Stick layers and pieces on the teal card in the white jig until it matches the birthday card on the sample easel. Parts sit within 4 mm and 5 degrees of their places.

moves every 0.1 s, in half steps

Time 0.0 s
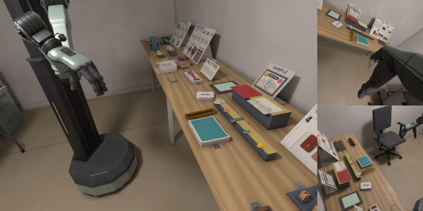C531 R426567404500600500596500471115t519487648i527625649m505626650r484626645e379570467

hold
R500496500
R500484500e500486500
R500470500e501470502
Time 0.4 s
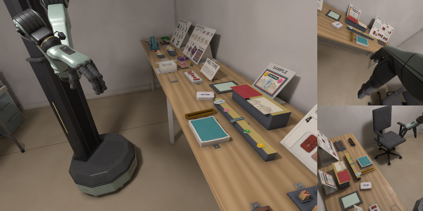C531 R426564404500600500596500471115t519487648i527625649m505626650r484626645e379569467

R500458500e500460500
R501452502e501456496
R501452502e501456496
R500458500e500458500
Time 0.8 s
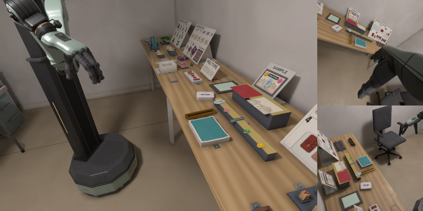C531 R426554404500600500596500471115t519487648i527625649m505626650r484626645e379559466

R500458500e500458500
R500460500e500458500
R500460500e500460500
R500462500e500460500
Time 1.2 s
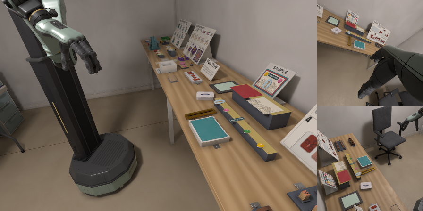C531 R426544404500600500596500471115t519487648i527625649m505626650r484626645e379550466

R500458500e500460500
R500460500e500460500
R500462500e501462502
R501468502e499464504
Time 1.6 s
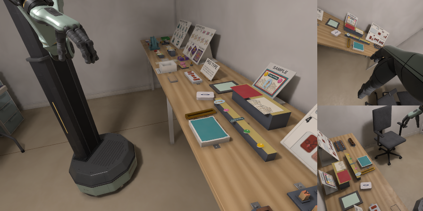C531 R426536404500600500596500471115t519487648i527625649m505626650r484626645e379541466

R501480502e498474509
hold
hold
hold
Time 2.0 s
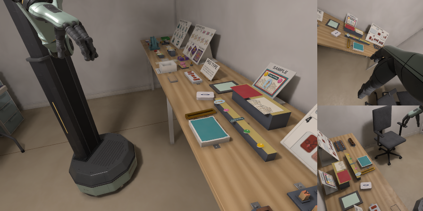C531 R426534404500600500596500471115t519487648i527625649m505626650r484626645e379538467

hold
hold
B500500497
B500500487
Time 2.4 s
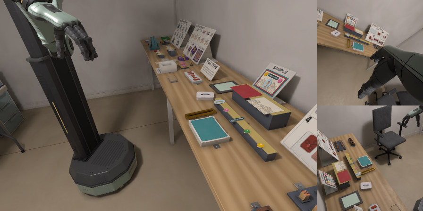C531 R425534404500600500596500470115t519487648i527625649m505626650r484626645e379538467

B500500473
R497500497 B500500460
R495500497 B500500452
B500500452
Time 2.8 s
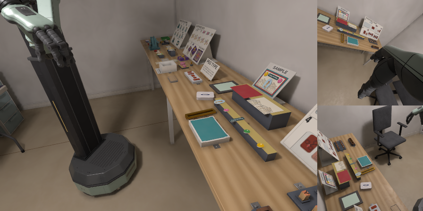C531 R411534396500600500592500460115t519487648i527625649m505626650r484626645e372538463

B500500459
B500500471
B500500486
R504500501 B503500498
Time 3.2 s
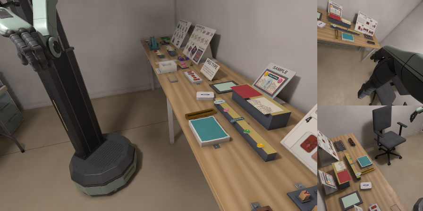C531 R398534390501600500588499452115t519487648i527625649m505626650r484626645e365538461

B510500503
B518500504
B527500504
B534500505
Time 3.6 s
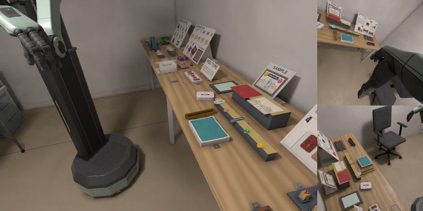C531 R408534386501600499588499453115t519487648i527625649m505626650r484626645e373538458

R506500498 B541500506
B546500506
B551500507
B555500508
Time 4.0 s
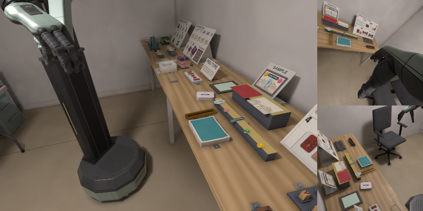C531 R426534379500600500589499454115t519487648i527625649m505626650r484626645e392538449

B558501508
B560501508
B561500507
B560500506
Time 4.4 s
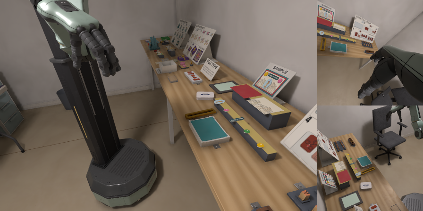C531 R457534367500600500590500456115t519487648i527625649m505626650r484626645e417538437

R498500501 B559500508
B555501508
B552501507
B547500505
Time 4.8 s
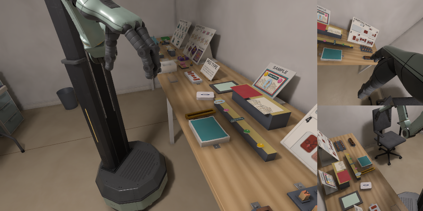C531 R483534358500600500591500459115t519487648i527625649m505626650r484626645e442538427

B541500504
B534500505
B527500504
B520500503
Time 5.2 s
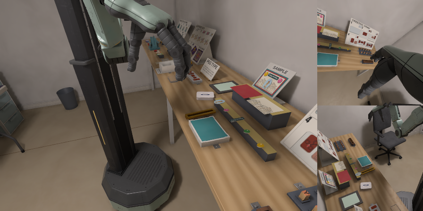C531 R497534353500600500592500460115t519487648i527625649m505626650r484626645e457538421

B512500502
hold
hold
hold
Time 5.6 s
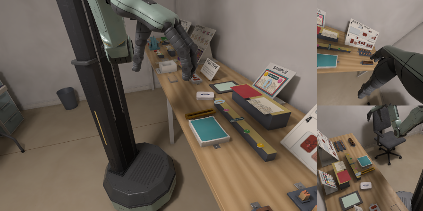C531 R499534352500600500592500460115t519487648i527625649m505626650r484626645e460538420

hold
hold
hold
hold
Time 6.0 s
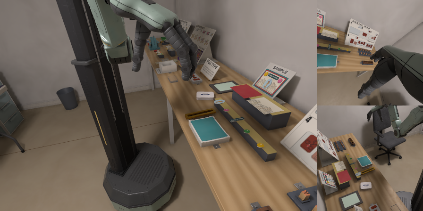C531 R499534352500600500592500460115t519487648i527625649m505626650r484626645e460538420

hold
hold
Ri499500500m500497500
Ri497500500m500477497r500485501
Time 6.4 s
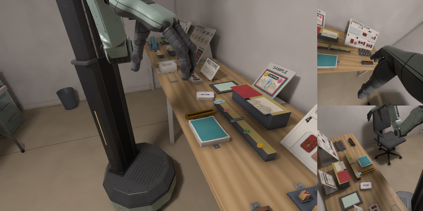C531 R499534352500600500592500460115t519487648i527625649m505624650r484626645e460538420

Ri494500500m501444479r500454492
Ri494500499m502434451r502427462
Rm502453446r503439441
Ri498501499m502481461r503469447
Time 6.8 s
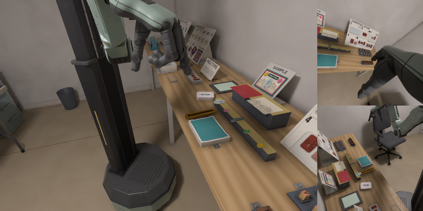C531 R499534352500600500592500460082t519487647i521621650m507554599r486549600e460538420

hold
Rr500499491
Rt500501500i499501500m500500498r500501495
R505504503502502499500t500504501i499498500m500500499r500501496
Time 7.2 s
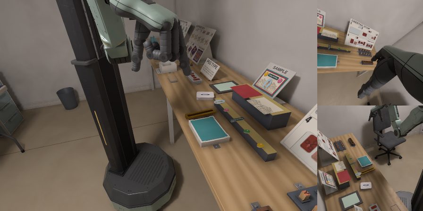C531 R499534352500600500592500460080t520487648i520620650m508552590r487548583e460538420

R511510510506506498500t500507501i500494500
R524520519511510495500t500509501i500491500
R536532528519516493500t500511501i500490500
R547540535525520491500t500511500i500490500
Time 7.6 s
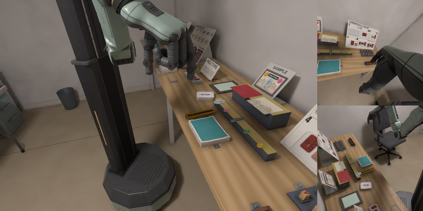C531 R505540358505599511587501451063t520499649i520609650m508552590r487549580e461540424

R552542542527522491500t500511500i500489500
R551544544527524493500t500510500i500490500
R549544545528526495500t500510500i500490500
R547544545528526495500t500510500i500490500
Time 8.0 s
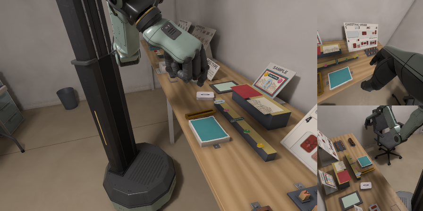C531 R517550368513594530577510436044t520511649i520596650m508552590r487549580e464544432

R547544545527524493500t500509500i500489500
R545542546528524495500t499509500i500489500
R545540546528524497500t500510500i501488500
R543538546526526497500t500510500i501488500
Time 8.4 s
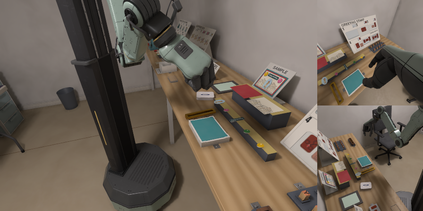C531 R527557378522587545566521427028t519521649i520584650m508552589r487549580e465548441

R541538547526526497500t500510500i500493500
R539538546527526499500t500511500i500494500
R538538544527526499500t500504499
R536536544527526499500t501509498i502488497m500500498r500500498
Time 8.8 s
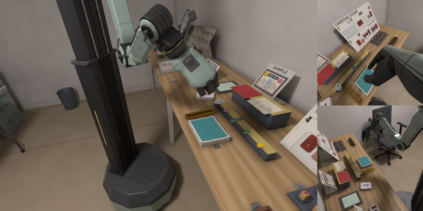C531 R536566389533576556550536422012t519533649i521576651m508552589r487549580e465551449

R536536542527526501500t500501500i500499500m500500501r500499500
R536536542525526502500t500503500m500500501
R535534540525528502500t499499501i499504501m500500501r500500501
R534532541526528504500t500502500i500503500
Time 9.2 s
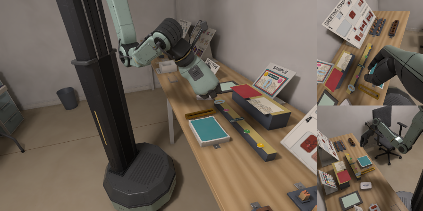C531 R546574400546562563531555423009t520535649i521574650m508552590r487548580e464553456

R531532539526528504500t500502500i500501500
R531534537526528504500
R532532535524528504500
R532532535524528504500
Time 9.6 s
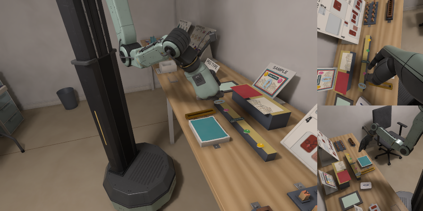C531 R553580407556553563515569429007t520537649i521575650m508552590r487548580e463554461

R530530535524528504500
R530530534522528506500
R529530532522528506500
R529530530522530506500
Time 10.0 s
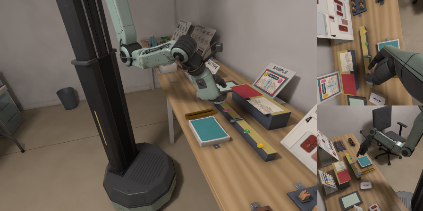C531 R561588416569544558495582443007t520537649i521575650m508552590r487548580e463555465

R529530530522530506500
R530528529522530506500
R528528528522530506500
R528528528522530506500
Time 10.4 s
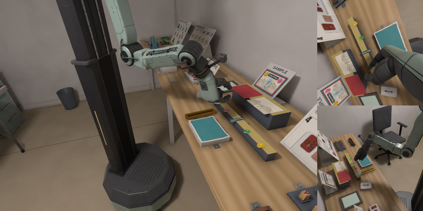C531 R568594422579538547479590462007t520537649i521575650m508552590r487548580e463555467

R528530528523530508500
R528528528521530509500
R526528528520530507500
R526528528520530507500
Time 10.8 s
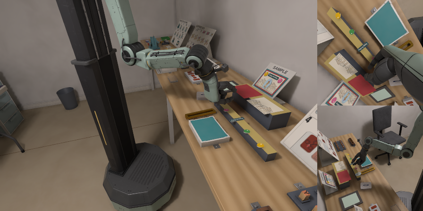C531 R574599427586537535468593481007t520537649i521575650m508552590r487548580e464555468

R525528531521530509500
R522524529519528509500
R519522526517526508500
R516518521512520505500
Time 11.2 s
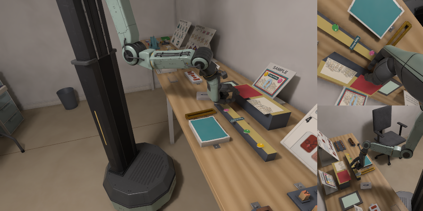C531 R579606433590539520460591504007t520537649i521575650m508552590r487548580e466555469

R509512512507512502500
R503504505504506501500
R501502502
hold
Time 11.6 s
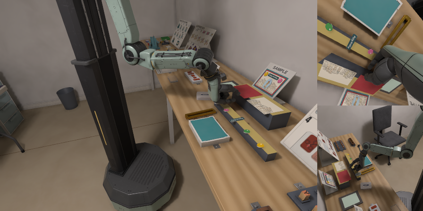C531 R580607434591539517459591508007t520537649i521575650m508552590r487548580e466555469

hold
hold
R513502503
R528506505
R541508508
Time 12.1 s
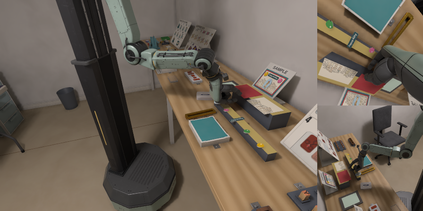C531 R583608435591539517460591508007t520537649i521575650m508552590r487548580e469554468

R548510510
R541504508
R526500505
R513500503
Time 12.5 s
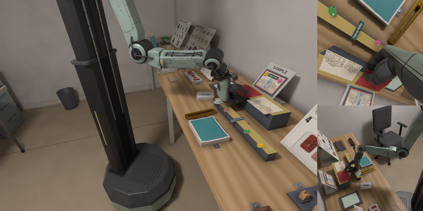C531 R592609436591539517459591508007t520537649i521575650m508552590r487548580e475553466

hold
hold
Rt500501500i500498500
Rt500505500i501495500
R500498500i501494500
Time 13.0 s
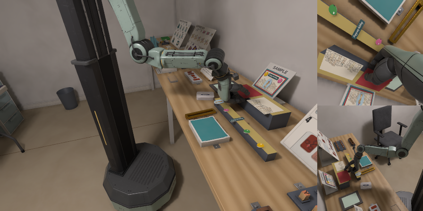C531 R593609437591539517459591508005t520539649i521573650m508552590r487548580e476552466

Ri501494500
Rt499504500i500494500
Rt499504500i500494500
Rt500504500i501494500
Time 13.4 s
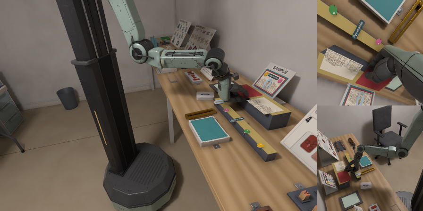C531 R593609437591539517459591508000t519543649i522567651m508552590r487548580e476552466

Rt500504500
Rt500504500i500498499
Rt500503499i500497499
R500498500t501508497i501493498m500500497r500500498
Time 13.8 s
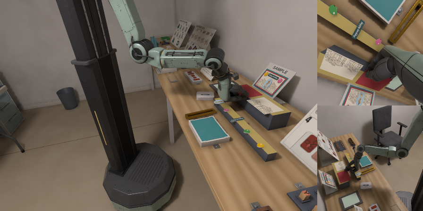C531 R593609437591539517460591508000t519545649i523561650m508552590r487548580e476552466

Rt502513495i502489496m500499496r500500496
R500496500t502514495
Rt502515495i502488495m500500496r500500496
R499494498t502514496i502487495m500500496r500500497
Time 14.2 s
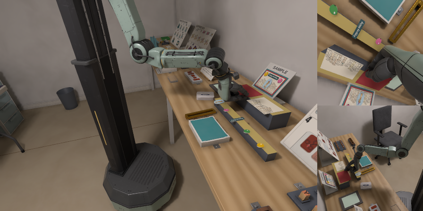C531 R593608437591539517459591508000t519547648i523561650m508552585r487548576e476552466

R500494500m500500496r500500497
R498492501t502513496m500500496r500501497
R499488502
R499486502m500500496r500501497
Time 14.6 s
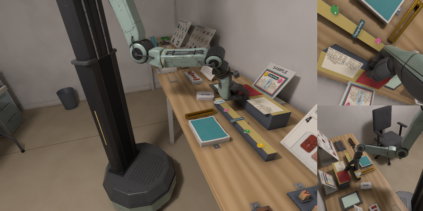C531 R593607437591539517459591508000t519548648i522562650m508552580r487549572e476552466

R499484504
R500484506m500501497r500501497
R498486509
R499488511
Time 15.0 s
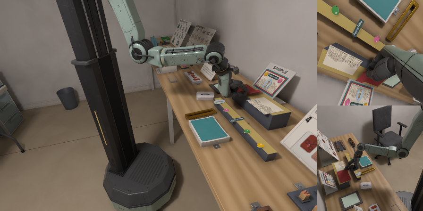C531 R593603438591539517459591508000t519548648i522562650m508553577r487550569e475553467

R499488511m500501499r500501499
R499490511
R501490510
R501488510
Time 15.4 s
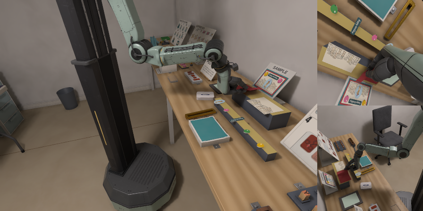C531 R592601440591539517459591508000t519548648i522562650m508554576r487551568e474553468

R500478508
R500470506
R499468504
R499472504
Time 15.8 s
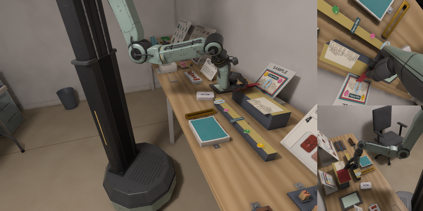C531 R592596442591539517459591508000t519548648i522562650m508554576r487551568e474553468

R501484502
hold
hold
hold
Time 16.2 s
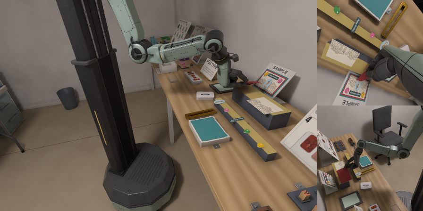C531 R592593442591539517459591508000t519548648i522562650m508554576r487551568e474553468

R496486499
R491470498
R481450492
R466438482
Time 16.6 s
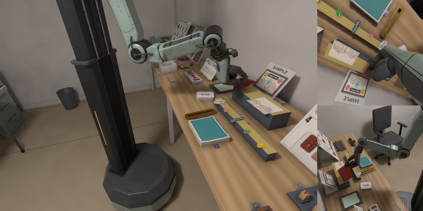C531 R591588442591539517459591508000t519548648i522562650m508554576r487551568e473553468

R444458459t504513495
R425490437
R419510428
R417518427
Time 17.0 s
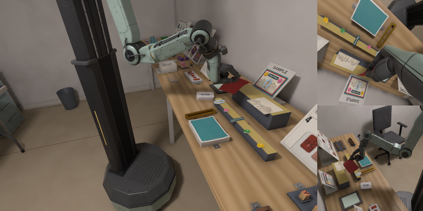C531 R575582429591539517460591508000t519547648i522561650m508554576r487551568e467554467

R417522427
R419522428
R419522430501500502500
R421520430
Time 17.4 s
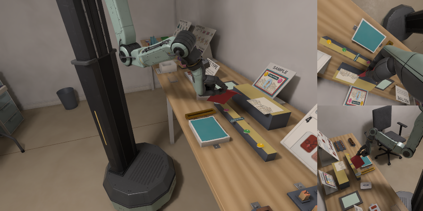C531 R557587413590539518459591509000t519547648i522561650m508554576r487551568e461555467

R430524438
R443528447
R455534456499502502500
R467536463497502505500
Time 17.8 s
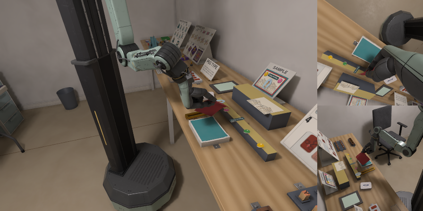C531 R543593401590539518459591509000t519547648i522561650m508554576r487551568e459555465

R479538466499504511500
R484538465498506517500
R489538466498504523500
R492538469497504528500
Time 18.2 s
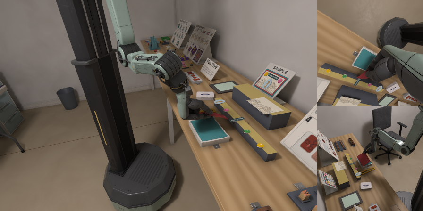C531 R539602393586549515449586509000t519547648i522561650m508554576r487551568e462554460

R493538473497504534500
R494538479498502538500
R498532484499500533500
R499530488497500530500
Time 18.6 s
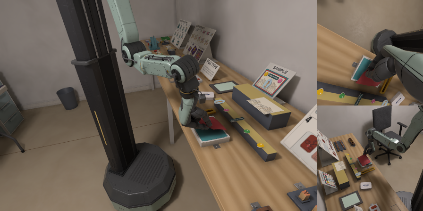C531 R537611388571569513429570508000t519547648i522561650m508554576r487551568e469551453

R497526490499500527500
R498524492499500527500
R498518494499500521500
R499512496499500513500
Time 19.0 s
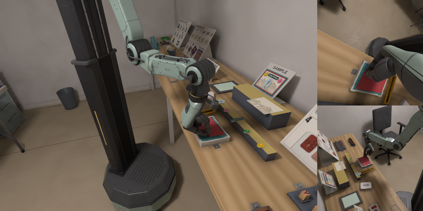C531 R536617386556582513417556507000t519547648i522561650m508554576r487551568e475549448

R499506498500500506500
hold
R500500500
hold
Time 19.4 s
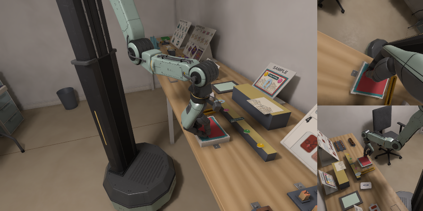C531 R536618386554583513416553507000t519547648i522561650m508554576r487551568e477548447

hold
R499500498500504500500
R499500498500506500500
R499500498500504500500i502488496
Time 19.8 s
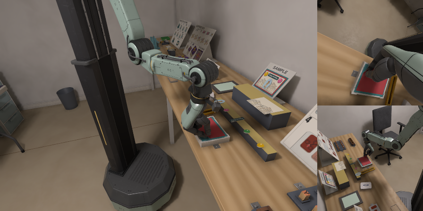C531 R536618385554583511416553509000t519547648i522561650m508554576r487551568e477548447

hold
hold
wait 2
Rt502507498i501494498
Rt500501500i500501500
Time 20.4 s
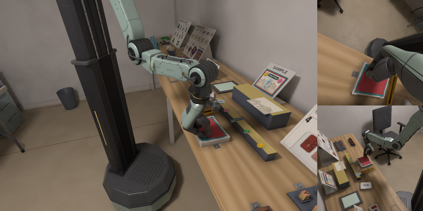C531 R536618385554583511416553510000t519547648i523561650m508554576r487551568e477548447

Rt500499500
hold
Rt500500499i499502501
Ri499504501
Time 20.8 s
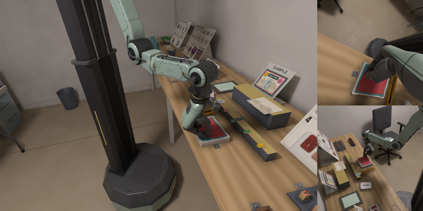C531 R536618385554583511416553510000t518544649i523560650m508554576r487551568e477548447

Rt501497499i499508501m500500501r500500501
Rt501491500i498517501m500499506r500498505
Rt501492500i499511499m500498509r500499506
Rt500496501m500499505r500499506
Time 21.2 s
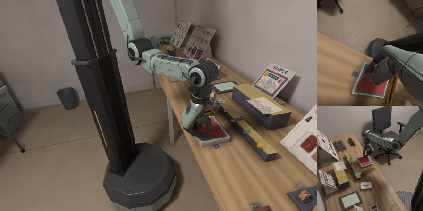C531 R536618385554583511416554510003t519539648i522568650m508553579r487550571e477548447

Rt500501500i499505500m500500503r500499506
Ri499504501m500500503r500499506
Rt500503500m500500503r500499504
Ri499505502m500500503
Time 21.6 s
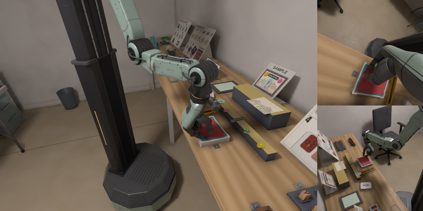C531 R536618385554583511416553510005t519538648i521572649m508552585r487549578e477548447

Rm500500503
Rr500500501
R498502501m500500503
R494500500i499506502
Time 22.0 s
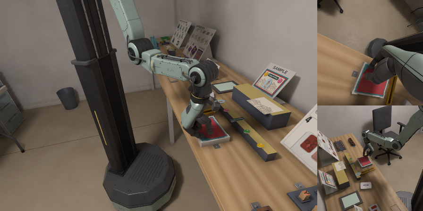C531 R536617385554583511416554510003t519540649i521572650m508552589r487549580e477548447

R487498499
R483496498
R482490503i499505501
R486480510
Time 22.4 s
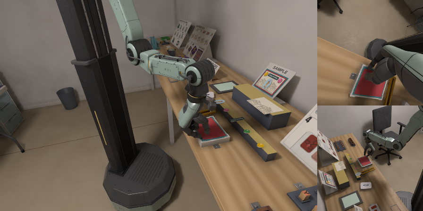C531 R533617385554583511416553510005t519540649i521575651m508552590r487549580e475549448

R504480524501496502500i500499499
R532492541500488506500i501496499
R550500549500484508500
R556506547501482510500
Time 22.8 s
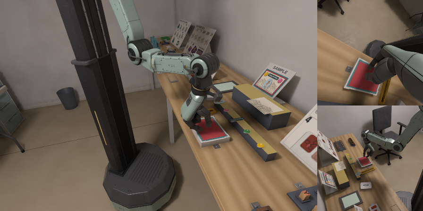C531 R536614392551585514414551505005t519540649i521575651m508552590r487549580e477549451

R546510540500484508500
R530512527499488504500
R516512514501494502500
R505512505
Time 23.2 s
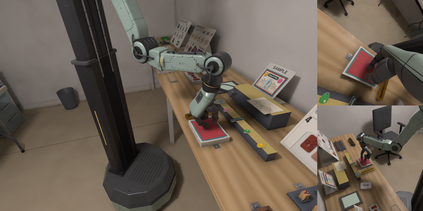C531 R545617400544588519411546495004t519540649i521573650m508552590r487549580e482548452

R500512500
R500510500
hold
hold
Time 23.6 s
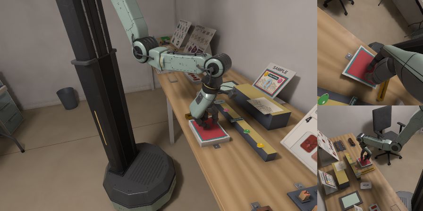C531 R545618400544588519411546495002t519540649i522570649m508552590r487549580e482548451

R502500501501500496500t500498500i499506501
R504490501502500491500i499507501
R507472502502502483500i498507501
R513460503502504477500i499503500
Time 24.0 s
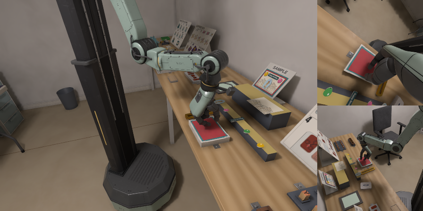C531 R546615400551584519415552496007t519538649i521576650m508552590r487549580e479549453

R525462508503504472500i500499500
R541472514506506467500
R557482518505506465500
R563492520505504464500
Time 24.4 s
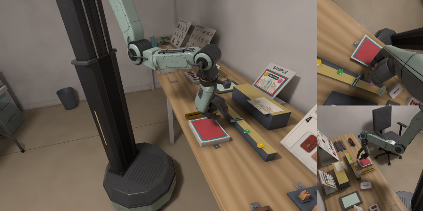C531 R558607404572567519432573502007t519538649i521575650m508552590r487549580e475551455

R566494522505504464500
R566494522505506465500
R570496523503506466500
R576502523502504468500
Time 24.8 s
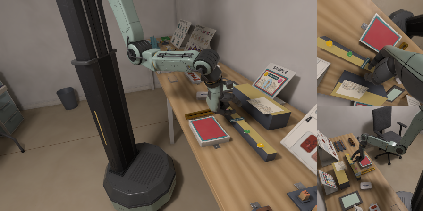C531 R574605409587546518453588507007t519538649i521575650m508552590r487549580e474552458

R585514523503502479500
R586520519
R572518514
R556514510499500498500
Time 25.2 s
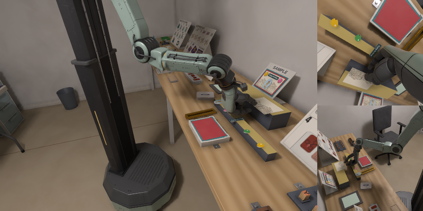C531 R590608413590540518459591508007t519538649i521575650m508552590r487549580e482549455

R537506507
R522500505
R509500504
R504500501
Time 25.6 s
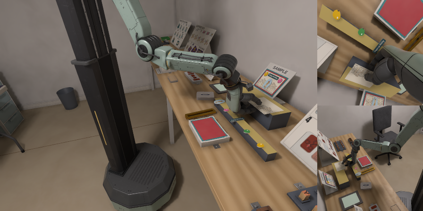C531 R595609414590539518459591508007t519538649i521575650m508552590r487549580e486547454

hold
hold
hold
Rt500503500i500495500
Rt500505500i501494500
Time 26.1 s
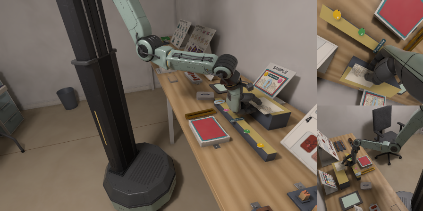C531 R596609414590539518459591508006t519538649i521575651m508552590r487549580e486547454

Ri501494500
Rt500504500i501493500
Rt500504500i501494500
R501498502t500504500i501493500
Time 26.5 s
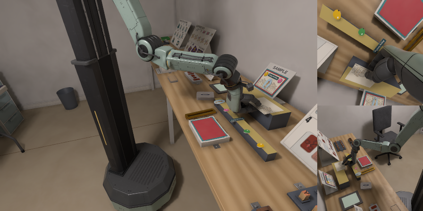C531 R596609414590539518459591508000t519544649i522567651m508552590r487549580e486547454

Rt500504500i500498499
R500500500t500504500
Rt500502499i500496499m500500499
R500498500t501508497i501493498m500500497r500500498
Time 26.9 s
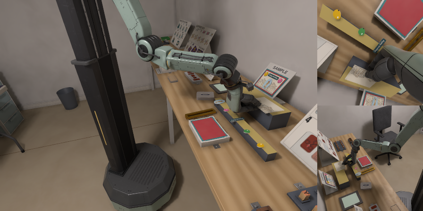C531 R596609414590539518459591508000t519545649i522562650m508552590r487549580e486547454

Rt501513495i502488496m500499496r500500496
R500496500t501514495m500500496
R500496500t501514495i502487495m500500496r500500496
R500496500m500500496r500500497
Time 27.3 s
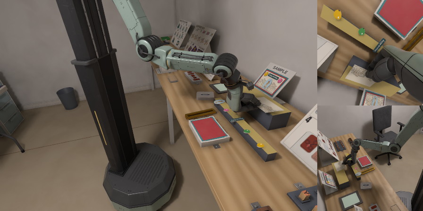C531 R596608414590539518459591508000t519547648i523561650m508552585r487549576e486547454

R498492501m500500496r500500497
R496484499t501513496m500500496r500500497
R493480498
R494478500t502513496m500500496r500501497
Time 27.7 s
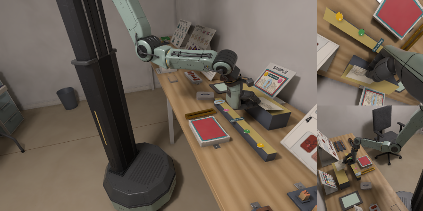C531 R595604414590539518459591508000t519547648i523561650m508552580r487549572e485547454

R494484500
Rm500501497r500501497
hold
Rm500502498r500501498
hold
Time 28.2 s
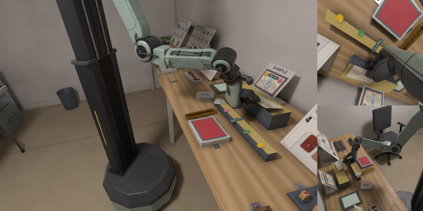C531 R594603413590539518459591508000t519547648i523561650m508553576r487550569e484548455

R494500500
R481498497501500502500r500501499
R459498492501502504500
R434498486501502504500
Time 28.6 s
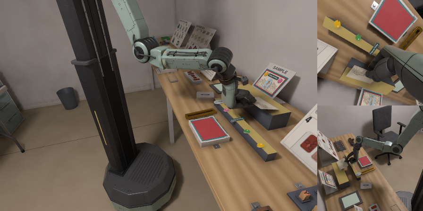C531 R587603412590541517457590509000t519547648i523561650m508554575r487551567e481549456

R415498483502500506500
R402500480502500506500
R397508478502500506500
R398516475502500508500
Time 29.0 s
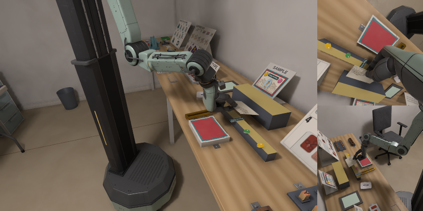C531 R568603408588544518454588510000t519547648i523561650m508554575r487552567e470553459

R399522471500502508500
R399524469500502508500
R404524472502500508500
R410522474502500506500
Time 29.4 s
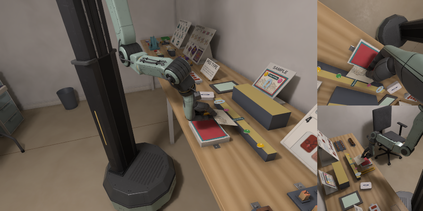C531 R546608402586549518449585511000t519547648i523561650m508554575r487552567e462554462

R426524478502502506500
R450526484
R471524491499500502500
R487520497
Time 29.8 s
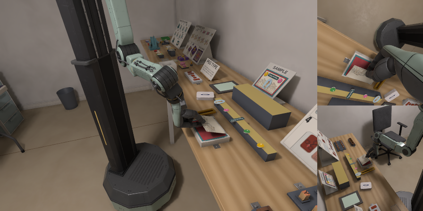C531 R533614398584551517447584511000t519547648i523561650m508554575r487552567e459555464

R494514500
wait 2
R500500500
hold
Rt501496500i501500500
Rt500490502i501500500
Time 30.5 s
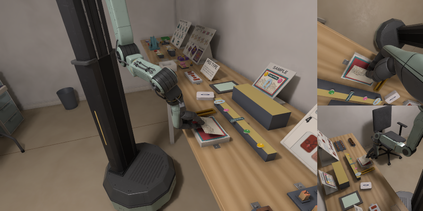C531 R533616398584551517447584511000t519547648i522561650m508554575r487552567e459555464

Rt498488502i500499500
Rt497486502i499500500
Rt497486502
Rt497486501
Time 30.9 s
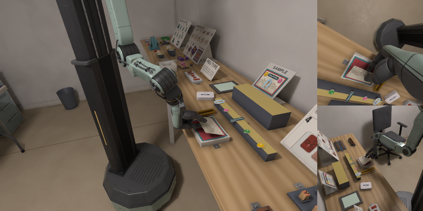C531 R533615398584551517447584511008t517531651i523561650m508554575r487552567e459555464

Rt497486501
Rt497486500
Rt498486499
Rt498486499
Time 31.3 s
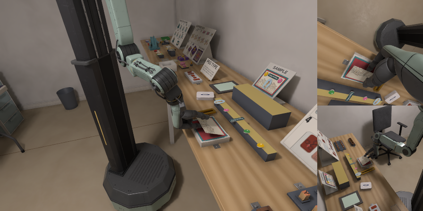C531 R533615398584551517447584511025t514514651i522561650m508554575r487552567e459555464

Rt498486498
Rt498486498
Rt498487497
R500498500498500509500t499497499
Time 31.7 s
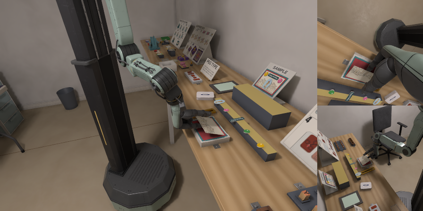C531 R533615398584551517447584511040t512499650i522561650m508554575r487552567e459555464

R502496499492498523500t499497499
R504496501488498532500t500499500
R505496503486498535500t500499500
R504496501486498535500t500499500
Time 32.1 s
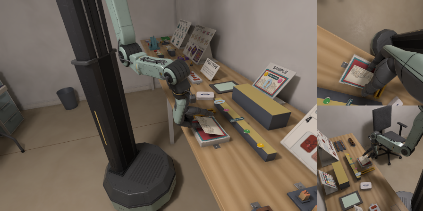C531 R532616398571569513430571504045t511494648i522561650m508554575r487552567e462554463

R504496501486498535500t500498499
R502498501486498535500t500497499
R504500501486498535500
R505502503488498534500t500501500
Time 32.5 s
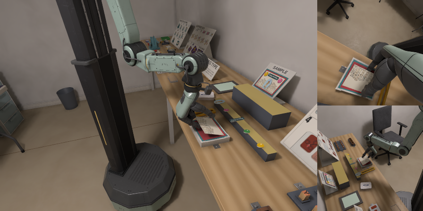C531 R532616398553585507415553497046t511493648i522561650m508554575r487552567e469553461

R505502503488498534500t500501500
R505502503486498535500
R505504503486498535500
R504504501486498535500
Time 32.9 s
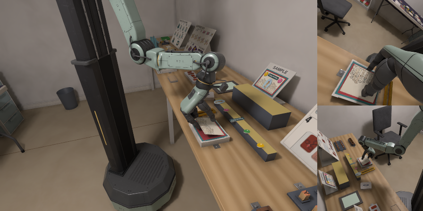C531 R532617398525597497404525491046t511493648i522561650m508554575r487552567e478551458

R504506501486498535500
R505508503486498535500
R503508503488498534500
R502504501490498525500
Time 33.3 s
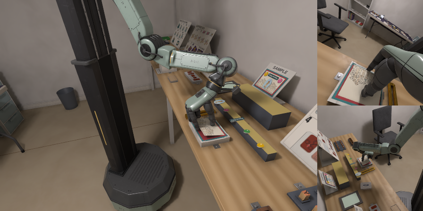C531 R532618398502599488401501488046t511493648i522561650m508554575r487552567e490546456

R501504502495500512500
Rt501500500
hold
hold
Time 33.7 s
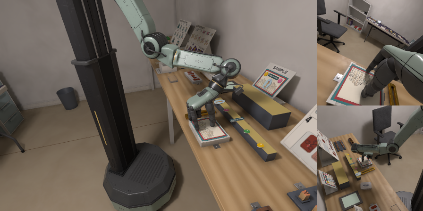C531 R532618398495599484401493488047t510492647i522562650m508554575r487552567e492545455

hold
R500502500501500498500
R498500501501498496500
R498494499503492495500
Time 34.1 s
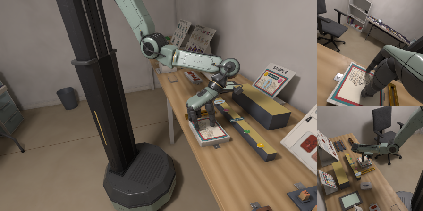C531 R532618398497599485401495487047t511492647i522562650m508554575r487552567e490546456

R498490499502484493500
R498488501503476495500
R498488501501470498500
R498488501502470499500
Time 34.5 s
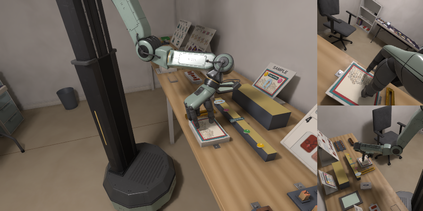C531 R532616398503599487405499470047t511492647i522562650m508554575r487552567e484549460

R498492501502476499500
R499494498501484498500
R499496498499490498500
hold
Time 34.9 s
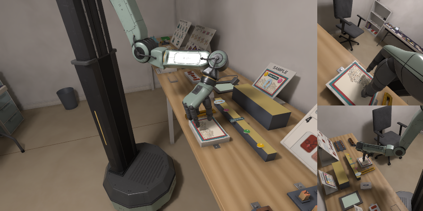C531 R532614398505599489409500458047t511492647i522562650m508554575r487552567e479551463

hold
hold
Ri499503501
Rt502499500i498519503m500499502r500500501
Rt505497500i497539503m500499506r500499504
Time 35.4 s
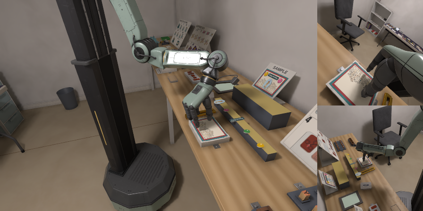C531 R532614398505599488410500457049t511492647i522566651m508554576r487552567e479551463

Rt508495500i498552499m500498509r500497507
Ri499549495m500500507r500497508
Rm500500504r500498508
Rt502499500m500500506r500500506
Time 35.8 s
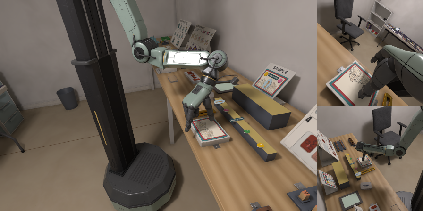C531 R532614398505599488410500457079t519487647i520616651m508553584r487548576e479551463

hold
hold
R500500500501496502500t500507502i500501500
R500498500501490502500t500511502i500497500
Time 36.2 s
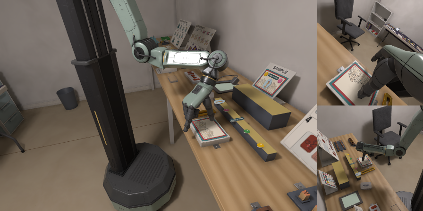C531 R532614398505599488410500457080t520487647i520619650m508552589r487549580e479551463

R504496499501482502500t500513501i500494500
R513494493501474502500t500512500i500491500
R532496479501468502500t500510499i500490499
R551498466501464504500t500510500i500490500
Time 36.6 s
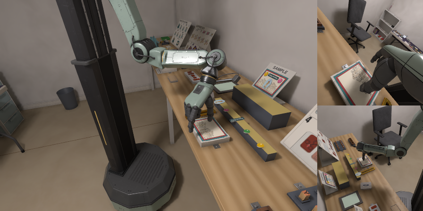C531 R535613396505599490420498440059t520503649i520610650m508552590r487549580e478551463

R560500459501462504500t500509498i500490496
R560500459501462502500t500510492i500490491
R560500461501464502500t501511484i501490485
R560498461499464502500t502510482i502491484
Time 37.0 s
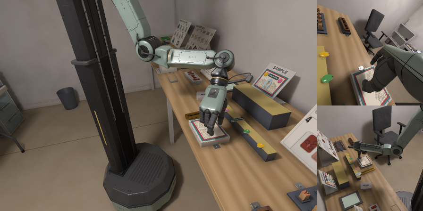C531 R548613387504600493441497420038t520517641i520595641m508552590r487549580e486548459

R558498460499464502500t502507487i502491489
R560500459501464502500t501507494i502490495
R562500461501462502500t500509498i501490499
R560498461501462502500t500509500i500495500
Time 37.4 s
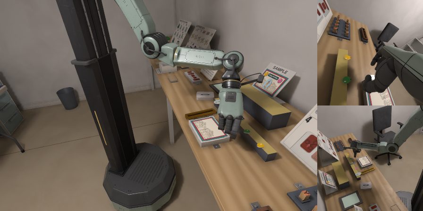C531 R562613378503600494466496406022t522527629i523583630m508552590r487549580e493544454

R558498462501464502500i500495500
R560498459501464502500t500505500i500496500
R560500459501464502500t500496499i500498499
R556502462501464502500t501499499i501496499m500500498r500500498
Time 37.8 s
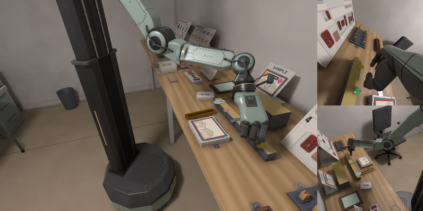C531 R575613369501600496494496400013t522533629i523578630m508552590r487549580e501538447

R539512475501466502500t500499500i500499500m499500500r500499500
R518520489500470500500t500503501
R505520497500480500500t500504501m500500501r500500501
R500514500500488500500t500501500i500498500
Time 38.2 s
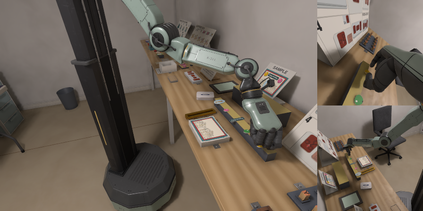C531 R580617366500600497516497401012t522533629i523577630m508552589r487548579e503535443

Rt500504498i501495498m500500497r500501497
R498504501t500502500i500500501m500500501r500500501
Rt500501500i500502500m500500501r500500501
hold
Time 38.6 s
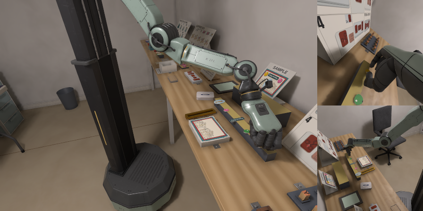C531 R580618366500600497518497402008t522536628i524575630m508552588r487549579e503535443

Ri500501500
hold
hold
R500504500
R500508500
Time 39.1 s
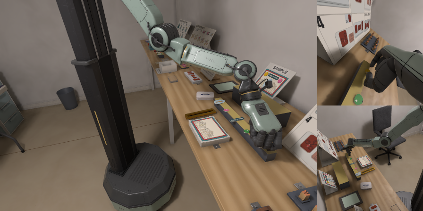C531 R580618366500600497518497402010t522536629i524577631m508552590r487549580e503535443

R500510500
R500512500
R500510500
R500506500
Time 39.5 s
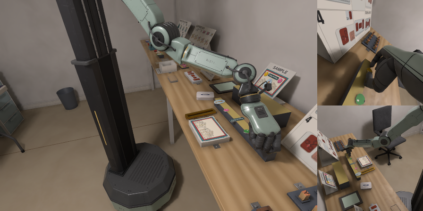C531 R580620366500600497518497402010t522536629i524577631m508552590r487549580e504534442

R500504500
hold
hold
Rt500503500i500497500
Rt500505500i500495500
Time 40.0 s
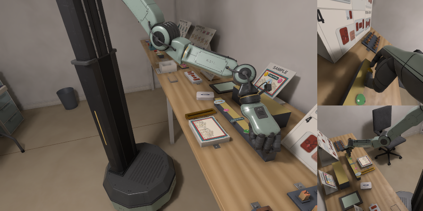C531 R580621366500600497518497402009t522536628i524576630m508552590r487549580e504534442

hold
R500500500t500499500i501495500
Ri501495500
Ri500499500
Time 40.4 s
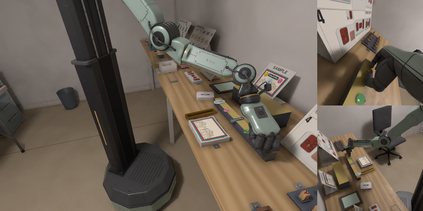C531 R580621366500600497518497402005t522537629i524571631m508552590r487549580e504534442

Rt500502499i500499499m500500498r500500498
Ri500499498m500499496r500500496
Rt500504499i500497499
R500496500m500500496r500500496
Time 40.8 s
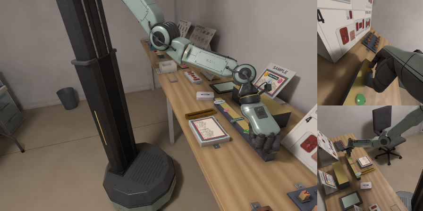C531 R580621366500600497518497402005t522538628i524571630m508552586r487549577e504534442

R500492500m500500496r500500497
R500486500t501504499i501495498m500500496r500500497
R501482502t501503499i501497498m500500496r500500497
R501482502t500503499m500501498r500501498
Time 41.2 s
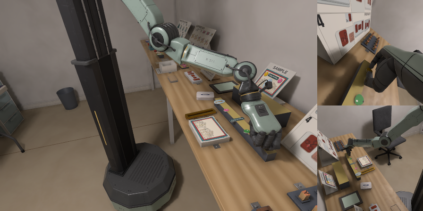C531 R581618366500600497518497402005t522537629i524570631m508552582r487549573e503535443

R500488500i500497499
Rm500501501r500501500
Rr500500501
hold
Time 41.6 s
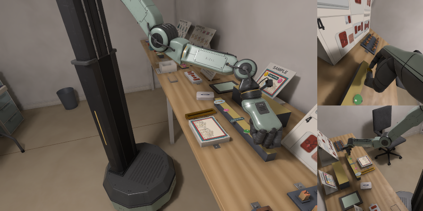C531 R581617366500600497518497402005t522537629i524570631m508553581r487550572e502535443

R500498500
R495498505
R490500515
R477500531
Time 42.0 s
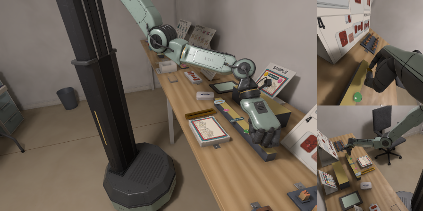C531 R579616367500600497518497402005t522537629i524570631m508553581r487549573e501537445

R463500549
R451502567
R444500579
R440500584i501497498
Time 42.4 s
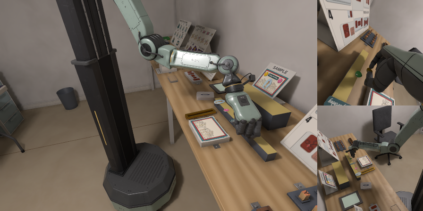C531 R569616381501600496518496402005t522537629i524570631m508553581r487549573e486547456

R438502585
R438504585t501505499i501495498m500500499r500501499
R440504584t501505498m500500498r500501498
R442510579m500500497
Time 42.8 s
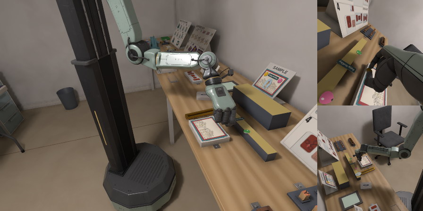C531 R556616400501600496518496402005t522537629i524570631m508553581r487550572e468554469

R450524569t500505498r500501498
R462530551
R479528530
R491522515i501496498
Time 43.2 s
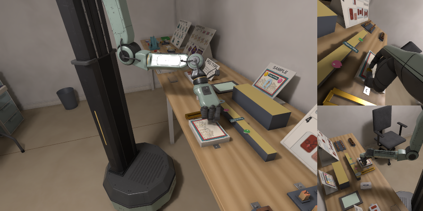C531 R547622411501600496518496402005t522538629i524570631m508553579r487551570e458556475

R497514505t500503498i500497498m500500501r500499501
R498508501m500500502r500499502
Rm500500503
R500502500r500499502
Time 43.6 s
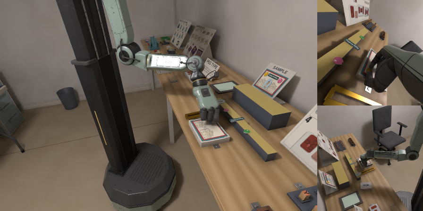C531 R547624412500600497518496402005t522537629i524570631m508553580r487550571e458556475

hold
hold
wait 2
R500500500500502500500i501496498
R500500500500504500500t501504499
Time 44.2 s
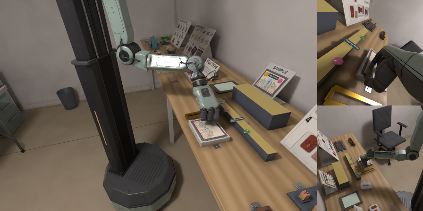C531 R547624412500600497518497402005t522537629i524570631m508553581r487549573e458556475

R499502498500504500500t500504499
hold
R500500500500502500500i500497499
hold
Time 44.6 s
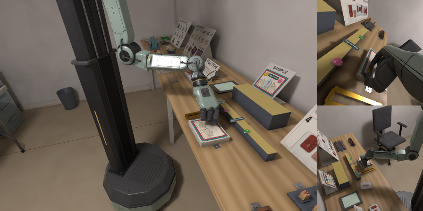C531 R546624412500600497515497401005t522537629i524570631m508553581r487549573e458556475

R500502500500502500500
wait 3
Rt500502499i500498499
Rt500501500i500499500
Rt500499500i500501500
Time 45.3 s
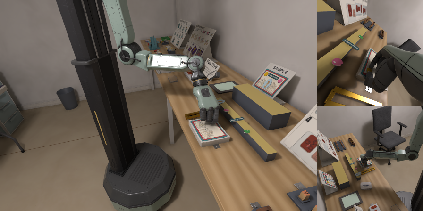C531 R546624412500600497514497401005t522537629i524570631m508553581r487549573e459556475

hold
Rt500498500i500502500
Rt500498500i499503500
Rt500495500i499505500
Rt500495500i499505500
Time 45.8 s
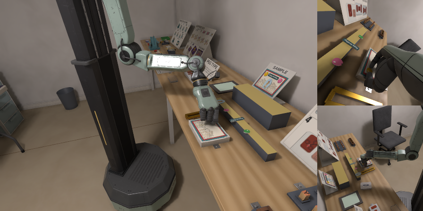C531 R546624412500600497514497401009t522535629i524573630m508553581r487549573e458556475

Rt500495500i499505500
Rt500499500i499503501
R500496500t500502500
R500490500t500504500
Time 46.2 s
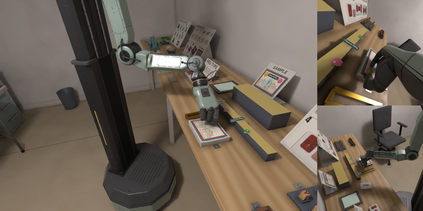C531 R546624412500600497514497401015t522532629i523577631m508553581r487549573e458556475

R498488507504498501500m500500502r500500502
R494490518513496501500t500502500i500500499m500499505r500499504
R490496525517496502500t500502500m500499506r500499505
R490498525518494504500i500499499m500500505r500499504
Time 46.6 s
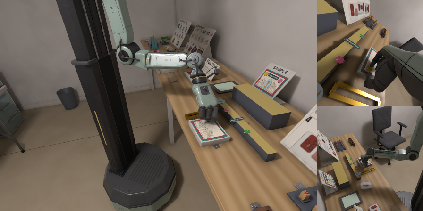C531 R545622416500600504516504401011t522535629i523577631m508552586r487549576e457556475

R492504519513496503500t501501500m500500503r500500503
R498508507
R498512501m500500501
R500510500r500500501
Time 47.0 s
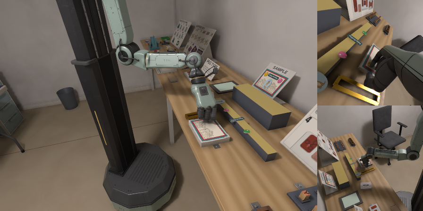C531 R544623418498599510518510402009t522536629i524576630m508552589r487548579e457556476

Ri500501501
hold
Ri500501502
hold
Ri499502503
R501500502
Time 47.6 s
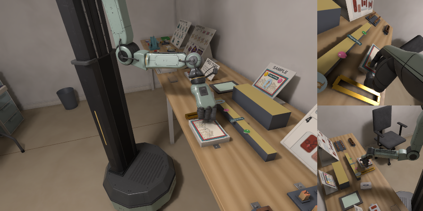C531 R544623418499600509518509402009t522536629i524576630m508552589r487548580e457556476

R501488502
R507470502498500501500
R522448506496500499500i500500499
R549450514494500500500
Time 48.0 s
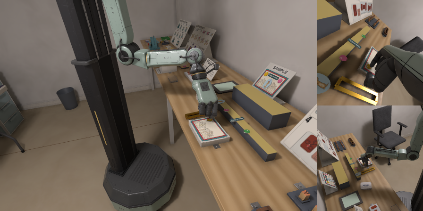C531 R545618419499600508518508402010t522536629i523578632m508552589r487548580e457556475

R582476522489500499500i500499499
R598498526487500499500
R593508525489500499500
R567514519491498498500
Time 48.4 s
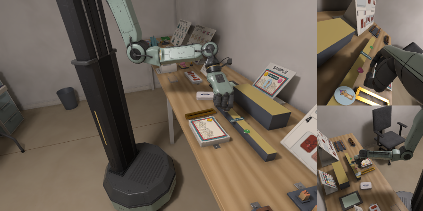C531 R563614423499600500518500402010t522536629i523577631m508552589r487548580e472554473

R527520509
R502518501
R498510499499500498500
hold
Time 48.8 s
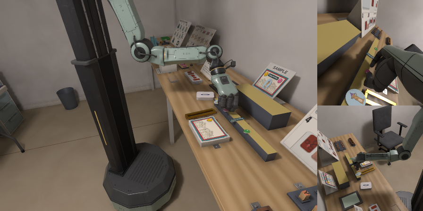C531 R569617425500600497519497402010t522536629i523577631m508552589r487548580e476553473

hold
hold
hold
hold
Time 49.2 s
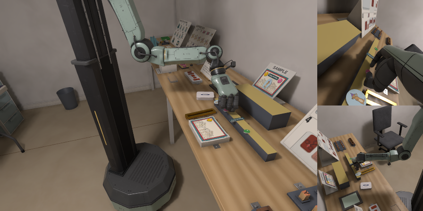C531 R570618425500600497519497402010t522536629i523577631m508552589r487548580e475553473

hold
R500504500
R500508500
R500510500
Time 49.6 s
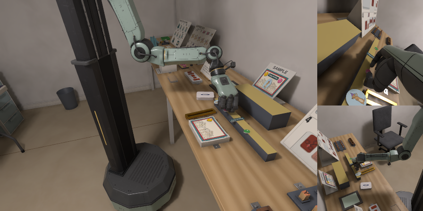C531 R569618425500600497519497402010t522536629i523577631m508552589r487548580e475553473

R498510501
R498510501
R500508500
hold
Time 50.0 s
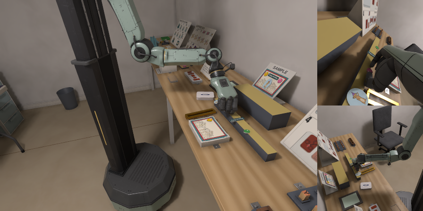C531 R569621425500600497519497402010t522536629i523577631m508552589r487548580e476553473

R500502500
hold
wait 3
Rt500503500i501496500
Rt500504500i501495500
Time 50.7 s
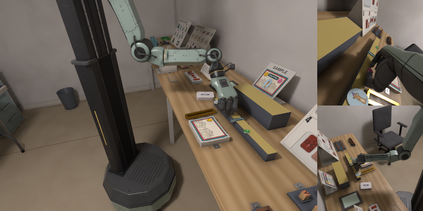C531 R569621425501600497519497402008t523537629i524575631m508552589r487548580e476553473

Ri501495500
Rt499499500i500495500
Ri500495500
Rt500499499i500499499
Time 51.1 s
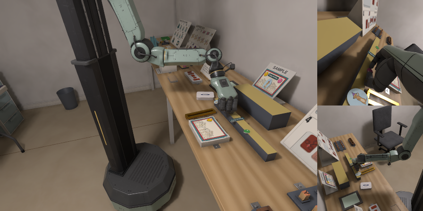C531 R569621425501600497519497402006t522537629i524570631m508552589r487548580e476553473

Rt500502499i500498499m500500499r500500498
Rt501504498i501498498m500500496r500500496
R501498502
R500496500t501504499i501496499m500500496r500500496
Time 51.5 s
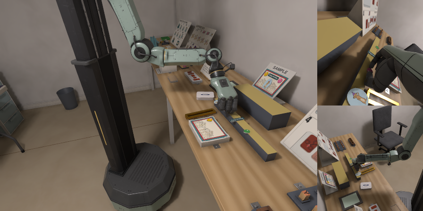C531 R569621425500600497519497402005t523537628i525571630m508552585r487548576e476553473

R500492500t500504499m500500496r500500497
R500488500m500500496r500500497
R502484499i500496498m500500496r500500497
R502482499
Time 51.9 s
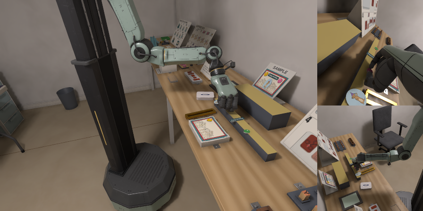C531 R569618425501600497519497402005t522537629i524570631m508552581r487549572e475553473

R500486500m500501497r500501497
hold
R500498500
Rm500500499r500502499
hold
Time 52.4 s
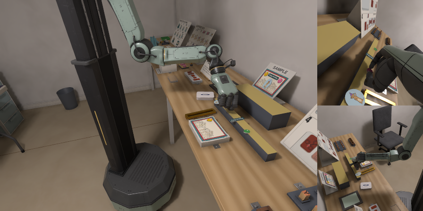C531 R569616425500600497519497402006t522537629i524570631m508553578r487550570e475553473

R498500494
R492500486
R484500471
R475500453
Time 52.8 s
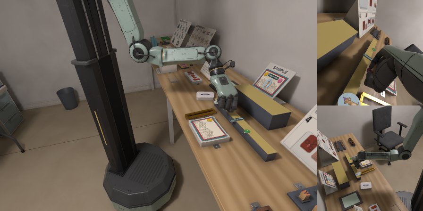C531 R567616420500600497519497402006t522537629i524570631m508553578r487551569e474553472

R466500434
R459500422
R453500417
R453502415
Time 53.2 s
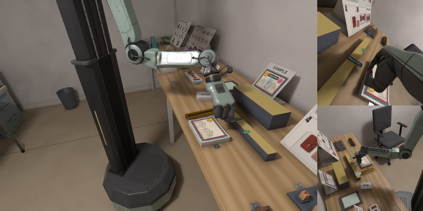C531 R558617403500600498519497402006t522537629i524570631m508553578r487551569e470554470

R459508422
R467522436
R478530456
R489526476
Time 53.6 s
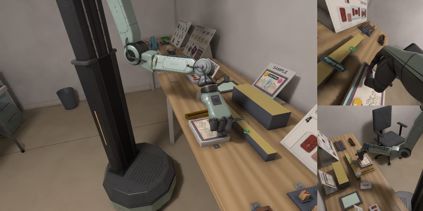C531 R551621391500600498519498402006t522537629i524570631m508553578r487551569e469554467

R496518491
R498512499
hold
R501502502
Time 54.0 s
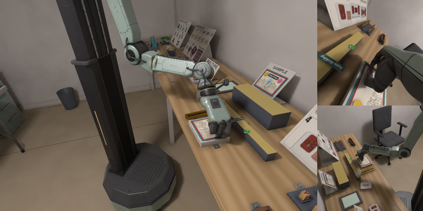C531 R551624389500600497519497402006t522537629i524570631m508553578r487551569e469554466

hold
hold
hold
hold
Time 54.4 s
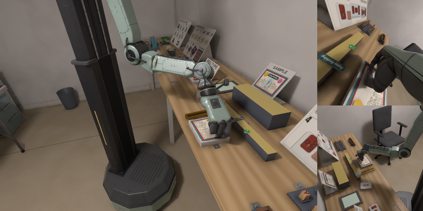C531 R551624389500600497519497402006t522537629i524570631m508553578r487551569e469554466

Rt500502499i500498499
Rt499500500i500499500
Rt500499500i500501500
hold
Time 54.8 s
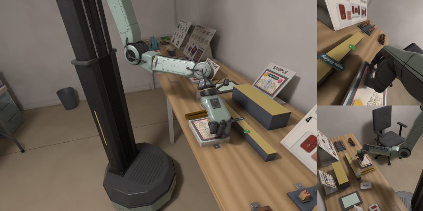C531 R551624389500600497519497402006t522537629i524570631m508553578r487551569e469554466

Rt501498500i500502500
Rt500497500i499506500m500499504r500499504
Rt500498500m500499506r500498505
Rt500499500r500498505
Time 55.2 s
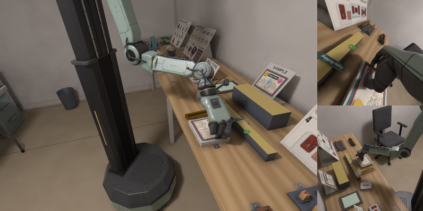C531 R551624389500600497519497402011t522534629i523576631m508552582r487550573e469554466

R500498500t500502500m500500504r500499503
R500492500m500500504r500499504
R498488507504500501500m500500504r500499504
R492490519513500501500m500500504
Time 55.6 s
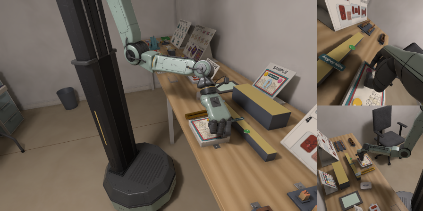C531 R551622391500600500519499402010t522536629i523577631m508552587r487548578e469554466

R490496523515500502500r500500502
R489498521516500504500
R492502517513500503500
R496508507
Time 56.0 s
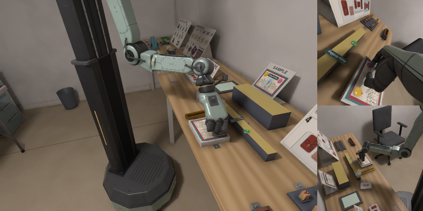C531 R548622395498600510519510402009t522536629i523577631m508552589r487548579e468554467

R499510502m500500501
R500508500
R501510502
Ri500501500
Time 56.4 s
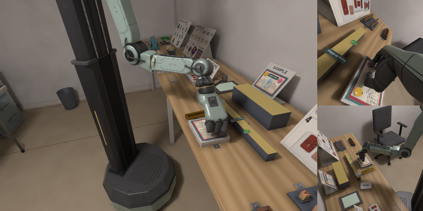C531 R548623395499600509518509402009t522536629i524576630m508552590r487548579e468554467

R501508502502500501500
Ri500501501
hold
R501502502t500502500i500499502
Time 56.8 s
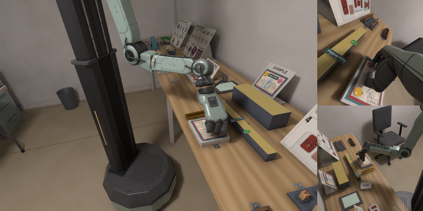C531 R548623395499600510518510402009t522536629i524576629m508552590r487548579e468554466

R501492502t500502499i500500501m500500499
R502476501500500500500t501505498i501497499m500500497r500500497
R505452503498500501500t501507497i501494497m500499496r500500496
R523450510494500500500i501494497m500500496
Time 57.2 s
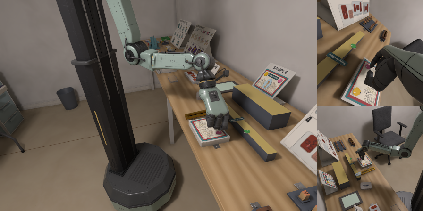C531 R549617396498600509518509402003t523540627i524573629m508552587r487548577e468554467

R558470522491500498500t499496501i499501501m500501503r500500503
R581488532491500498500t499495502m500500503
R590498534489500499500m500500503
R580504530489500499500t500499501m499500501
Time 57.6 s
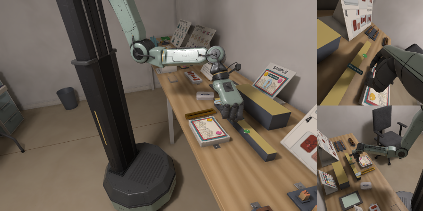C531 R567613402500600500518500402006t522538628i524574630m508552589r487548580e477552466

R565510526491498498500
R541516516493498498500
R517520508
R502516501
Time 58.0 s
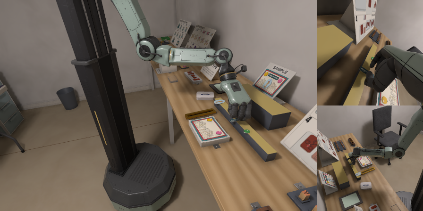C531 R574617405500600496519496402006t522538628i524574630m508552589r487548580e484550466

hold
R500502500
hold
hold
hold
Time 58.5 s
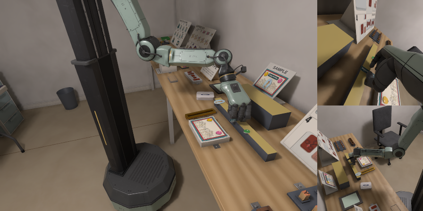C531 R574618405501600496519496402006t522538628i524574630m508552589r487548580e484550466

R499504498
R499508498
R500510500
R498510501
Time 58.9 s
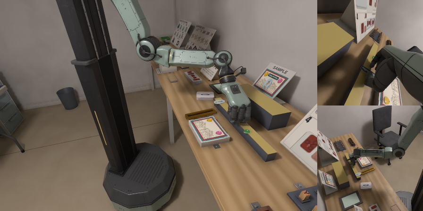C531 R574619405501600497519496402006t522538628i524574630m508552589r487548580e484550466

R498510501
R500508500
R500504500
hold
hold
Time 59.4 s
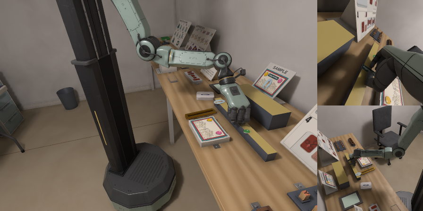C531 R574621405501600496519496402006t522538628i524574630m508552589r487548580e484550466

hold
Rt500504500i500497500
Rt500505500i500496500
Rt500501500i500496500
Ri500495501
Rt500499499i500495500
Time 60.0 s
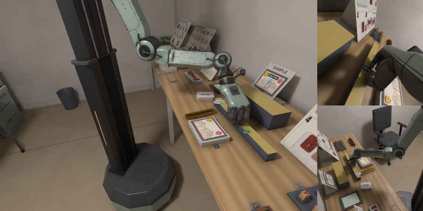C531 R574621406501600496519496402003t522539629i524570631m507552589r487548580e484550466

Ri501495500
Rt500501500i500499500
Rt500504499i500498499m500500499r500500499
R501502502t500505498i500497498m501500496r500500496
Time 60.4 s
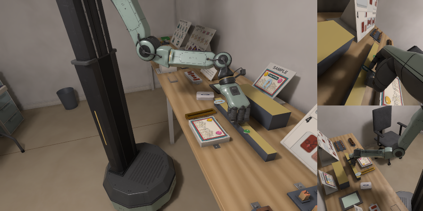C531 R574621405501600497519496402003t522538629i524568631m508552589r487548580e484550466

hold
R500500500t501505498i501495498m500500496r500500496
R500498500m500500496r500500497
R500492500m500500496r500500497
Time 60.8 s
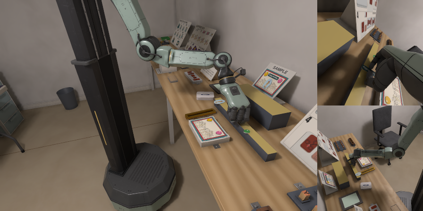C531 R574620405501600497519497402003t522539629i524568631m508552583r487549574e484550466

R500486500m500500496r500500497
R500484500m500500496r500501497
R500484500
R500486500
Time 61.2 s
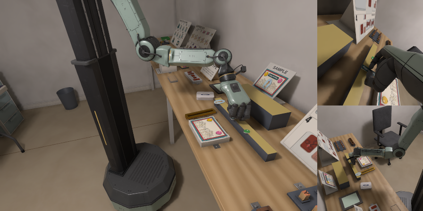C531 R574617405501600496519496402003t522539629i525568631m508552579r487549571e484550466

Rm500501499r500501498
hold
hold
R498498501500504500500
R496498499500510500500
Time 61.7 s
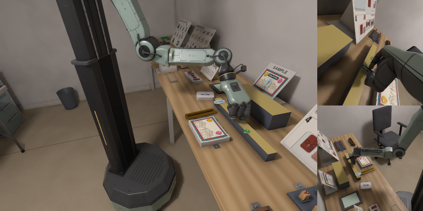C531 R574616405501600497518496402003t522539629i525568631m508553578r487550569e484550466

R491500498498518501500
R487500497498526501500
R483500498500532500500
R481500497500536500500
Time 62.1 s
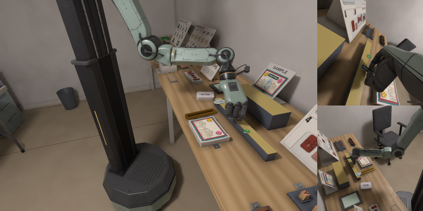C531 R572616405500600496502496400003t522539629i525568631m508553578r487550569e486549466

R481500497501536502500
R481500497501536502500
R481500497500536500500
R479500497500536500500
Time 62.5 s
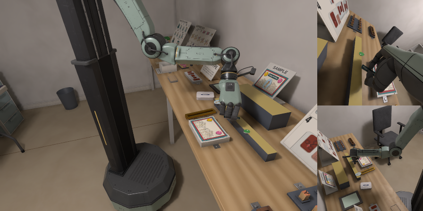C531 R566617404499600496471496404003t522539629i525568631m508553578r487550569e491547464

R481498497501536502500
R481500499502536501500
R481500497500536500500
R481500497501536502500
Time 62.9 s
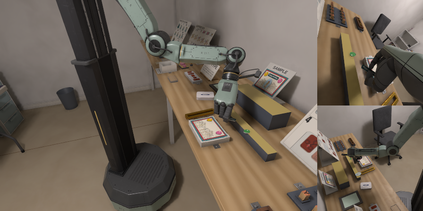C531 R563616404499600497448496414003t522539629i525568631m508553578r487550569e496544462

R481500497501536502500
R481500497500536500500
R481498497500536500500
R479500497502536501500
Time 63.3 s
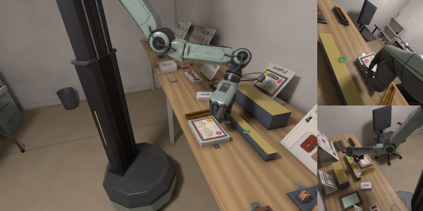C531 R558616403498600497426496432003t522539629i525568631m508553578r487550569e501541459

R481500497502536501500
R481500497500536500500
R481504497500536500500
R479510497501534502500
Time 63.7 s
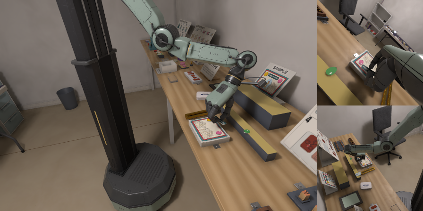C531 R553617402497600498409496459003t522539629i525568631m508553578r487550569e506537454

R482518496500532500500
R485524498500530500500
R489522499502520499500
R494518500502512499500
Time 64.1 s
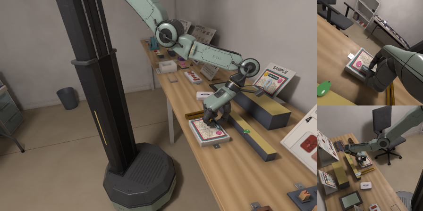C531 R550622402496600499402496479003t522539629i525568631m508553578r487550569e510532449

R496514499
R500508500
hold
R500502500
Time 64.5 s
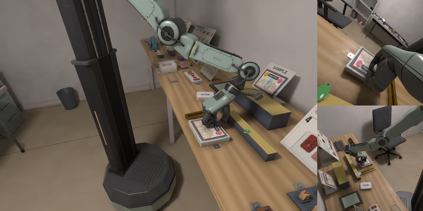C531 R549624402496600499402496482003t522539629i525568631m508553578r487550569e512530447

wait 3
Rt500503499i500498499
Rt499500500i500499500
Rt500499500i500501500
hold
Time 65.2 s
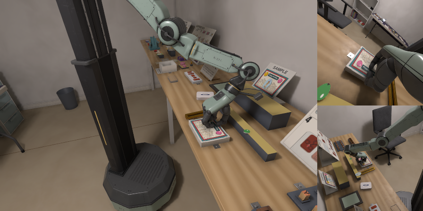C531 R549624402496600499402496481003t522538629i524568631m508553578r487550569e512530447

Rt500498500i500502500
Rt500498500i499503500
Rt500496500i499505500
Ri499505500
Ri499504501
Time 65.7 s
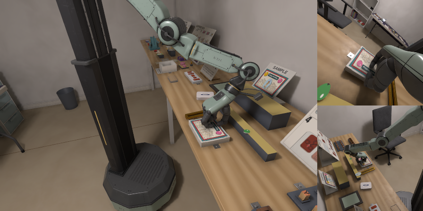C531 R549624402496600499402496481009t522535629i524573631m508553578r487550569e512530447

Ri500503501
R500496500t501501500i500503500m500499512r500498511
R500490500t500501500i500501500
R507490502501500496500t500503499i500497498m500500508r500499507
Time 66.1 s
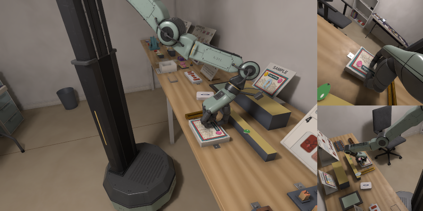C531 R549623402496600499402496481010t522535629i524576631m508552587r487548577e511531448

R516492506501500487500t500503498i500495498m500501497r500501498
R521496509502500483500t500503500i500500499m500500501r500500501
R521500509504500484500t500502500i500499500m500500501r500500501
R518502506503500487500t500501501i500502501r500500503
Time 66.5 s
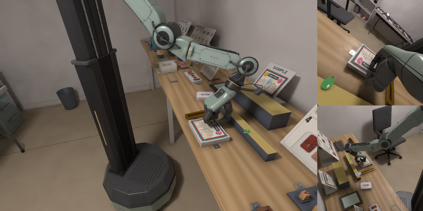C531 R553622403506600501402506481006t522538628i524573630m508552587r487548578e507535450

R509508502i500501501m500500501
R502512501
R502508499
R500508500
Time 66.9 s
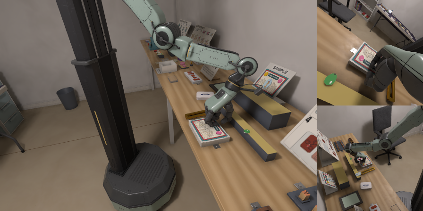C531 R555623404510600501402510482006t522538629i524574630m508552589r487549580e507535450

Ri499501501
hold
Ri499502502
hold
R500502500502498499500t500496500i499507502
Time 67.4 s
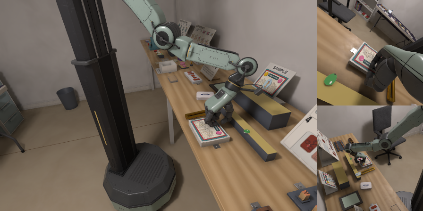C531 R555623404510600501402510481006t522538629i524574630m508552589r487549580e507535450

R500492500502494499500t500492501i498511502
R500474500500486500500t500490501i498515501
R501452502498478501500i499508500
R501452512498470501500t500496499i500501499
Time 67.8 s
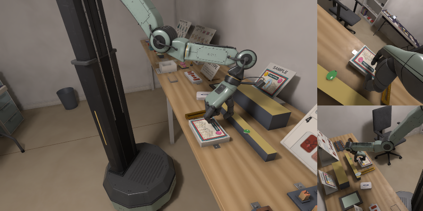C531 R555617404509600502405510472022t522529630i522587631m508552589r487549580e503539453

R507472525498466501500t500499499
R512490536497464503500
R515498540497464503500i500499500
R513500540497464503500
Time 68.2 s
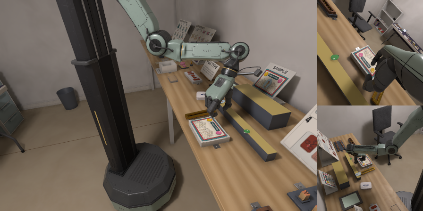C531 R558613412507600503418507444022t522528629i522585630m508552589r487549580e497544460

R511500541496464501500
R511500541498464501500
R511500541499464502500
R513500542497464503500
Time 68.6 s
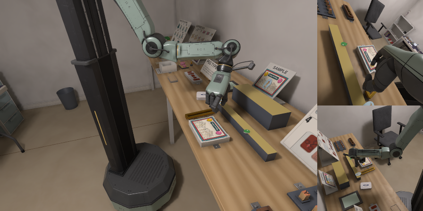C531 R560613421504600502436505423022t522528629i522585630m508552589r487549580e491547467

R515502542496464501500
R513502540498464501500
R511500541498464501500
R511500541498464501500
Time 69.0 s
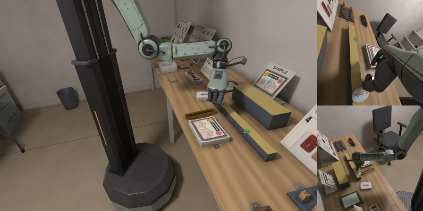C531 R563613431503600501461502408022t522528629i522585630m508552589r487549580e485550472

R513500540498464501500
R513500540498464501500
R511500541499464502500
R513502540499466502500
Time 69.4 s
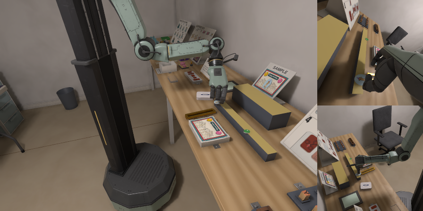C531 R565613440501600500488500401021t522528629i522585630m508552589r487549580e479552476

R512504538498464501500
R508508529498466501500
R502518514498470501500
R501522504498476501500
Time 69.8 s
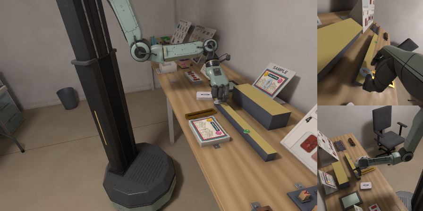C531 R567615445500600498510498401021t522528629i522585630m508552589r487549580e473554477

R500516500500484500500
R500508500500492500500
hold
hold
hold
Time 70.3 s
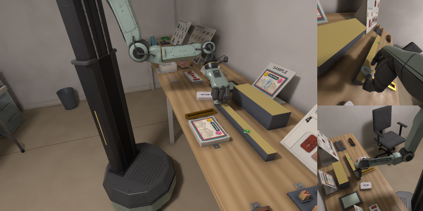C531 R567618445500600498518498402021t522528629i522585630m508552589r487549580e471554477

hold
hold
R499504498
R500508500
R500510500
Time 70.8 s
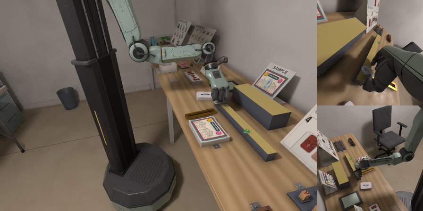C531 R567619445500600498518498402021t522528629i522585630m508552589r487549580e471554477

R500512500500498500500
R500510500
R500508500
hold
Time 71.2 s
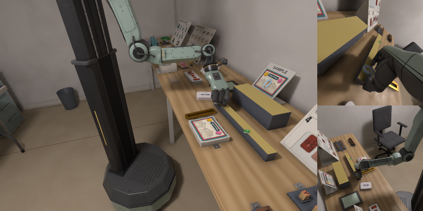C531 R567621445500600498519498402021t522528629i522585630m508552589r487549580e471554477

hold
Rt500501500i500498500
Rt500504500i501495500
hold
Rt500499500i501495500
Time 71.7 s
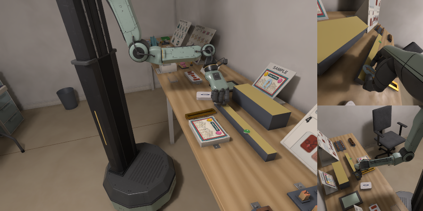C531 R567621445500600498519498402018t522529629i523581630m508552589r487549580e471554477

Rt500499500i500495500
Ri500495500
Ri499500500
Rt500503499i500499499m500500499r500500498
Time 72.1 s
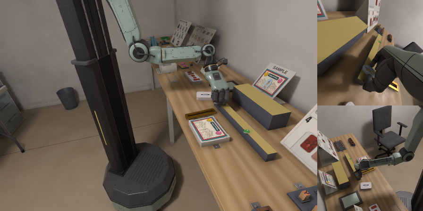C531 R567621444500600498519498402018t522528629i523577631m508552589r487549580e471554477

Rt500504499i500498499m500500496r500500496
R500498500t500504499i500497499
R500496500i501496499m500500496r500500496
R499490498m500500496r500500497
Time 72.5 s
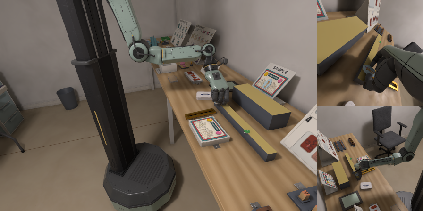C531 R567620445500600498519498402016t522530629i523579631m508552585r487549575e471554477

R500484500m500500496r500500497
R500482500m500500496r500500497
R500484500
R500490500m500501497r500501497
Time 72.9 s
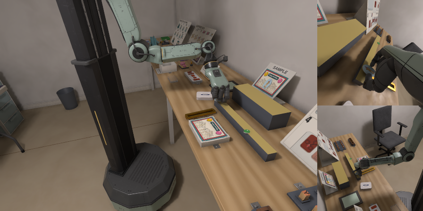C531 R567617445500600498519498402016t522530629i524579631m508552580r487549572e471554477

hold
hold
R496500491m500500499r500501499
R488500478
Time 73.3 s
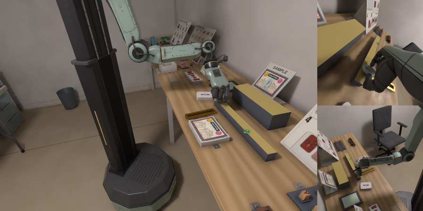C531 R566616443500600498519498402017t522530629i524579631m508553578r487550570e470554477

R475500459
R462500442
R454500427
R450500420
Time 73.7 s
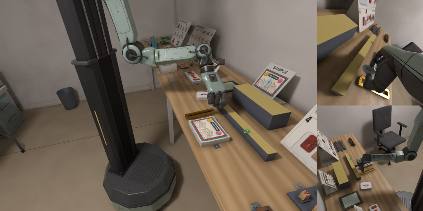C531 R557617429500600498519498402017t522530629i524579631m508553578r487551569e464555476

R449500416
R446500415
R447502417
R449504418
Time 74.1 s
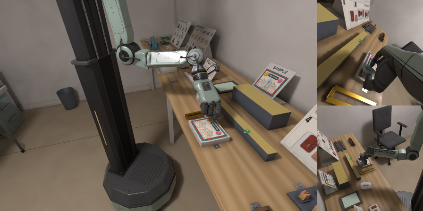C531 R547617413500600499519499402017t522530629i524579631m508553578r487551569e458556475

R456516429
R464528441
R476528463
R489522482
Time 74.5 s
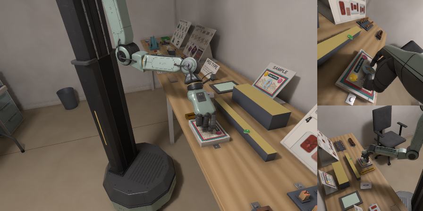C531 R539621400500600499519499402017t522530629i524579631m508553578r487551569e456556475

R496516493
R499510498
hold
hold
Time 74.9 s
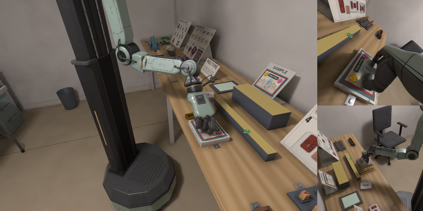C531 R539624399500600498519498402017t523530629i524579631m508553578r487551569e456556475

hold
R500502500
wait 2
Rt500501499i500497499
Rt500499500i500499500
Ri500501500
Rt500499500
Rt500499500i500502500
Rt500498500i500503500
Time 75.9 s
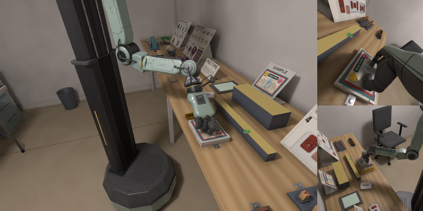C531 R539624399500600498519498402018t522529629i524580631m508553578r487551569e457556475

Rt500495500i499505500
Ri499505500
Rt500496500i499504500
Ri500503501
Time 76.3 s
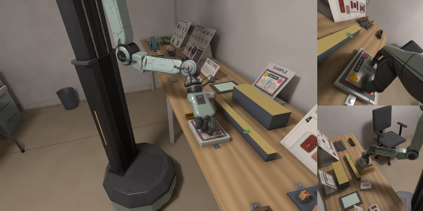C531 R539624399500600498519498402025t522524629i523585630m508553578r487551569e457556475

R500498500t500501500i500502500m499499512r500498510
R501492502i500499500
R499488511504500501500t500504499i500496498m500500507r500499506
R494490522511500501500t500504499i500495499m500500497r500501497
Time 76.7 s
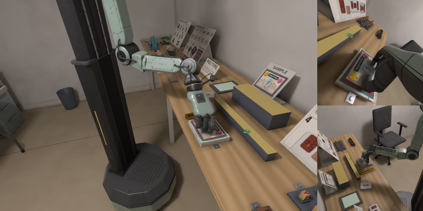C531 R538622401500600500519500402022t522527628i523583630m508552588r487549578e456556475

R490494532515500502500t500501500i499500500m500501501r500500501
R490498532515500502500t500501501i500502501
R494502522511500501500
R499508511506500500500i500501500m500500501
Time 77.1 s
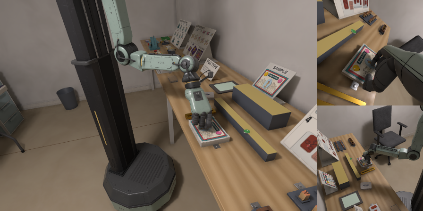C531 R536622407498600509519509402021t522528629i523584630m508553590r487549579e454556476

R501510502
R500508500
R500508500
Ri500502501
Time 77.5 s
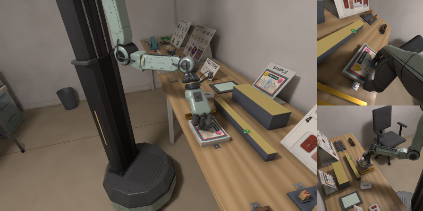C531 R537623407499600509519510402020t522528629i523583629m508552589r487549579e455556476

Ri499502502
hold
Ri499503502
R499500502t500496499i499507502
R499490502t499493501i498512504
R497466497t495490508i497515509
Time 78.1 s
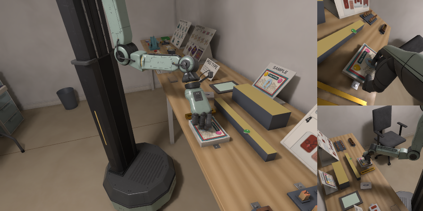C531 R536622407499600510519510402027t522525629i522589631m508552589r487549579e454556476

R490438492t497492510i497511510
R480420489t497495507i499503506
R473410484t500498503i500497502
R468410482t500499501
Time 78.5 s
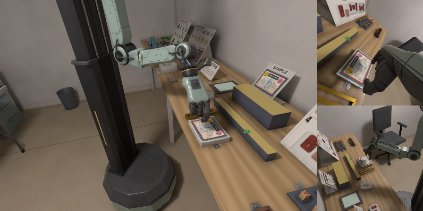C531 R532605405499600510519510402039t519517638i519598640m508552589r487549579e453556477

R470418481501500502500
R477436483t501499500
R485458490
R493478496
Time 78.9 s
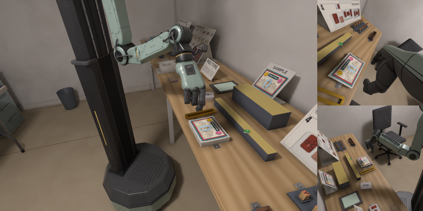C531 R527592401499600510519510402039t519517639i520596640m508552589r487549579e454556476

R498492499
R499498498
hold
hold
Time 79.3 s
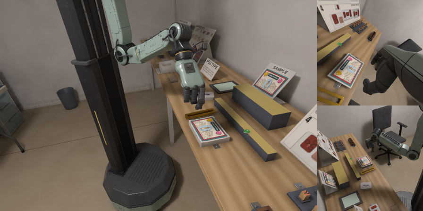C531 R527590401498599510519510402039t520516639i520596640m508552589r487549579e454556475

hold
hold
hold
hold
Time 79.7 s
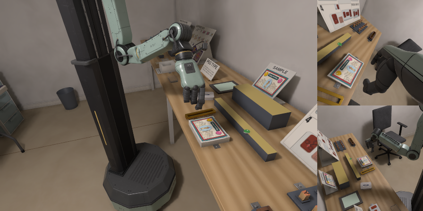C531 R527590401498599510519510402039t520516639i520596640m508552589r487549579e454556475

hold
hold
hold
hold
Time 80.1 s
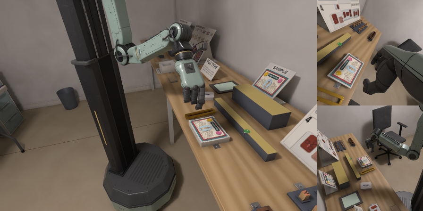C531 R527590401498599510519510402039t520516639i520596640m508552589r487549579e454556475

done
